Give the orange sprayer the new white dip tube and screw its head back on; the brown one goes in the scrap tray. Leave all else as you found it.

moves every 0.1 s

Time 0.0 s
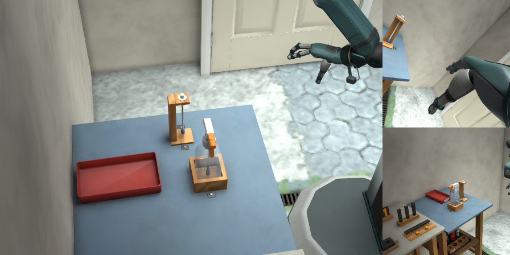C549 R589805583457588521426453547096t515488623i521606624m504606625e581709593

hold
B505500504
B518500515
B535501529
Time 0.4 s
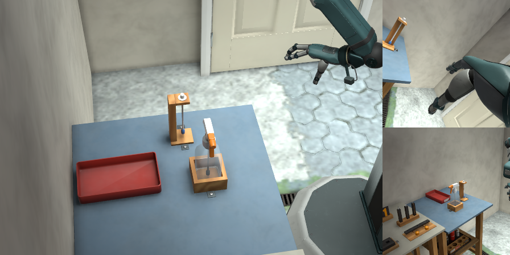C549 R585805581456588520425452546096t515488623i521606624m504606625e577709591

B547502539
B552502542
B548502537
B536501529
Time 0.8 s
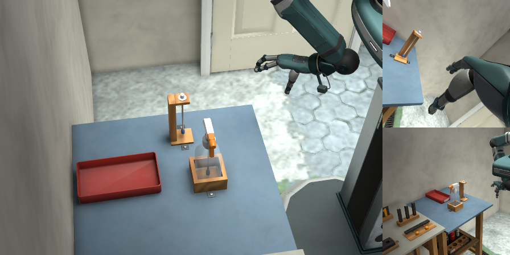C549 R561805569455588515420453536096t515488623i521606624m504606625e554709579

B519500515
hold
hold
hold
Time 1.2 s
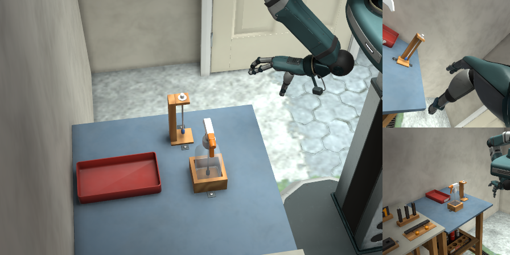C549 R559805567454588514419453535096t515488623i521606624m504606625e548709575

hold
hold
hold
hold
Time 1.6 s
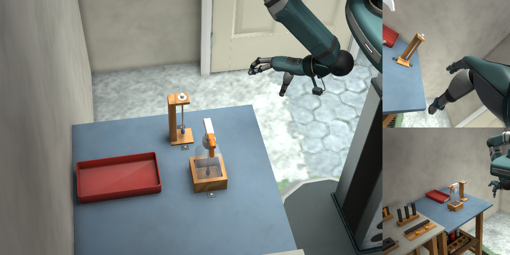C549 R558805567454588514419453535096t515488623i521606624m504606625e548709575

hold
hold
R495494494500497500500i500499500m500499500
R490487488500494499500t500501500m500499500
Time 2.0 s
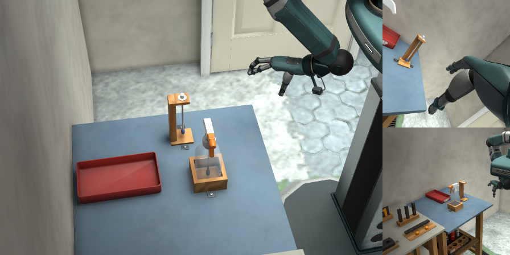C549 R557803565454588512418453533096t515488623i521605624m504606625e548708574

R482479480500490499500t500509503i500494502m500496501
R476473473500487499500t500503501i500498501m500496500
R472470467500485499500m500497500
R470469463500484498500t500501500i500498500m500497500
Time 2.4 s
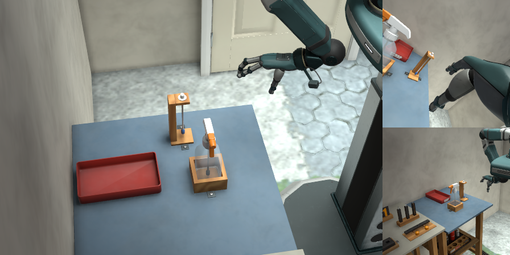C549 R547792554455589504413455517095t515492624i521602625m504602626e542692561

R468470462501485498500t500509502i500496501m500499500
R467472461501485498500t500504500i500498500m500496500
R466474459500486497500t500506501i500497501m500498500
R465476458500487496500t500516502i500489502m500494500
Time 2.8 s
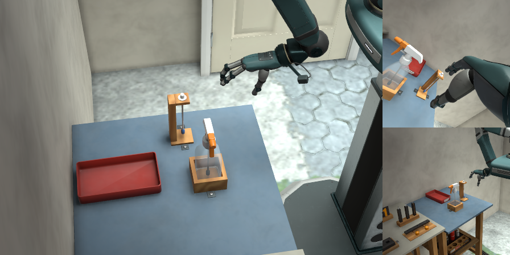C549 R533781537458591496409458498085t515499625i521598626m504599626e544667544

R465478458501488496500t500500499i500497499m500497500
R465480458501489497500t500498499i500500499m500496500
R464483457501489497500t500493498i500504498m500497500
R463485456501490497500t500499499i500499499m500495500
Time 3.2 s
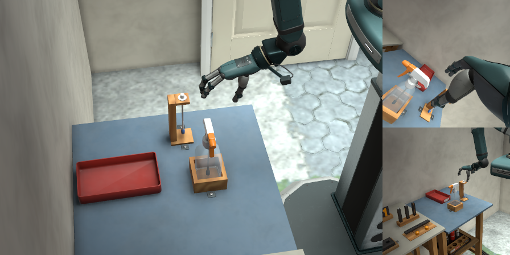C549 R516773517464593491409463481079t515500625i521595626m504593626e555646530

R463487455501491497500
R464489456501492497500t500503500i500496500m500496500
R466492458501492498500t500504500i500496500
R469495461501493499500t500507501i500495501m500498500
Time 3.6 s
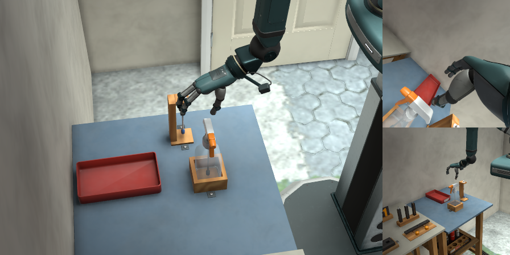C549 R503769502468594490410467471072t515503625i521590625m504590626e558642525

R476497470501495499500t500503500i500497500m500498500
R484498480500497499500t500509500i500493500m500496499
R492499490t501523498i500485499m500491499
Rt500504500i500497500m500498500
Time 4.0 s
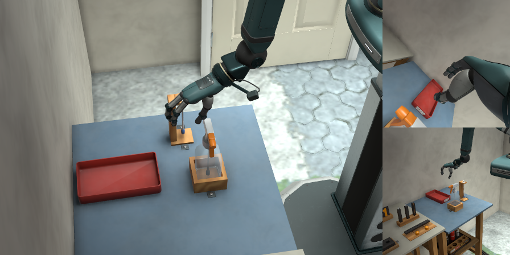C549 R497769495470595489411468468048t516518625i521579625m504584625e559643521

R500500499t500492500i500506500m500503501
Ri500510500
Rm500503500
hold
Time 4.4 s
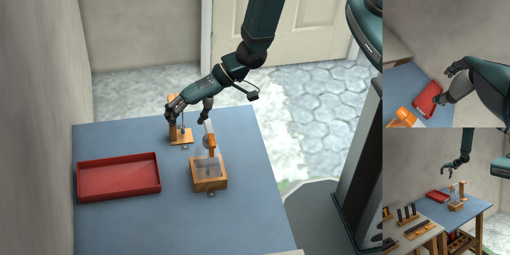C549 R497769495470595489411468468067t515506625i521588625m504588626e559643521

hold
hold
R499509499
R499519497500499500500
R498528495
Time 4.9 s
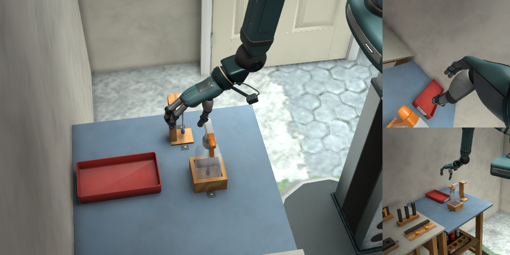C549 R497773494470595489411468468068t515505625i521588625m504588625e557647520

R499532494500499500500
R505527492500498501500
R512520491500497501500
R519510492500497500500
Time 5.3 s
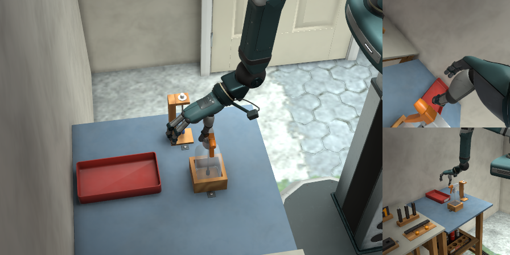C549 R499784491469594488412467465068t515505625i521588625m504588625e553657517

R525503496500497500500
R531500505t500500499
R533500517500501500500
R526500531500505499500
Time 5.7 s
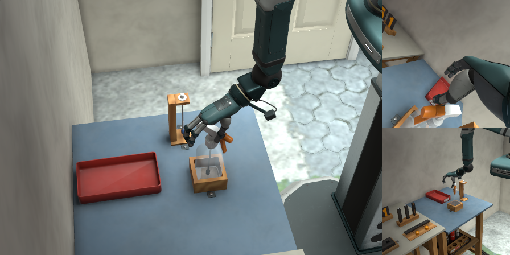C549 R510784493470594487413467463066t515507624i521588625m504588625e554656515

R513500542500508500500
R495500544500510500500t499498500
R479500540500510500500
R464499526500508500500
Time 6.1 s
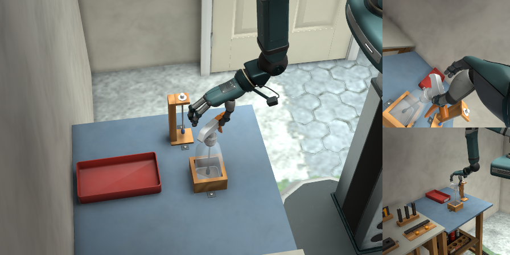C549 R510784509469594491409467475068t516505624i521588625m504588625e551656525

R456499510500504500500
R458499489500500500500
R467500472500496500500
R485499459500492500500t500502500
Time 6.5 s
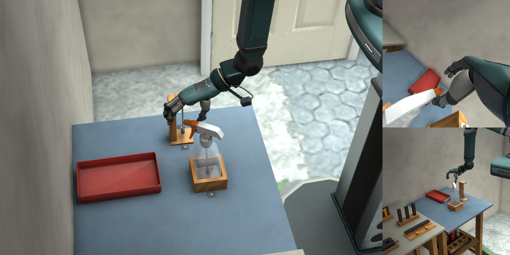C549 R494784507469595491408468476070t514503624i521588625m504588625e550657526

R503499455500491500500t501503501
R522499461500491500500
R536499472500492501500
R544500491500495500500t504499500
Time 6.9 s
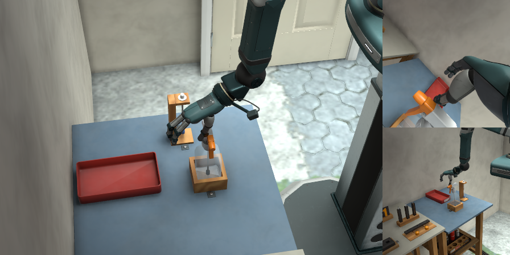C549 R500784491470595488412468465066t514507625i521588625m504588625e553656516

R543500510t502499500
R532500529500503500500t501498499
R518500542500508500500t500497499
R498500545500510500500
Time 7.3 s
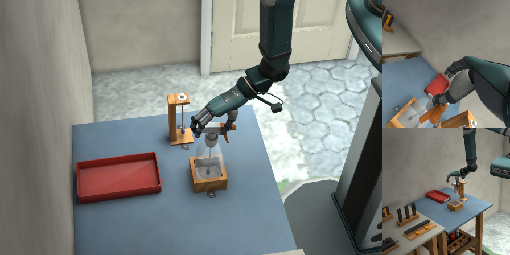C549 R514784501469595489411467467066t516507624i521588625m504588625e553655519

R480500540500511500500t499497500
R465500527500508500500
R457499512500505500500
R458499491500500500500t498501500
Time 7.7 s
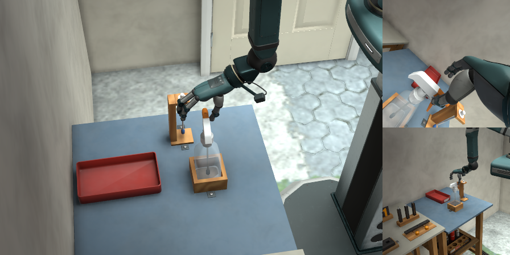C549 R502784512469595492408468478070t516503624i521588625m504588625e550655528

R466499473500496500500t498502500
R483499460500493501500t500504500
R500499456500491501500
R520500461500491500500t501503500
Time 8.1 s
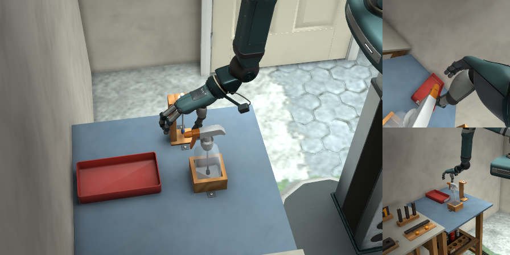C549 R493784498469594490410467470068t513505624i521588625m504588625e551657521

R535499470500492500500t503502500
R544500489500495500500
R544500508
R533500527500503500500t501499500
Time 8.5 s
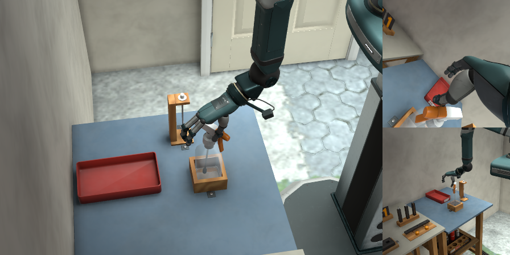C549 R509783492470595488413467463066t515507624i521588625m504588625e555655516

R519500540500507500500
R500500543500510500500t500499500
R486500540500510500500
R479500529500508500500
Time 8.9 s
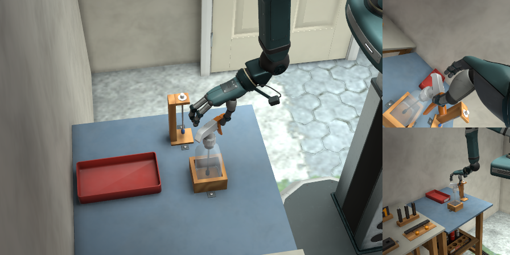C549 R511783508468594491409467474067t516507624i521588625m504588625e552655524

R477500519500506500500
R477500510
R479500504500502500500
R481500499
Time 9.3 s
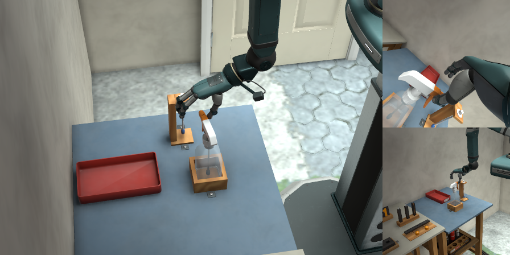C549 R502783513468594492408467479067t516506624i521588625m504588625e550655528

R484499497
R490499498
hold
hold
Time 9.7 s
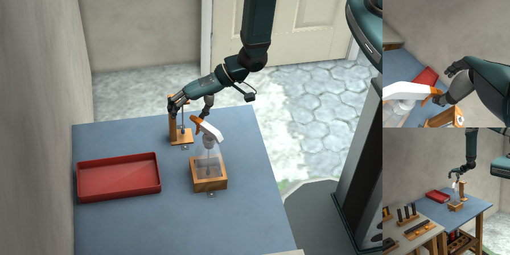C549 R498783513468594492408467479067t516506624i521588625m504588625e550655528

hold
hold
hold
hold
R507501499504496499500t500503500i500499500m500499500
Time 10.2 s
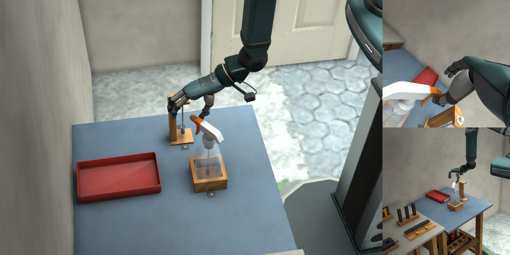C549 R498783513468595493408467479067t516506624i521588625m504588625e550655528

R513501498509493497500t500508500i500496500m500498500
R515502495511490496500t499505500i500495500m500495500
R513503492512489496500t499505500i500495500m500495500
R511504490512488497500t500503500i500495500m500495500
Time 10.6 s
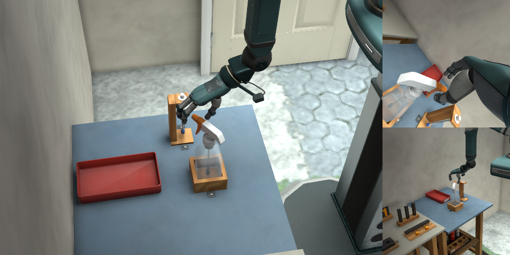C549 R504784511473596504411477461056t515512624i521583625m504583625e552652526

R510503489512487497500t500504500i500495500m500495500
R511503489512487496500t500504500i500495500m500495500
R511503489511487496500t500504500i500495500m500495500
R511504489511487497500t500503500i500495500m500495500
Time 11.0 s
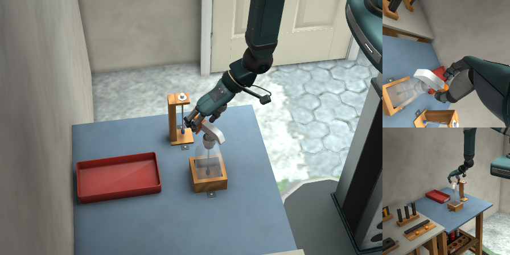C549 R508786507476596516419489442045t515517624i521577625m504578625e554650523

R510504489510487497500t500501500i500499500m500499500
R509503490509488497500t500506499i500496499m500498499
R507502493507491498500t500504500i500495500m500495500
R504501496504494499500
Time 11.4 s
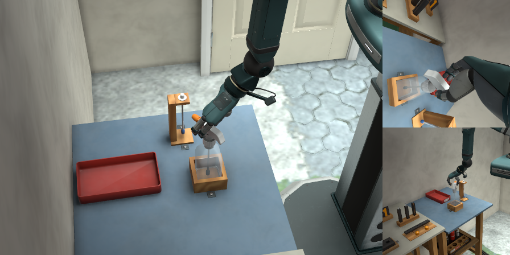C549 R512787504476594524429499430037t515521624i521572625m504574625e556649520

R502501498t500502500i500496500
Rt500503500i500495500m500495500
Ri500495500m500495500
Rt500503500m500495500
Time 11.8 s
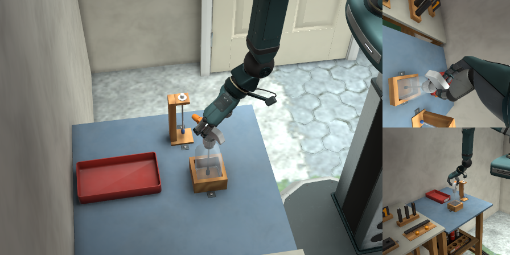C549 R512787503476594524430500429028t515524624i521567625m504568625e556649519

Rt500503500i500495500m500495500
Rt500503500i500495500m500495500
Rt500503500i500495500m500495500
Rt500503500i500495500m500495500
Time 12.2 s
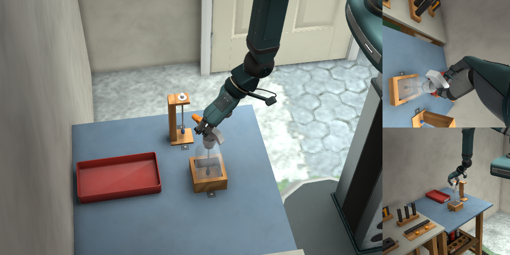C549 R512787503476594524430500429020t515527624i521561625m504562625e556649519

Rt500504500i500495500m500495500
Ri500495500m500495500
Rt500499500i500499500m500494500
Rt500505499i500496499m500498499
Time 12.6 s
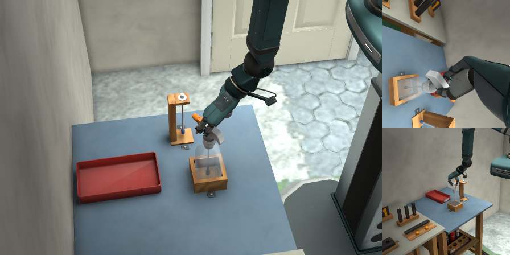C549 R512787503476594524430500429017t515526625i521558626m504557626e556649519

Rt501512497i500493497m500498498
R500499500t501518495i500490496m500497497
R500493500
R500487500t501517496i499490497m500494498
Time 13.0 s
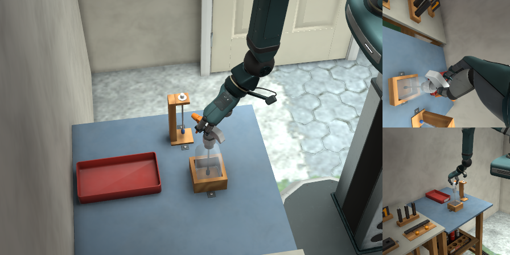C549 R512785503476594524430500429014t515529624i522557625m504558625e557648519

R500481501
R500477501
R500479500
R500484500
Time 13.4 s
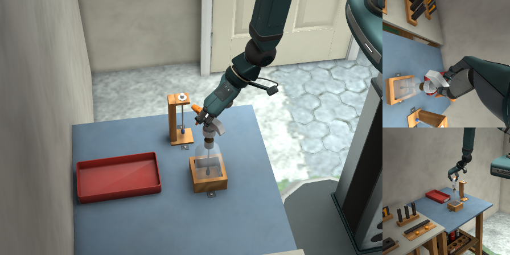C549 R512777503476594524430500429014t515529624i521558626m504558626e561641521

R500492500
hold
hold
hold
hold
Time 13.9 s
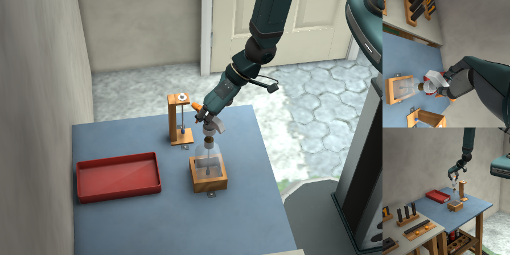C549 R512776503476594524430500429014t515529624i521558626m504558626e562639521

R505499494500498500500
R510499486500496500500
R517499476500493500500
R523498468500491500500
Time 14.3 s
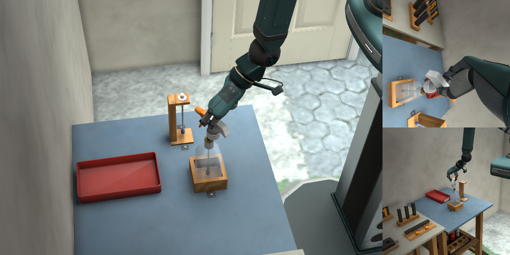C549 R516775498474594523434500425014t515529624i521558626m504558626e564639518

R528498461500489500500
R530500458500488500500
R530507457500488500500
R529515459500488499500t502516495i499489495
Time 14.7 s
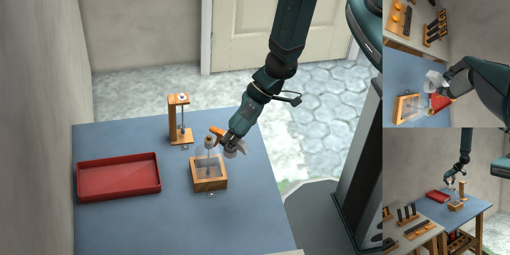C549 R527776482471594518447500415014t515529624i521558626m504558626e569639508

R525528466500490500500
R519539474500493500500
R512548484499496500500
R506551492499498500500
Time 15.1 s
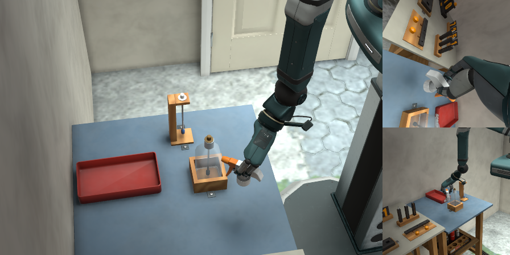C549 R534791470469594515457500410014t515529624i521558625m504558626e567652497

R503552497
R502552499
R501551500
R501549500500500500500
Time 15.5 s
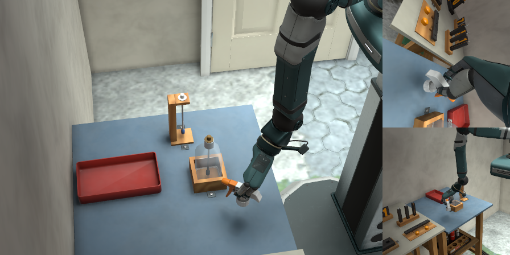C549 R535813470469594515457500410014t515529624i521558625m504558626e562674491

R501541500
R501532500
R501522500
R501514500t501512497i500492498m500496498
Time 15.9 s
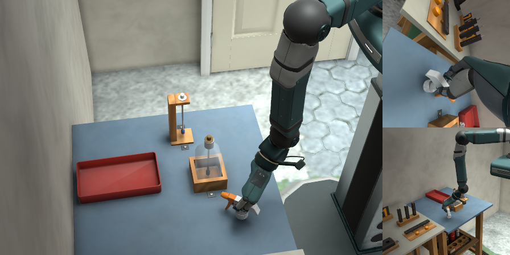C549 R535827470469594515457500410014t515529624i521558625m504558626e561688490

R500507500t500504499i500497499m500498499
Rt500499500i500501500m500501500
R500500500t500497500i500503500m500503500
Rt500495500i500505500m500506500
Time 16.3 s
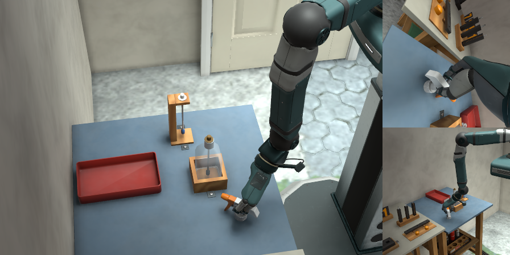C549 R535829470469594515457500410017t515527625i521560626m504559626e561690490

Rt500493500i500511500m500512500
Rt500496500i500508500m500509500
Rt500501500m500505500
hold
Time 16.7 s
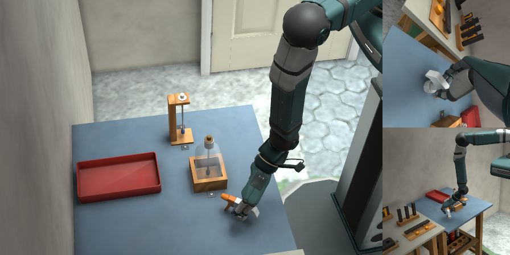C549 R535829470469594514457500410031t515523625i521569626m504569626e561690490

hold
R500491500t500499500i500502500m500502500
R500481500t500497500i500503500m500503500
R498468501498504498500i500503500
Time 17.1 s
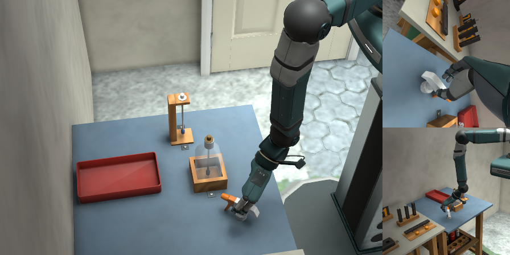C549 R535824470470594514457500410033t515523625i521571626m504571626e561686490

R497459504496508496500
R495452506494511495500
R495449507493513494500
R493449508493515493500
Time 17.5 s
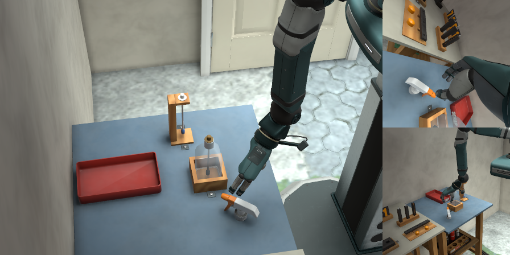C549 R534804472479597510442496419036t515522625i521572626m504572626e562667494

R491452511493516493500t500501500i500499500m500499500
R488460516493517494500
R485468521493517495500
R481479527494517495500
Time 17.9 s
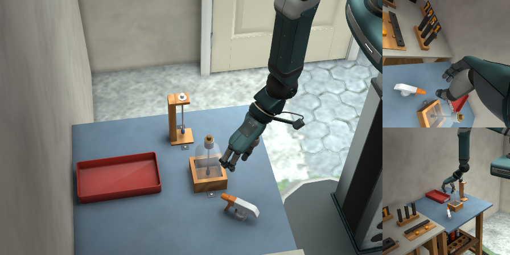C549 R529788478489599503424494435034t515522625i521571626m504571626e564651503

R478487533495517496500t500502500i500499500m500499500
R475494538496518497500t500501500
R473498540496518498500
R473503540497516498500
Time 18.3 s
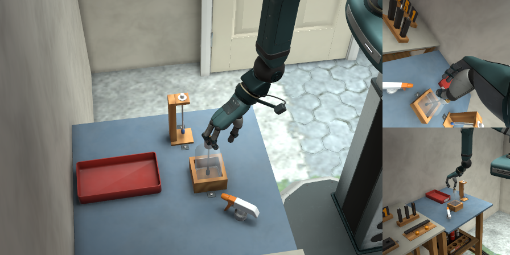C549 R519786493494600499410494457032t516524625i521570626m504571626e559648514

R476507537498513499500
R482509528499509500500
R488509520500506500500
R493505511
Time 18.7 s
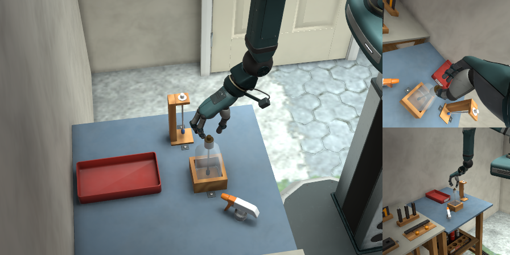C549 R513789503495600498405494468032t516524625i521570626m504571626e554651521

hold
hold
hold
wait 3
R500507500t500503499i500498499m500498499
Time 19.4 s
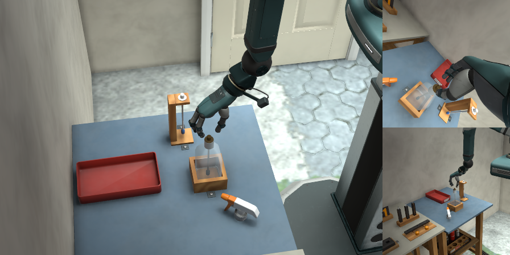C549 R512789504494600498405494468032t516524625i521570626m504571626e554651522

R500513500t500507499i500495499m500497499
R500516500t500505500i500495500m500495500
R500514501m500496500
R500509501t499502501i500497501m500496501
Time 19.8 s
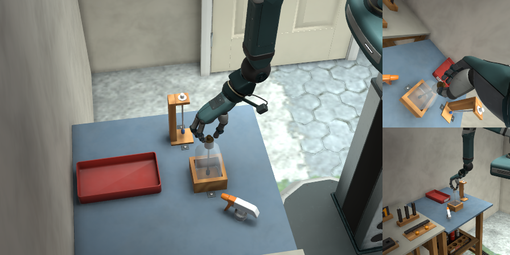C549 R513796504495600498405494468022t516529624i521565625m504566625e552657521

Rt499503500i500495500m500495500
R500500500t500504500i500495500m500495500
Rt500505500i500494500m500494500
Rt500504500i500495500m500495500
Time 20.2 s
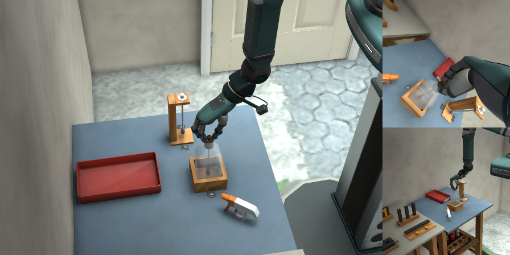C549 R513796504494600498405494468012t515533625i521560626m504560626e551658521

Rt500505500i500494500m500494500
Rt500505500i500494500m500500499
Rt500500499
Rt500505498i500497498m500497498
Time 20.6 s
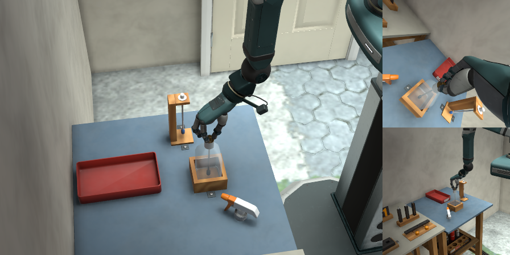C549 R513796504494600498405494468009t515534625i521556627m504559625e551657521

Rt501509497i499495497m500495499
hold
Rt501505499i499496499m500499500
Ri500494498
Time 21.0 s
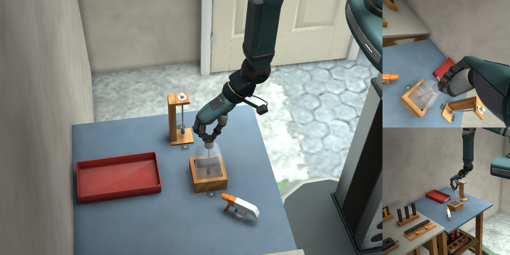C549 R513796504494600498405494468006t515536624i521558626m504555625e551658521

Rt501505499i500493498m500499500
R500499500t501506498
R500492500t501504499i499495498m501500500
R500482500
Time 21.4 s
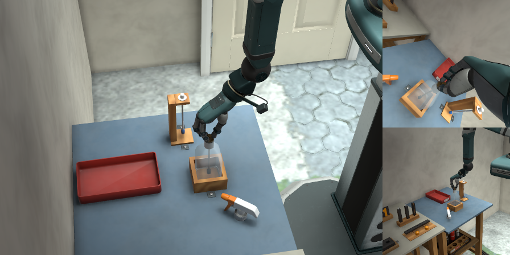C549 R512794504494600498405494468006t515536624i521557626m504555625e552656521

R500471500t501505499i499494498
R500463500t501506498m500499499
R500457500
R500455500
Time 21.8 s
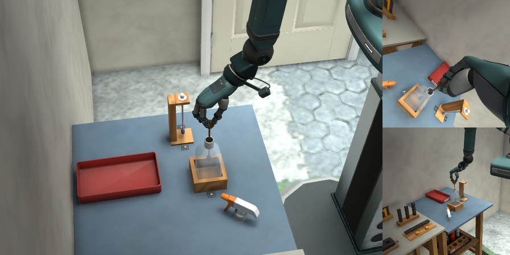C549 R512778504494600498405494468005t515536624i521556626m504555624e558643523

R500454500i500494498
R500455500
R500455500t502506499
R499456500
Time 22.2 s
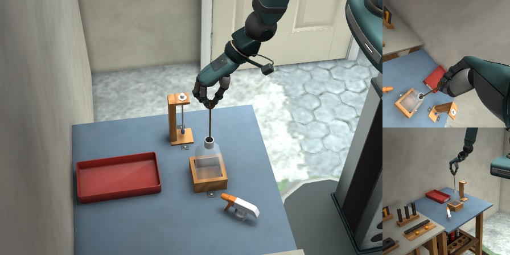C549 R513759504494600498405494468005t515536624i521556626m504555624e571628527

R496465499504495501500
R491478497509489502500
R486499495513483503500
R482516494516479503500
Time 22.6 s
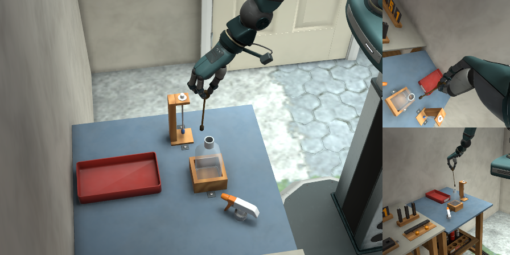C549 R508753503490599511413497451005t515536624i521556626m504555624e577623529

R482525494517477504500
R483526494517477504500
R484526495517477504500t502508497i499493497m500498499
R484526495516477505500t502509497
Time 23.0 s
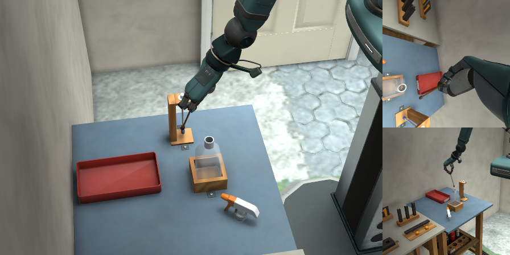C549 R500765502476592531437510423005t515536624i521556625m504555624e566634524

R483526495516477505500t502510497
R483527495516476505500
R484527495516476504500t502509497i500492497
R484527495516476504500
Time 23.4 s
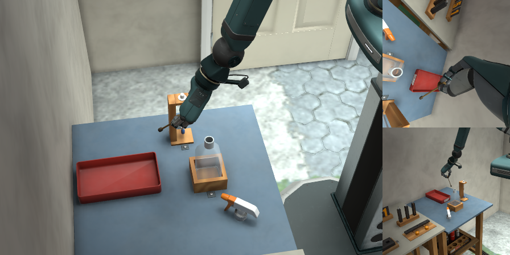C549 R493775500461583540461525411004t515536624i521556625m504555624e560642521

R482527496516476505500
R481529497516476505500
R480531497516477504500
R479533496516477504500
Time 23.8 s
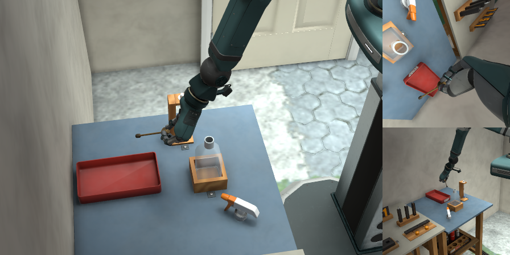C549 R484787499442570542489544411004t515536624i522556625m504555624e553655518

R479533496516476505500
R478533497516476505500
R478533497515476504500
R478533497515476504500
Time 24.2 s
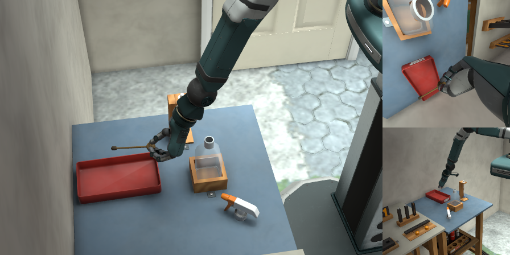C549 R474800497425557533515563424004t515536624i522556625m504555624e548672516

R479531497514478504500
R481527498513480504500
R486521499510484503500
R491514499507489502500
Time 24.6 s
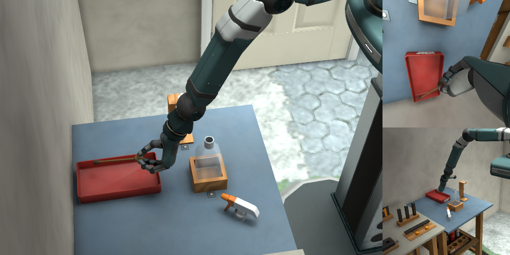C549 R466811497415549521530576442004t515536624i522556625m504555624e546687516

R495507499t502507498i499493498m500499500
Rt502505498i499494498
R500500500500500500500
hold
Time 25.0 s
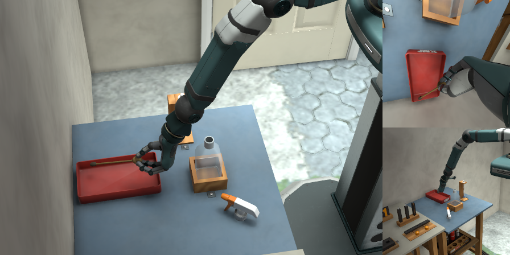C549 R465812496415548519531577444005t516535624i522556625m504555624e546689516

Rt502506499
hold
hold
R502508500498502502500
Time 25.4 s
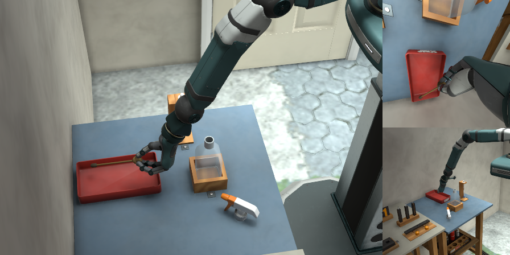C549 R465812496414548519530577444005t516535624i521556625m504555624e546689516

R502518501496505503500
R502526501496504503500t501507498
R501526500497503502500
R501524500
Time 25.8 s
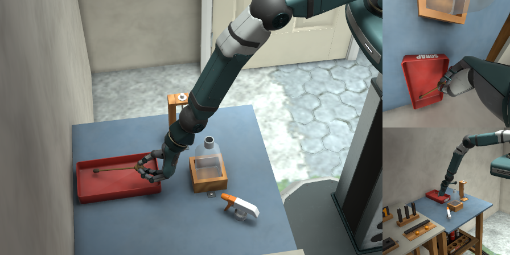C549 R466823497414546522525575438005t516536624i522556625m504555624e547701517

R500518500t501505499i499496499
R500510500t500502500i500499500
Rt500499500i500501500m500501500
Rt500496500i500503500m500503500
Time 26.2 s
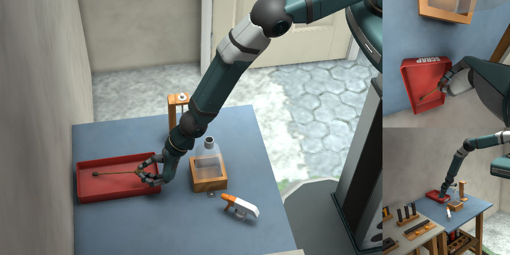C549 R466826497414546522525575438007t516535625i522558626m504555624e547704517

Rt500494500i500505500m500506500
Rt500489499i500511499m500512500
Rt500493500i500509500m500510501
Ri500506500
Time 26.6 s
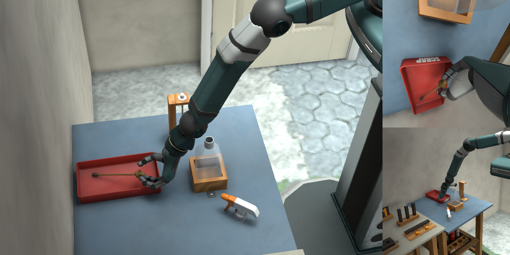C549 R466826497414546522525575438026t516526624i521567625m504566625e547704517

hold
hold
Rt500501500
hold
hold
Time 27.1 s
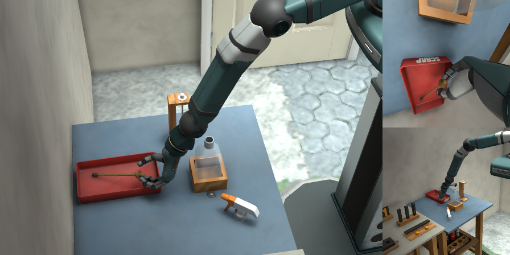C549 R466826497414546522525575438027t516526625i521568626m504567625e547704517

R500491499498502499500t499500500m500501500
R500480499496506499500t499499500
R501468501493511498500m500501500
R502462504490516496500t500499500
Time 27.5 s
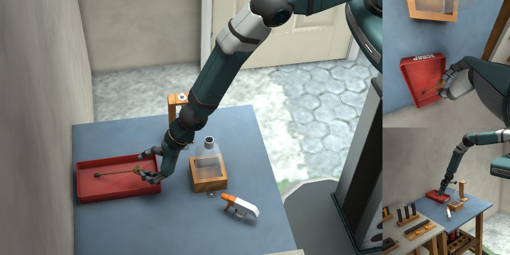C549 R466816497418550527519569431028t515525625i521568626m504568625e546696516

R503463507487521495500
R505470511485524495500i500501500m500501500
R506474514484526496500
R506476515484526496500
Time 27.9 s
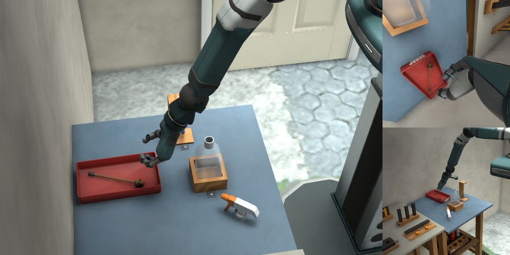C549 R469804502434562541496551414029t515525625i522569626m504569625e546680518

R506476514484526496500
R506476514484525496500
R506476515484525496500
R505476516484526496500
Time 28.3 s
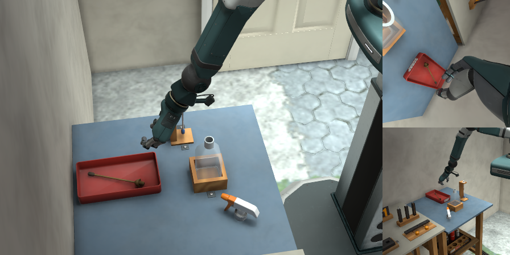C549 R473793509456578545462529412029t515525625i522569626m504569625e547666523

R505476516483526497500
R505477516483525497500t500499500
R506477516484525497500
R506477516483525497500
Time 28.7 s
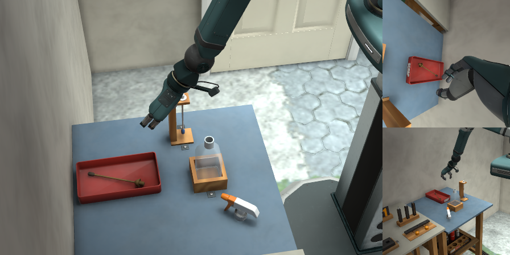C549 R476785514473588539436514424029t515525624i522569626m504569625e549659527

R506478518483526497500
R507482520483525498500
R510489525484525498500
R514497530484526498500i500501500m500501500
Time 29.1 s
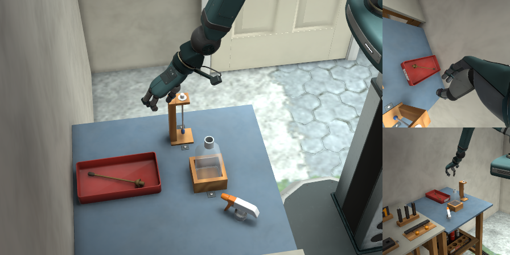C549 R480779522487596524413501451030t515524624i522569626m504569625e552651533

R518507536485526498500
R521514541486526499500
R522518541487525500500
R520517538488522500500
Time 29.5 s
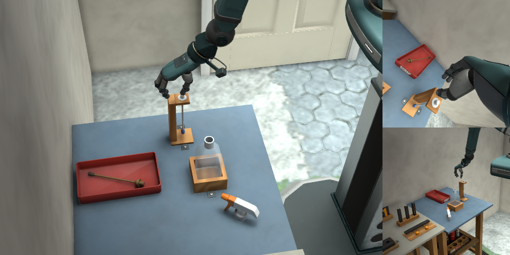C549 R489785537494600507401495486031t515524624i522570626m504570625e551651541

R515514530491517500500
R511510521494512500500
R505505512
hold
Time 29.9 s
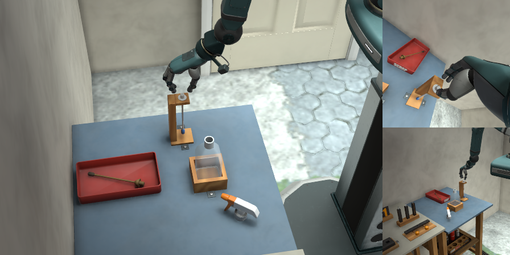C549 R493789544494600500400494501031t515524624i522570626m504570625e549653547

R500500502500500500500
hold
R500500500
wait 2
R500506500t500501500i500498500m500498500
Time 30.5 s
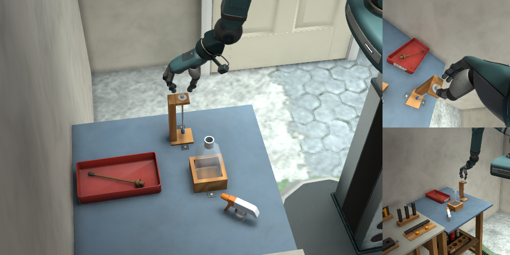C549 R493789544494600500400494502031t515524624i522570626m504570625e549653547

R501513500t500506500i500494500m500495500
R501517500m500495500
R500515500t500505500i500494500m500495500
R501509500t500505500i500494500m500495500
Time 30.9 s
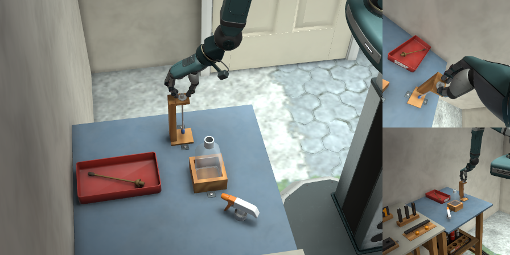C549 R493795544494600500400494502020t515530625i522564626m504565625e547658547

R501503500t500504500i500494500m500495500
Rt500505500i500493500m500495500
Rt500505500i500493500m500495500
Rt500505500i500493500m500495500
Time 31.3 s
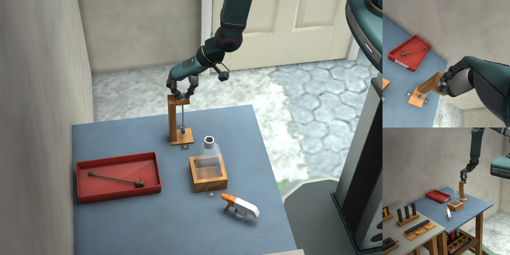C549 R493795544494600500400494502009t515534625i522557626m504559625e547659547

Rt500501500i499498499m500495500
Rm500494500
Rt500500499m500494499
Rt501507498i500493498m500500499
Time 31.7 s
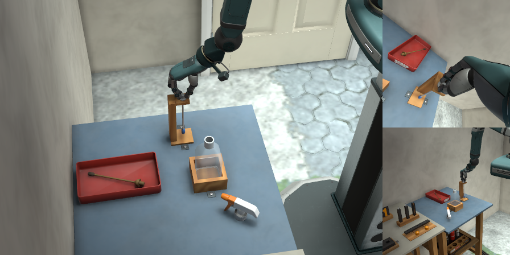C549 R493795544494600500400494502006t515534625i521556626m504554626e547659547

Rt501511497i500490498m500500499
Rt501515496i499489497m500499498
Rt501512496i499491497
Ri499491497m500497499
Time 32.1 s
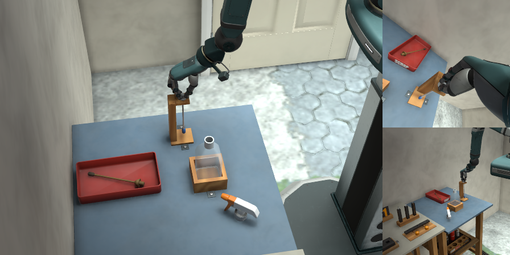C549 R493795544494600500400494502003t515536624i521554626m504555625e547659547

Rt501512497m501496499
R500499500
R500492500
R499483500
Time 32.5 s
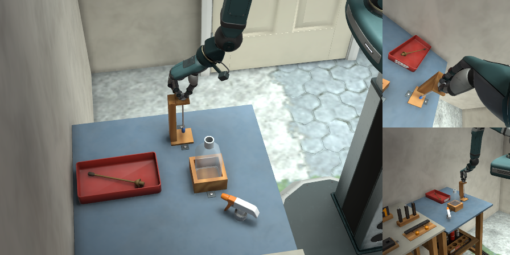C549 R493794544494600500400494502003t514536625i522553626m504555626e547658547

R500470500
R500461500
R500454500
R500451500
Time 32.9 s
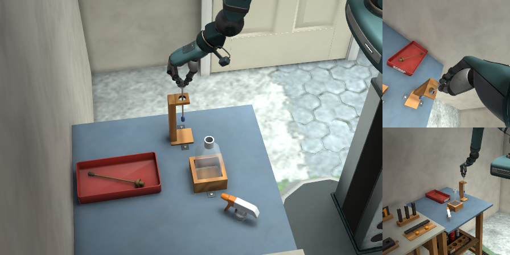C549 R493779544494600500400494502003t514536625i522553626m504555626e554645547

R500449500
R500450500
R500450499
R502453496500499500500
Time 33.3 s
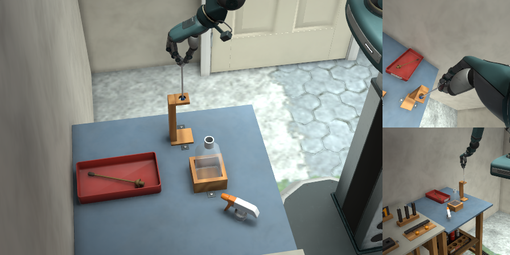C549 R494758544494600500400494502003t514536625i522553626m504555626e566629547

R508466482500496500500
R516481467500493500500
R520493457500490499500t503512496m500496497
R521499454500489499500
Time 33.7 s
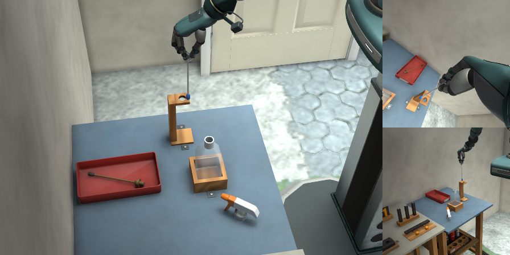C549 R499748533494600500400494492003t514536625i522553626m504555626e575622542

R522503454500489500500
R522506454499489500500
R521508455499490500500
R520509459500490500500
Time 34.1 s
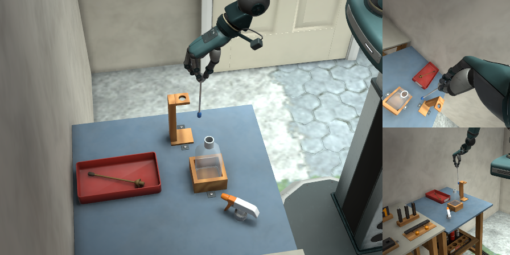C549 R508750514494600499403494477003t515536625i522553626m504555625e577621534

R516507467500492500500
R511504477500494499500
R506502487
hold
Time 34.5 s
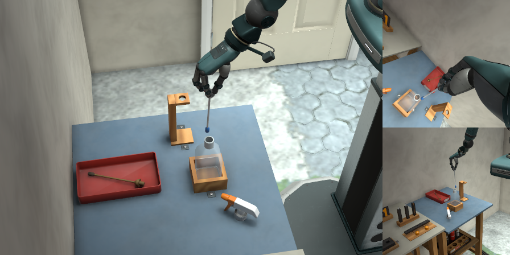C549 R513752505495600499405495469003t515536625i522553626m504555625e577622530

R501500498499500500500
hold
hold
hold
hold
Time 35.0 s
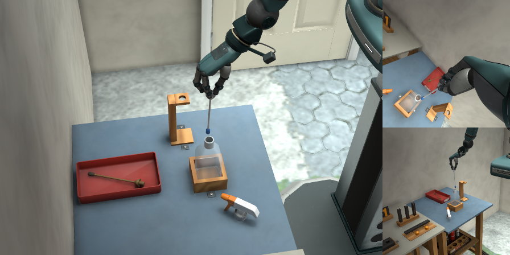C549 R513752504495600498405494469003t515536625i522553626m504555625e577622530

R501502497500499500500
R502504493500498500500
R503507492500498500500
R503509493500498500500
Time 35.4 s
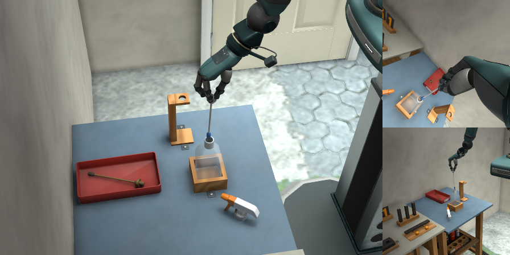C549 R514754502495600498406494467003t515536625i522553626m504555625e577623528

R502513496
R500516499
R500521500
R500526501
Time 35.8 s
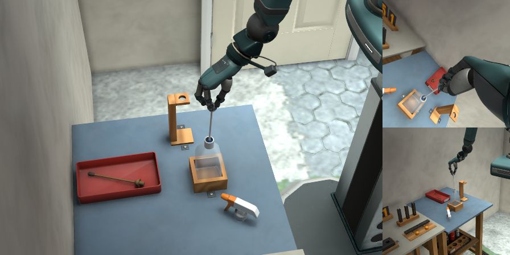C549 R514762501495600498406494466003t515536625i522553626m504555625e572627526

R499534502
R498539504500501500500
R498542505
R498542505500502501500
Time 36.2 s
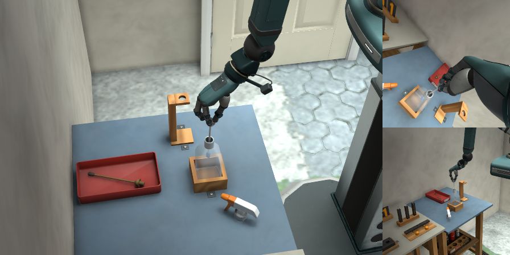C549 R513778502495600498406495467003t515536625i522553626m504555625e561639523

R499540505
R499536504500501500500
R499528503
R499519502
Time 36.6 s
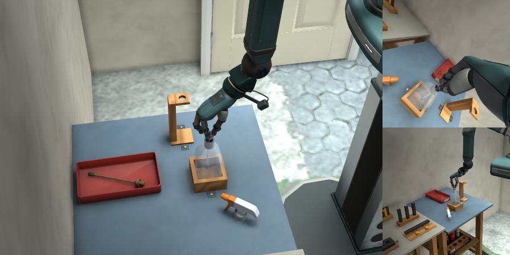C549 R513792504495600498405494468003t515536625i522553626m504555625e553653521

R500513501
R501510500
R500506500
hold
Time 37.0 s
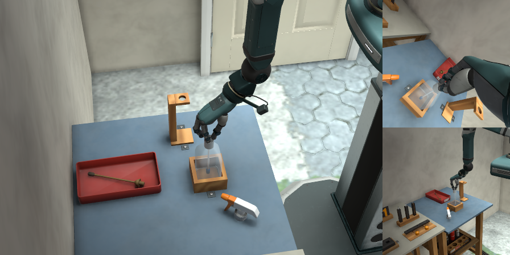C549 R513796504495600498405494468003t515536625i522553626m504555625e551657521

R500500500
hold
hold
Rt502509497i499493497m500497499
Rt501503499i500498499m500499500
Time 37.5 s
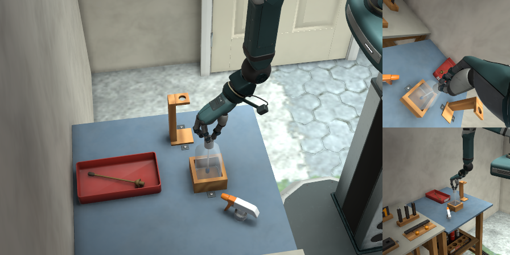C549 R513796504495600498405494468003t515536625i522553626m504555625e551657521

Rt500499500i500501500m500501500
Rt500497500i500503500m500503500
Rt500495500i500505500m500505500
Rt501491500i500516500m500511500
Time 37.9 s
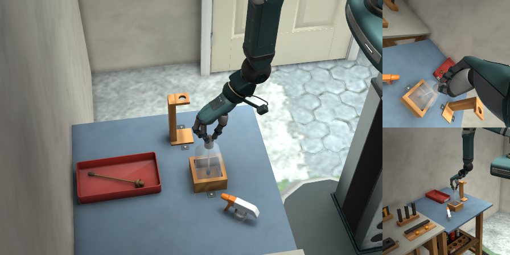C549 R513796504495600498405494468011t515532625i522557626m504559625e551657521

Rt500494500i499511499m500508500
Rt500497500i499506499m500504500
Ri499499499
Rt500501500
R500498500t500497500i500503500m500503500
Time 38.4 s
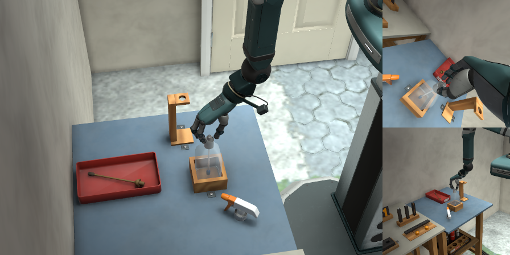C549 R513796504495600498405494468022t515528625i521565625m504565625e551657521

R500492500
R501485498500499500500t500495499i500505500m500505500
R507485491502495501500m500504500
R513488483504489502500t500497500i500503500
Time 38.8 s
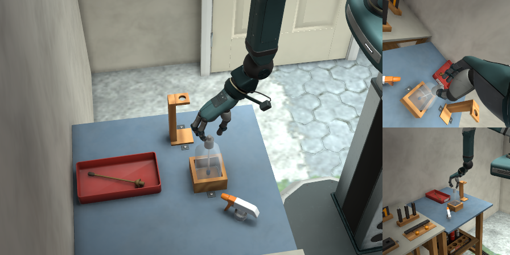C549 R515790501494600500407494463032t515523624i521570625m504570625e554653520

R517495476506486502500m500502500
R519499472506484503500t500498500m500502500
R520502471506483503500i500501500
R521503471506483503500t501498500i500501500
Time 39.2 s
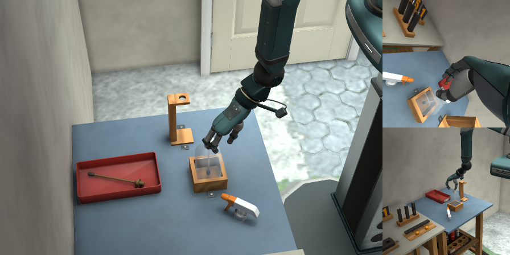C549 R522790491489599507418494442036t515521624i521572625m504573625e558651513

R521505472506483503500
R521508472506483504500i500501500m500501500
R520515473506483504500t500499500i500501500
R519522474505484504500t500499500i500501500m500501500
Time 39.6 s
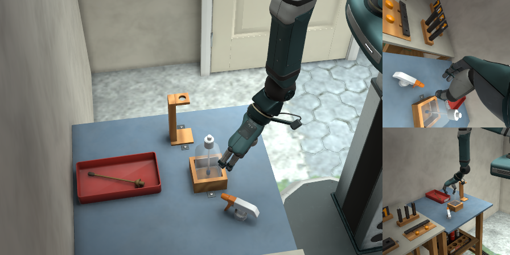C549 R530795480481597512435497424038t515520624i521573625m504573625e561654503

R517533477505485504500i500501500m500501500
R515542480505486504500
R512544484504488503500
R510540488503491503500t500499500i500501500
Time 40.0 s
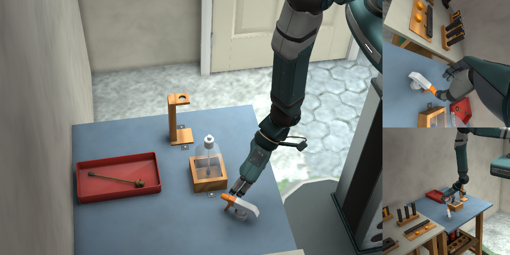C549 R535811473473595514451499413039t515520624i521574625m504574625e561670494

R507531492502494502500
R505521495501496501500
R503511497501498501500
hold
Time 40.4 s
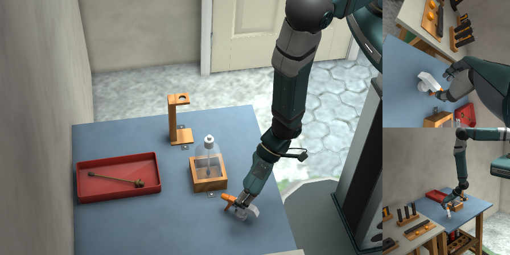C549 R536819471471595515456500410041t515519624i521575625m504574625e561680491

R500500499
R500499499500500500500
hold
hold
hold
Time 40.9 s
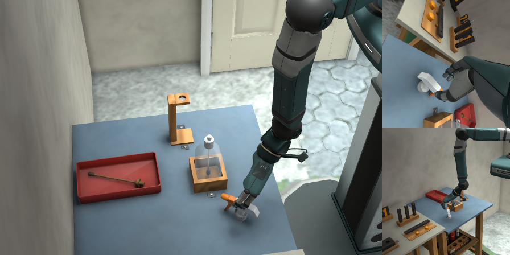C549 R536819471471595515456500410041t515519624i521575625m504574625e561680491

R500506501t500501500i500499500
R500512500
R500516500499501499500t500506499i500497499m500498499
R500516499t500505500i500496500m500495500
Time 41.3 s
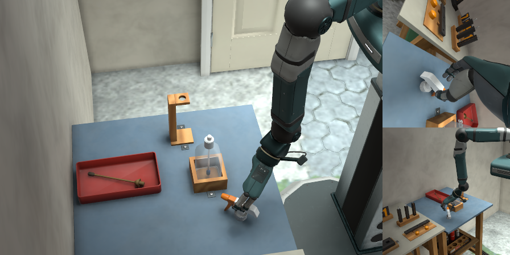C549 R536823471471595514455500411038t515520624i521574625m504574625e561684491

R500515500499501499500i500496500
R500513500t500503500m500496500
R500508500t500503500i500496500m500495500
R500503500500500500500t500504500i500496500m500495500
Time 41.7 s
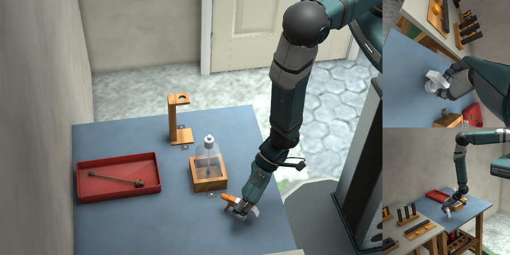C549 R536829470472595514454500411027t515526624i521569625m504567625e561689491

Ri500496500m500495500
Rt500504500i500496500m500495500
Rt500504500i500496500m500495500
Ri500496500m500495500
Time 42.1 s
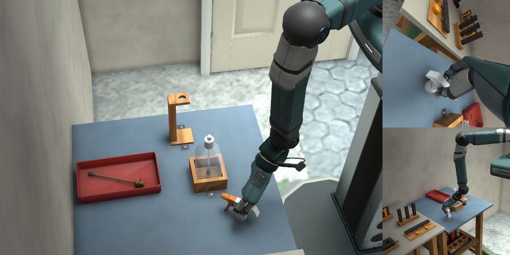C549 R536829470472595514454500411019t516530624i521564625m504562625e561689491

Rt500504500i500496500m500498500
Rt499499500i500496500m500500499
Rt500501500i500499500m500499500
Rt500506498i500497499m500496499
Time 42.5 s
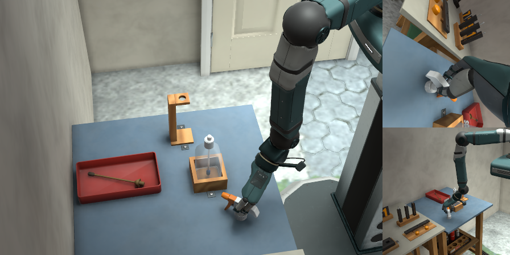C549 R536829470472595514454500411017t515529625i521561626m504561625e561689491

Rt501514496i499494497m501495498
Rt501517495i499491497m501494498
hold
Rm500494498
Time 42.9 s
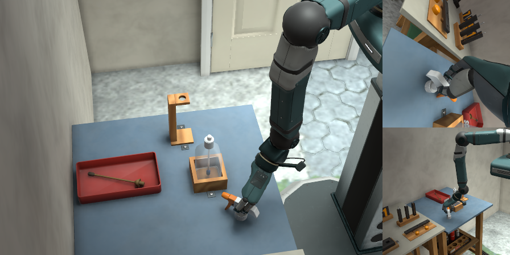C549 R536829470472595514454500411014t516532624i521561625m504561626e561689491

R500498500
R500490501
R499480501
R497467504500501500500
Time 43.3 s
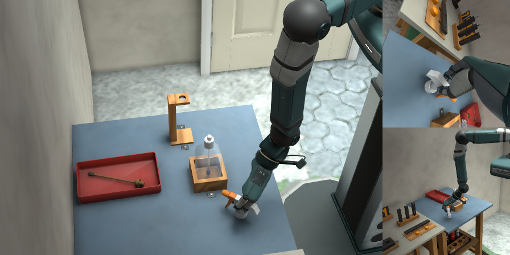C549 R536825471472595514454500411014t516532624i521561625m504560626e561685491

R496457506500502500500
R494449508500503500500
R493446509500503500500
R493444510500503500500
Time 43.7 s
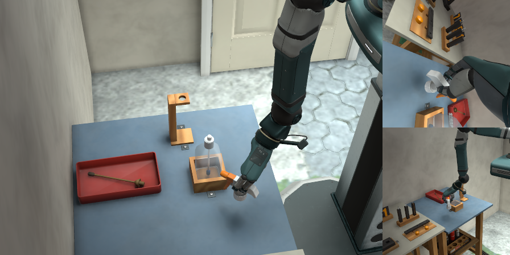C549 R534805473473595515451499413014t516532624i521561625m504560626e562665495

R493444511501503500500
R491446513501504499500
R487449518500505500500
R481458527500508500500
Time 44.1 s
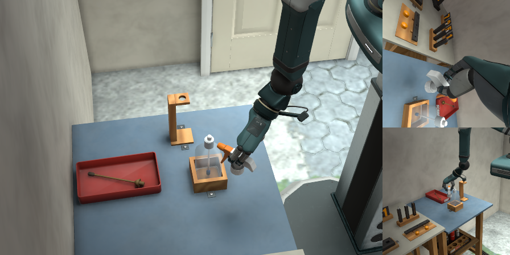C549 R530780480474595517445499416014t516532624i521561625m504560626e569640508

R474470536500511500500
R469484542501512500500
R467495545501513500500
R470504541500512500500
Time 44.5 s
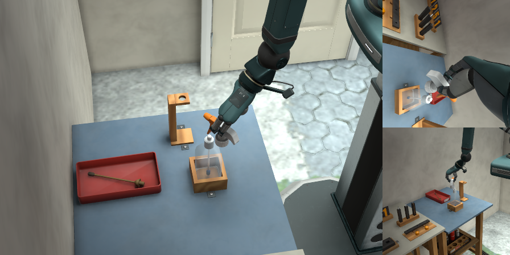C549 R519774495477595521433500425014t516532624i521561625m504560626e566637517

R476509534500510500500
R486514521
R495516509
R499511502
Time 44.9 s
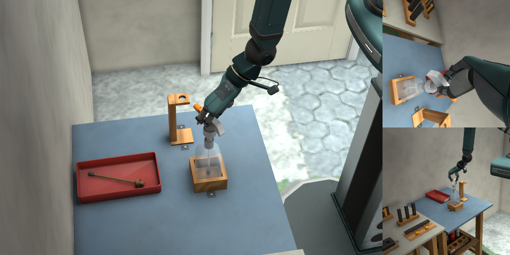C549 R513779504479595523427500432014t516532624i521561625m504560626e560641521

hold
R500500501500500500500
hold
hold
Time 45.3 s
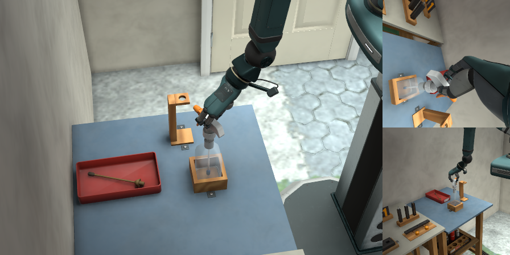C549 R513780504479595523427500432014t516532624i521561625m504560626e560642521

hold
hold
R501501500
R500504500
R500506499
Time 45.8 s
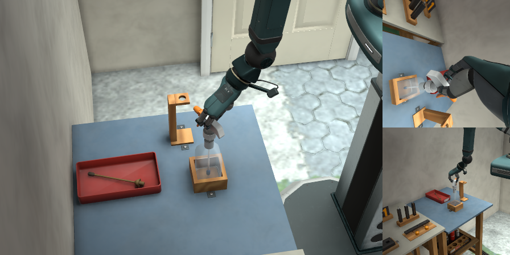C549 R513781504479595523427500432014t516532624i521561625m504560626e559643521

R500506499
R500505499
R500505500
R500505500
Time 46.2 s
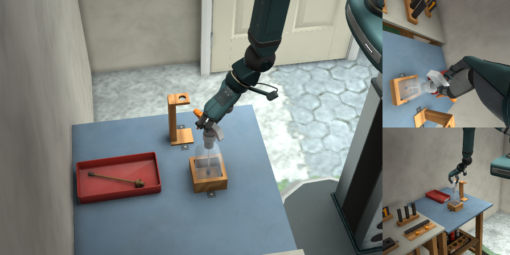C549 R513783504479595523427500432014t516532624i521561625m504560626e558645520

R500506500m500493497
R500506500
R500506500
R500506500
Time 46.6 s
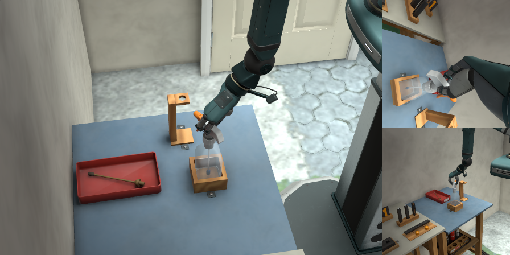C549 R513786504479595523427500432014t516532624i521561625m504560625e557647520

R500506500
R500504500
hold
hold
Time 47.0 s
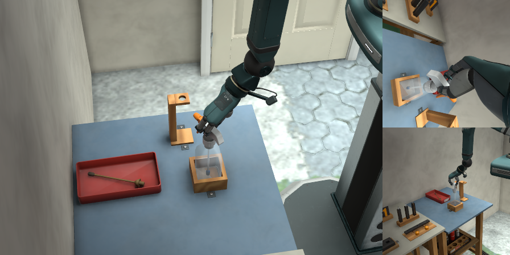C549 R513787504479595523427500432014t516532624i521561625m504560625e556649519

hold
Rt500510497i500494498m501495498
Rt500503499i500498499m500499499
Rt500499500i500501500m500501500
Rt500497500i500504500m500503500
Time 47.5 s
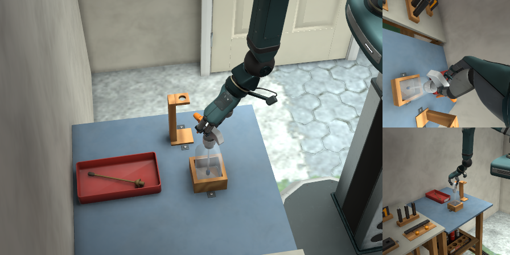C549 R513787504479595523427500432017t515530624i521562625m504561626e556649519

Rt500495500i500505500m500506500
Rt500491500i500509500m500511500
Rt500494500i500507500m500508500
Ri500504500
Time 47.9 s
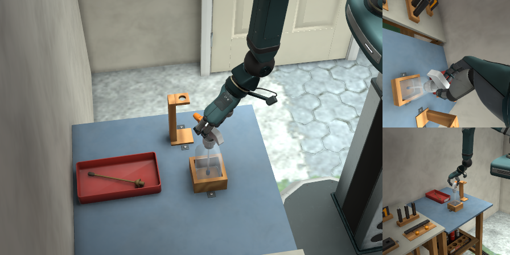C549 R513787504479595523427500432033t515523624i521571625m504571626e556649519

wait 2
Rt500498500i500502500m500501500
R500499500498502501500
R500498499495505502500t500497500i500504500m500503500
R500498499493507502500t500497500
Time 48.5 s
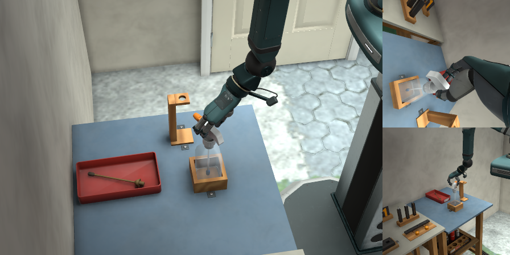C549 R513787503478596519424496435038t515521624i521574625m504573626e556649519

R500498499493507502500t500495500i500504500m500505500
R501498499493507502500
R501498499492507502500t500495500i500504500m500505500
R500498500492507502500
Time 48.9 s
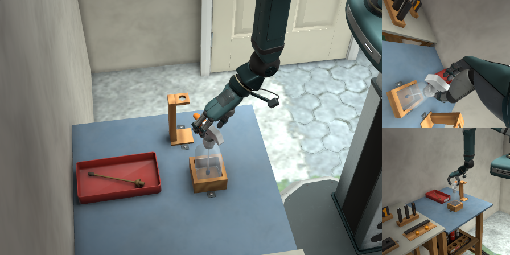C549 R513786502477597511418487444047t515516624i521578625m504578626e555650519

R500498500492506502500t500495500i500505500m500504499
R500498500492506503500t500497500
R501499499492506502500t500495500i500505500m500505500
R501499499492506502500t500497500
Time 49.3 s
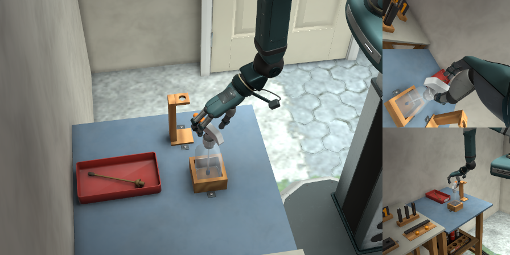C549 R513785502475597502414479454057t515511624i521583625m504583625e555652520

R501498498491506502500t500495500i500504500m500505500
R501498498491506503500
R501498497492505503500t500496500i500504500m501503500
R500499493493503502500
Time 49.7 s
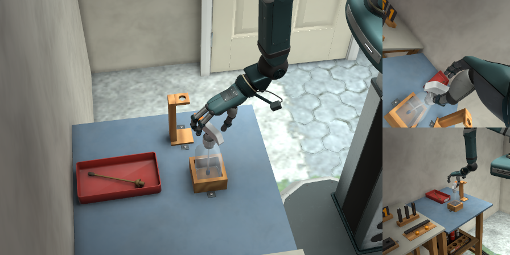C549 R513784500471595492412470464065t515507624i521587625m504587625e554654519

R498499487494501502500
R491500482496499501500m500501500
R482500480
R471500486
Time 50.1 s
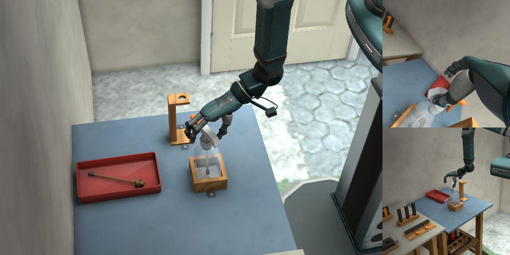C549 R508784493470595487412468464069t515504624i521588625m504588625e554656516

R463500496500502500500
R462500514500505500500
R470500531500508500500t498503500
R488500542500509501500
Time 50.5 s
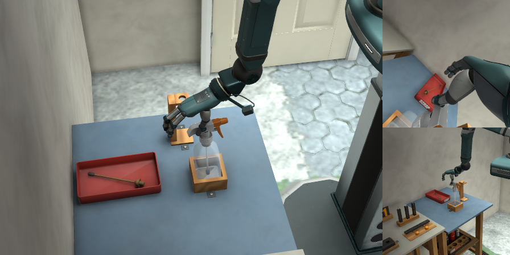C549 R495784500469595490410468472066t519507624i521588625m504588625e551657521

R508500543500508501500
R530502532t494497500
R541501514t497497500
R541501491501495500500t498497500
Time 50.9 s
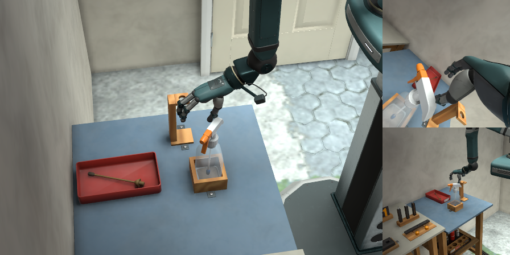C549 R506785511468594491409467477065t514508625i521588625m504588625e550656527

R533501472501491500500t499497500
R515501459500490500500t501497500
R496501457500491499500
R475501466t504500500
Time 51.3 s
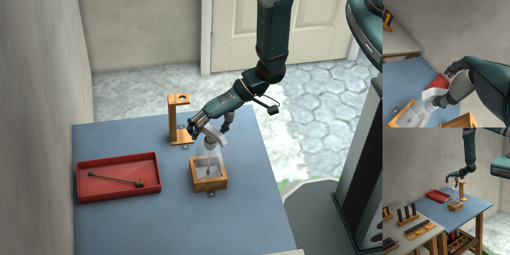C549 R510785495470595488412468464071t512503624i521588625m504588625e553656517

R462501482499500500500t504502500
R460501506499505500500t503503500
R466500526500508500500
R483499540500509501500t499505500
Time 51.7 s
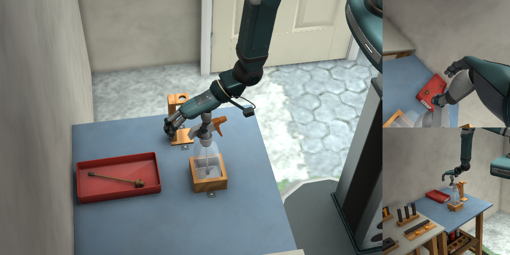C549 R495785499469595490410468471068t519505624i521588625m504588625e551658520

R503500543500508501500t499504500
R525501536501506500500t494499500
R539501520500502500500t495497500
R542501496500496500500t497496500
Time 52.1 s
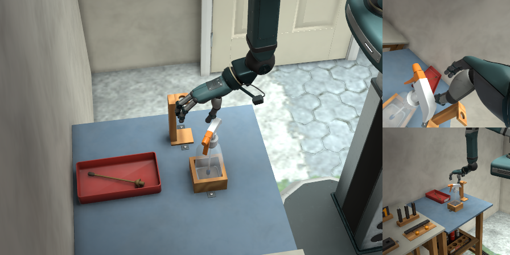C549 R505785511469595492408467477065t515509625i521588625m504588625e550657527

R537502477501492500500t498496500
R522501468500491500500
R508500468500492500500t500497500
R499500473500494500500t502499500
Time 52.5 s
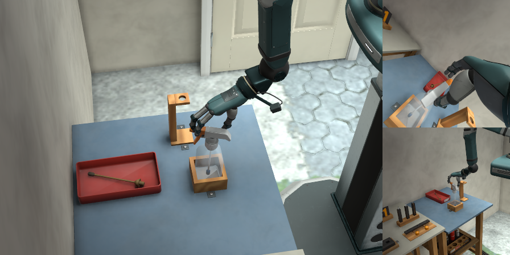C549 R513786499469595489412467466070t511503624i521588625m504588625e552657519

R495501479500496500500t505501500
R495500488t505502500
Rt504503500
Rt504503500
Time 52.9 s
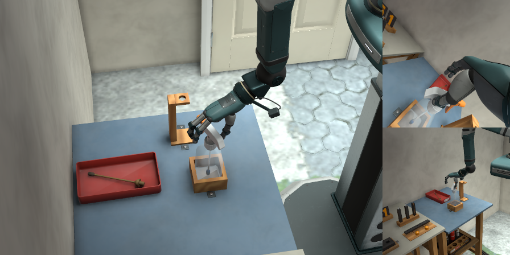C549 R512786495470595488413467464070t515503624i521588625m504588625e553657516

Rt503504500
hold
Rt499501500
hold
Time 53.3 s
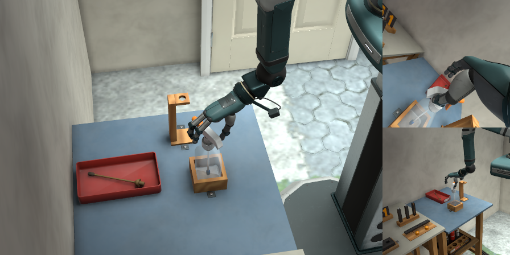C549 R512786495470595488413467464067t516506624i521588625m504588625e553657516

R500500500
R498500498t499500500
R496500496500500500500
R496500496
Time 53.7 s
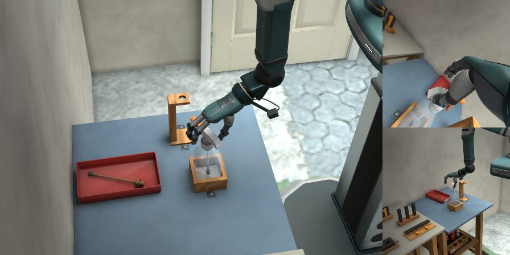C549 R511786494470595488413467464067t515506624i521588625m504588625e553657516

R496500496
R495500496500500500500
R494500496t501500501
R494500497
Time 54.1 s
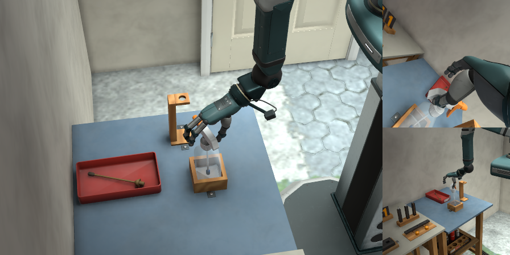C549 R509786492470595487413468463070t514503624i521588625m504588625e553657515

R494500497500500500500t501502501
R494500498
R493501498t501505500
R493501498
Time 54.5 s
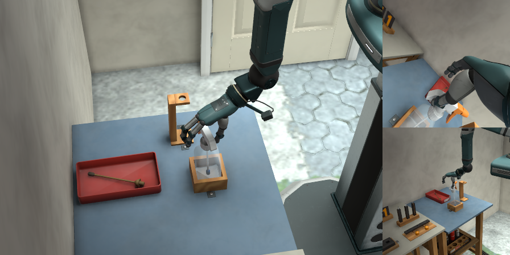C549 R507785492471595488413468463073t516500624i521588625m504588625e554657515

R492501498t500508500
R492501499t500509501
R491500500t499511501
R491500500500501501500t498512501
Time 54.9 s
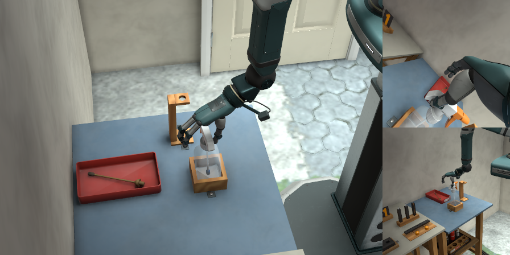C549 R505785492471595488412469464075t518498624i521588625m504588625e553657516

R500501500500500500500t497515501
R501501498t496517500
Rt495517500
Rt496515500
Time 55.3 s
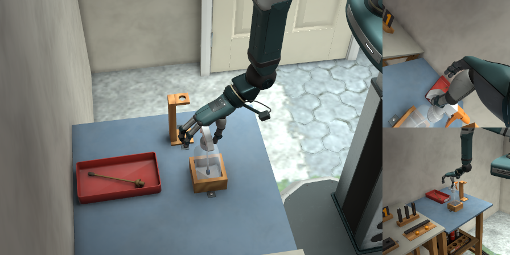C549 R506786492472595488412469464071t517502624i521588625m504588625e554657516

R497500499t496516500
Rt496516500
R497499499499500502500
R503497500499500503500t496516500
R511493501499499503500t496512500i500505500m500505500
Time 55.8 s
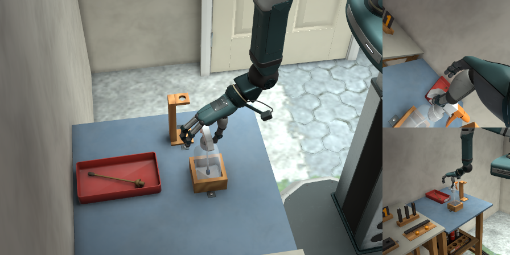C549 R507785492470595487413467464066t515507625i521588625m504588625e553657516

R517482502t496507501i500507500m500507500
R522471502501498499500t498504500i500503500m500504500
R531470505502498497500t501487501i500508500m500508500
R538475507502498497500t503489499i500501500m500501500
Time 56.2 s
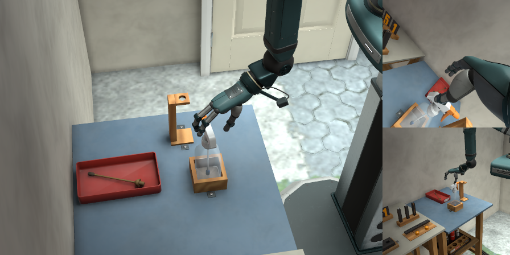C549 R518774494472595488413469461075t512507626i521597625m504596625e559647516

R542482509501498497500t503479498i500507500m500510500
R541487509501498497500t502488499m500505500
R533491507501498497500t501488498i500509499m500509500
R524494505501498498500
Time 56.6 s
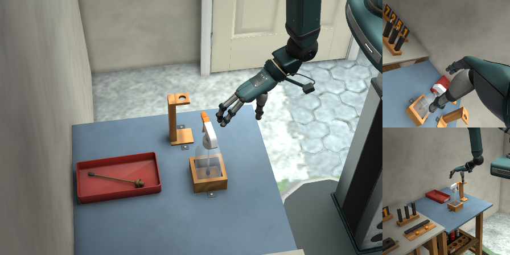C549 R533769497475596488413473458096t515490624i521604625m504604625e565639516

R513497502t500497499
hold
hold
hold
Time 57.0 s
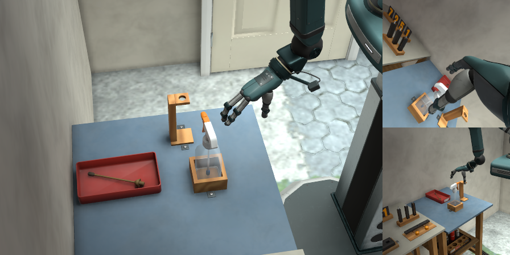C549 R535769497476596488413473458096t515488623i521606624m504606625e566638516

hold
hold
hold
hold
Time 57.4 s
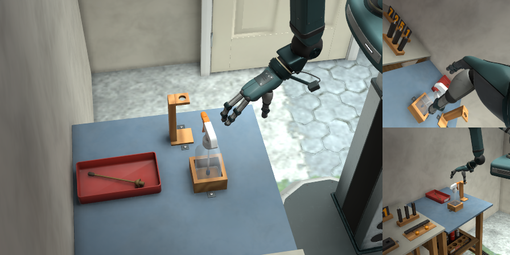C549 R535769497476596488413473458096t515488623i521606624m504606625e566638516

hold
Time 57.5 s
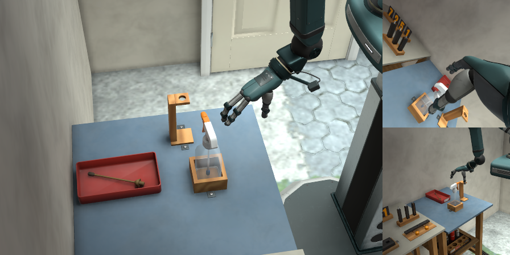C549 R535769497476596488413473458096t515488623i521606624m504606625e566638516

hold
hold
hold
hold
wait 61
done
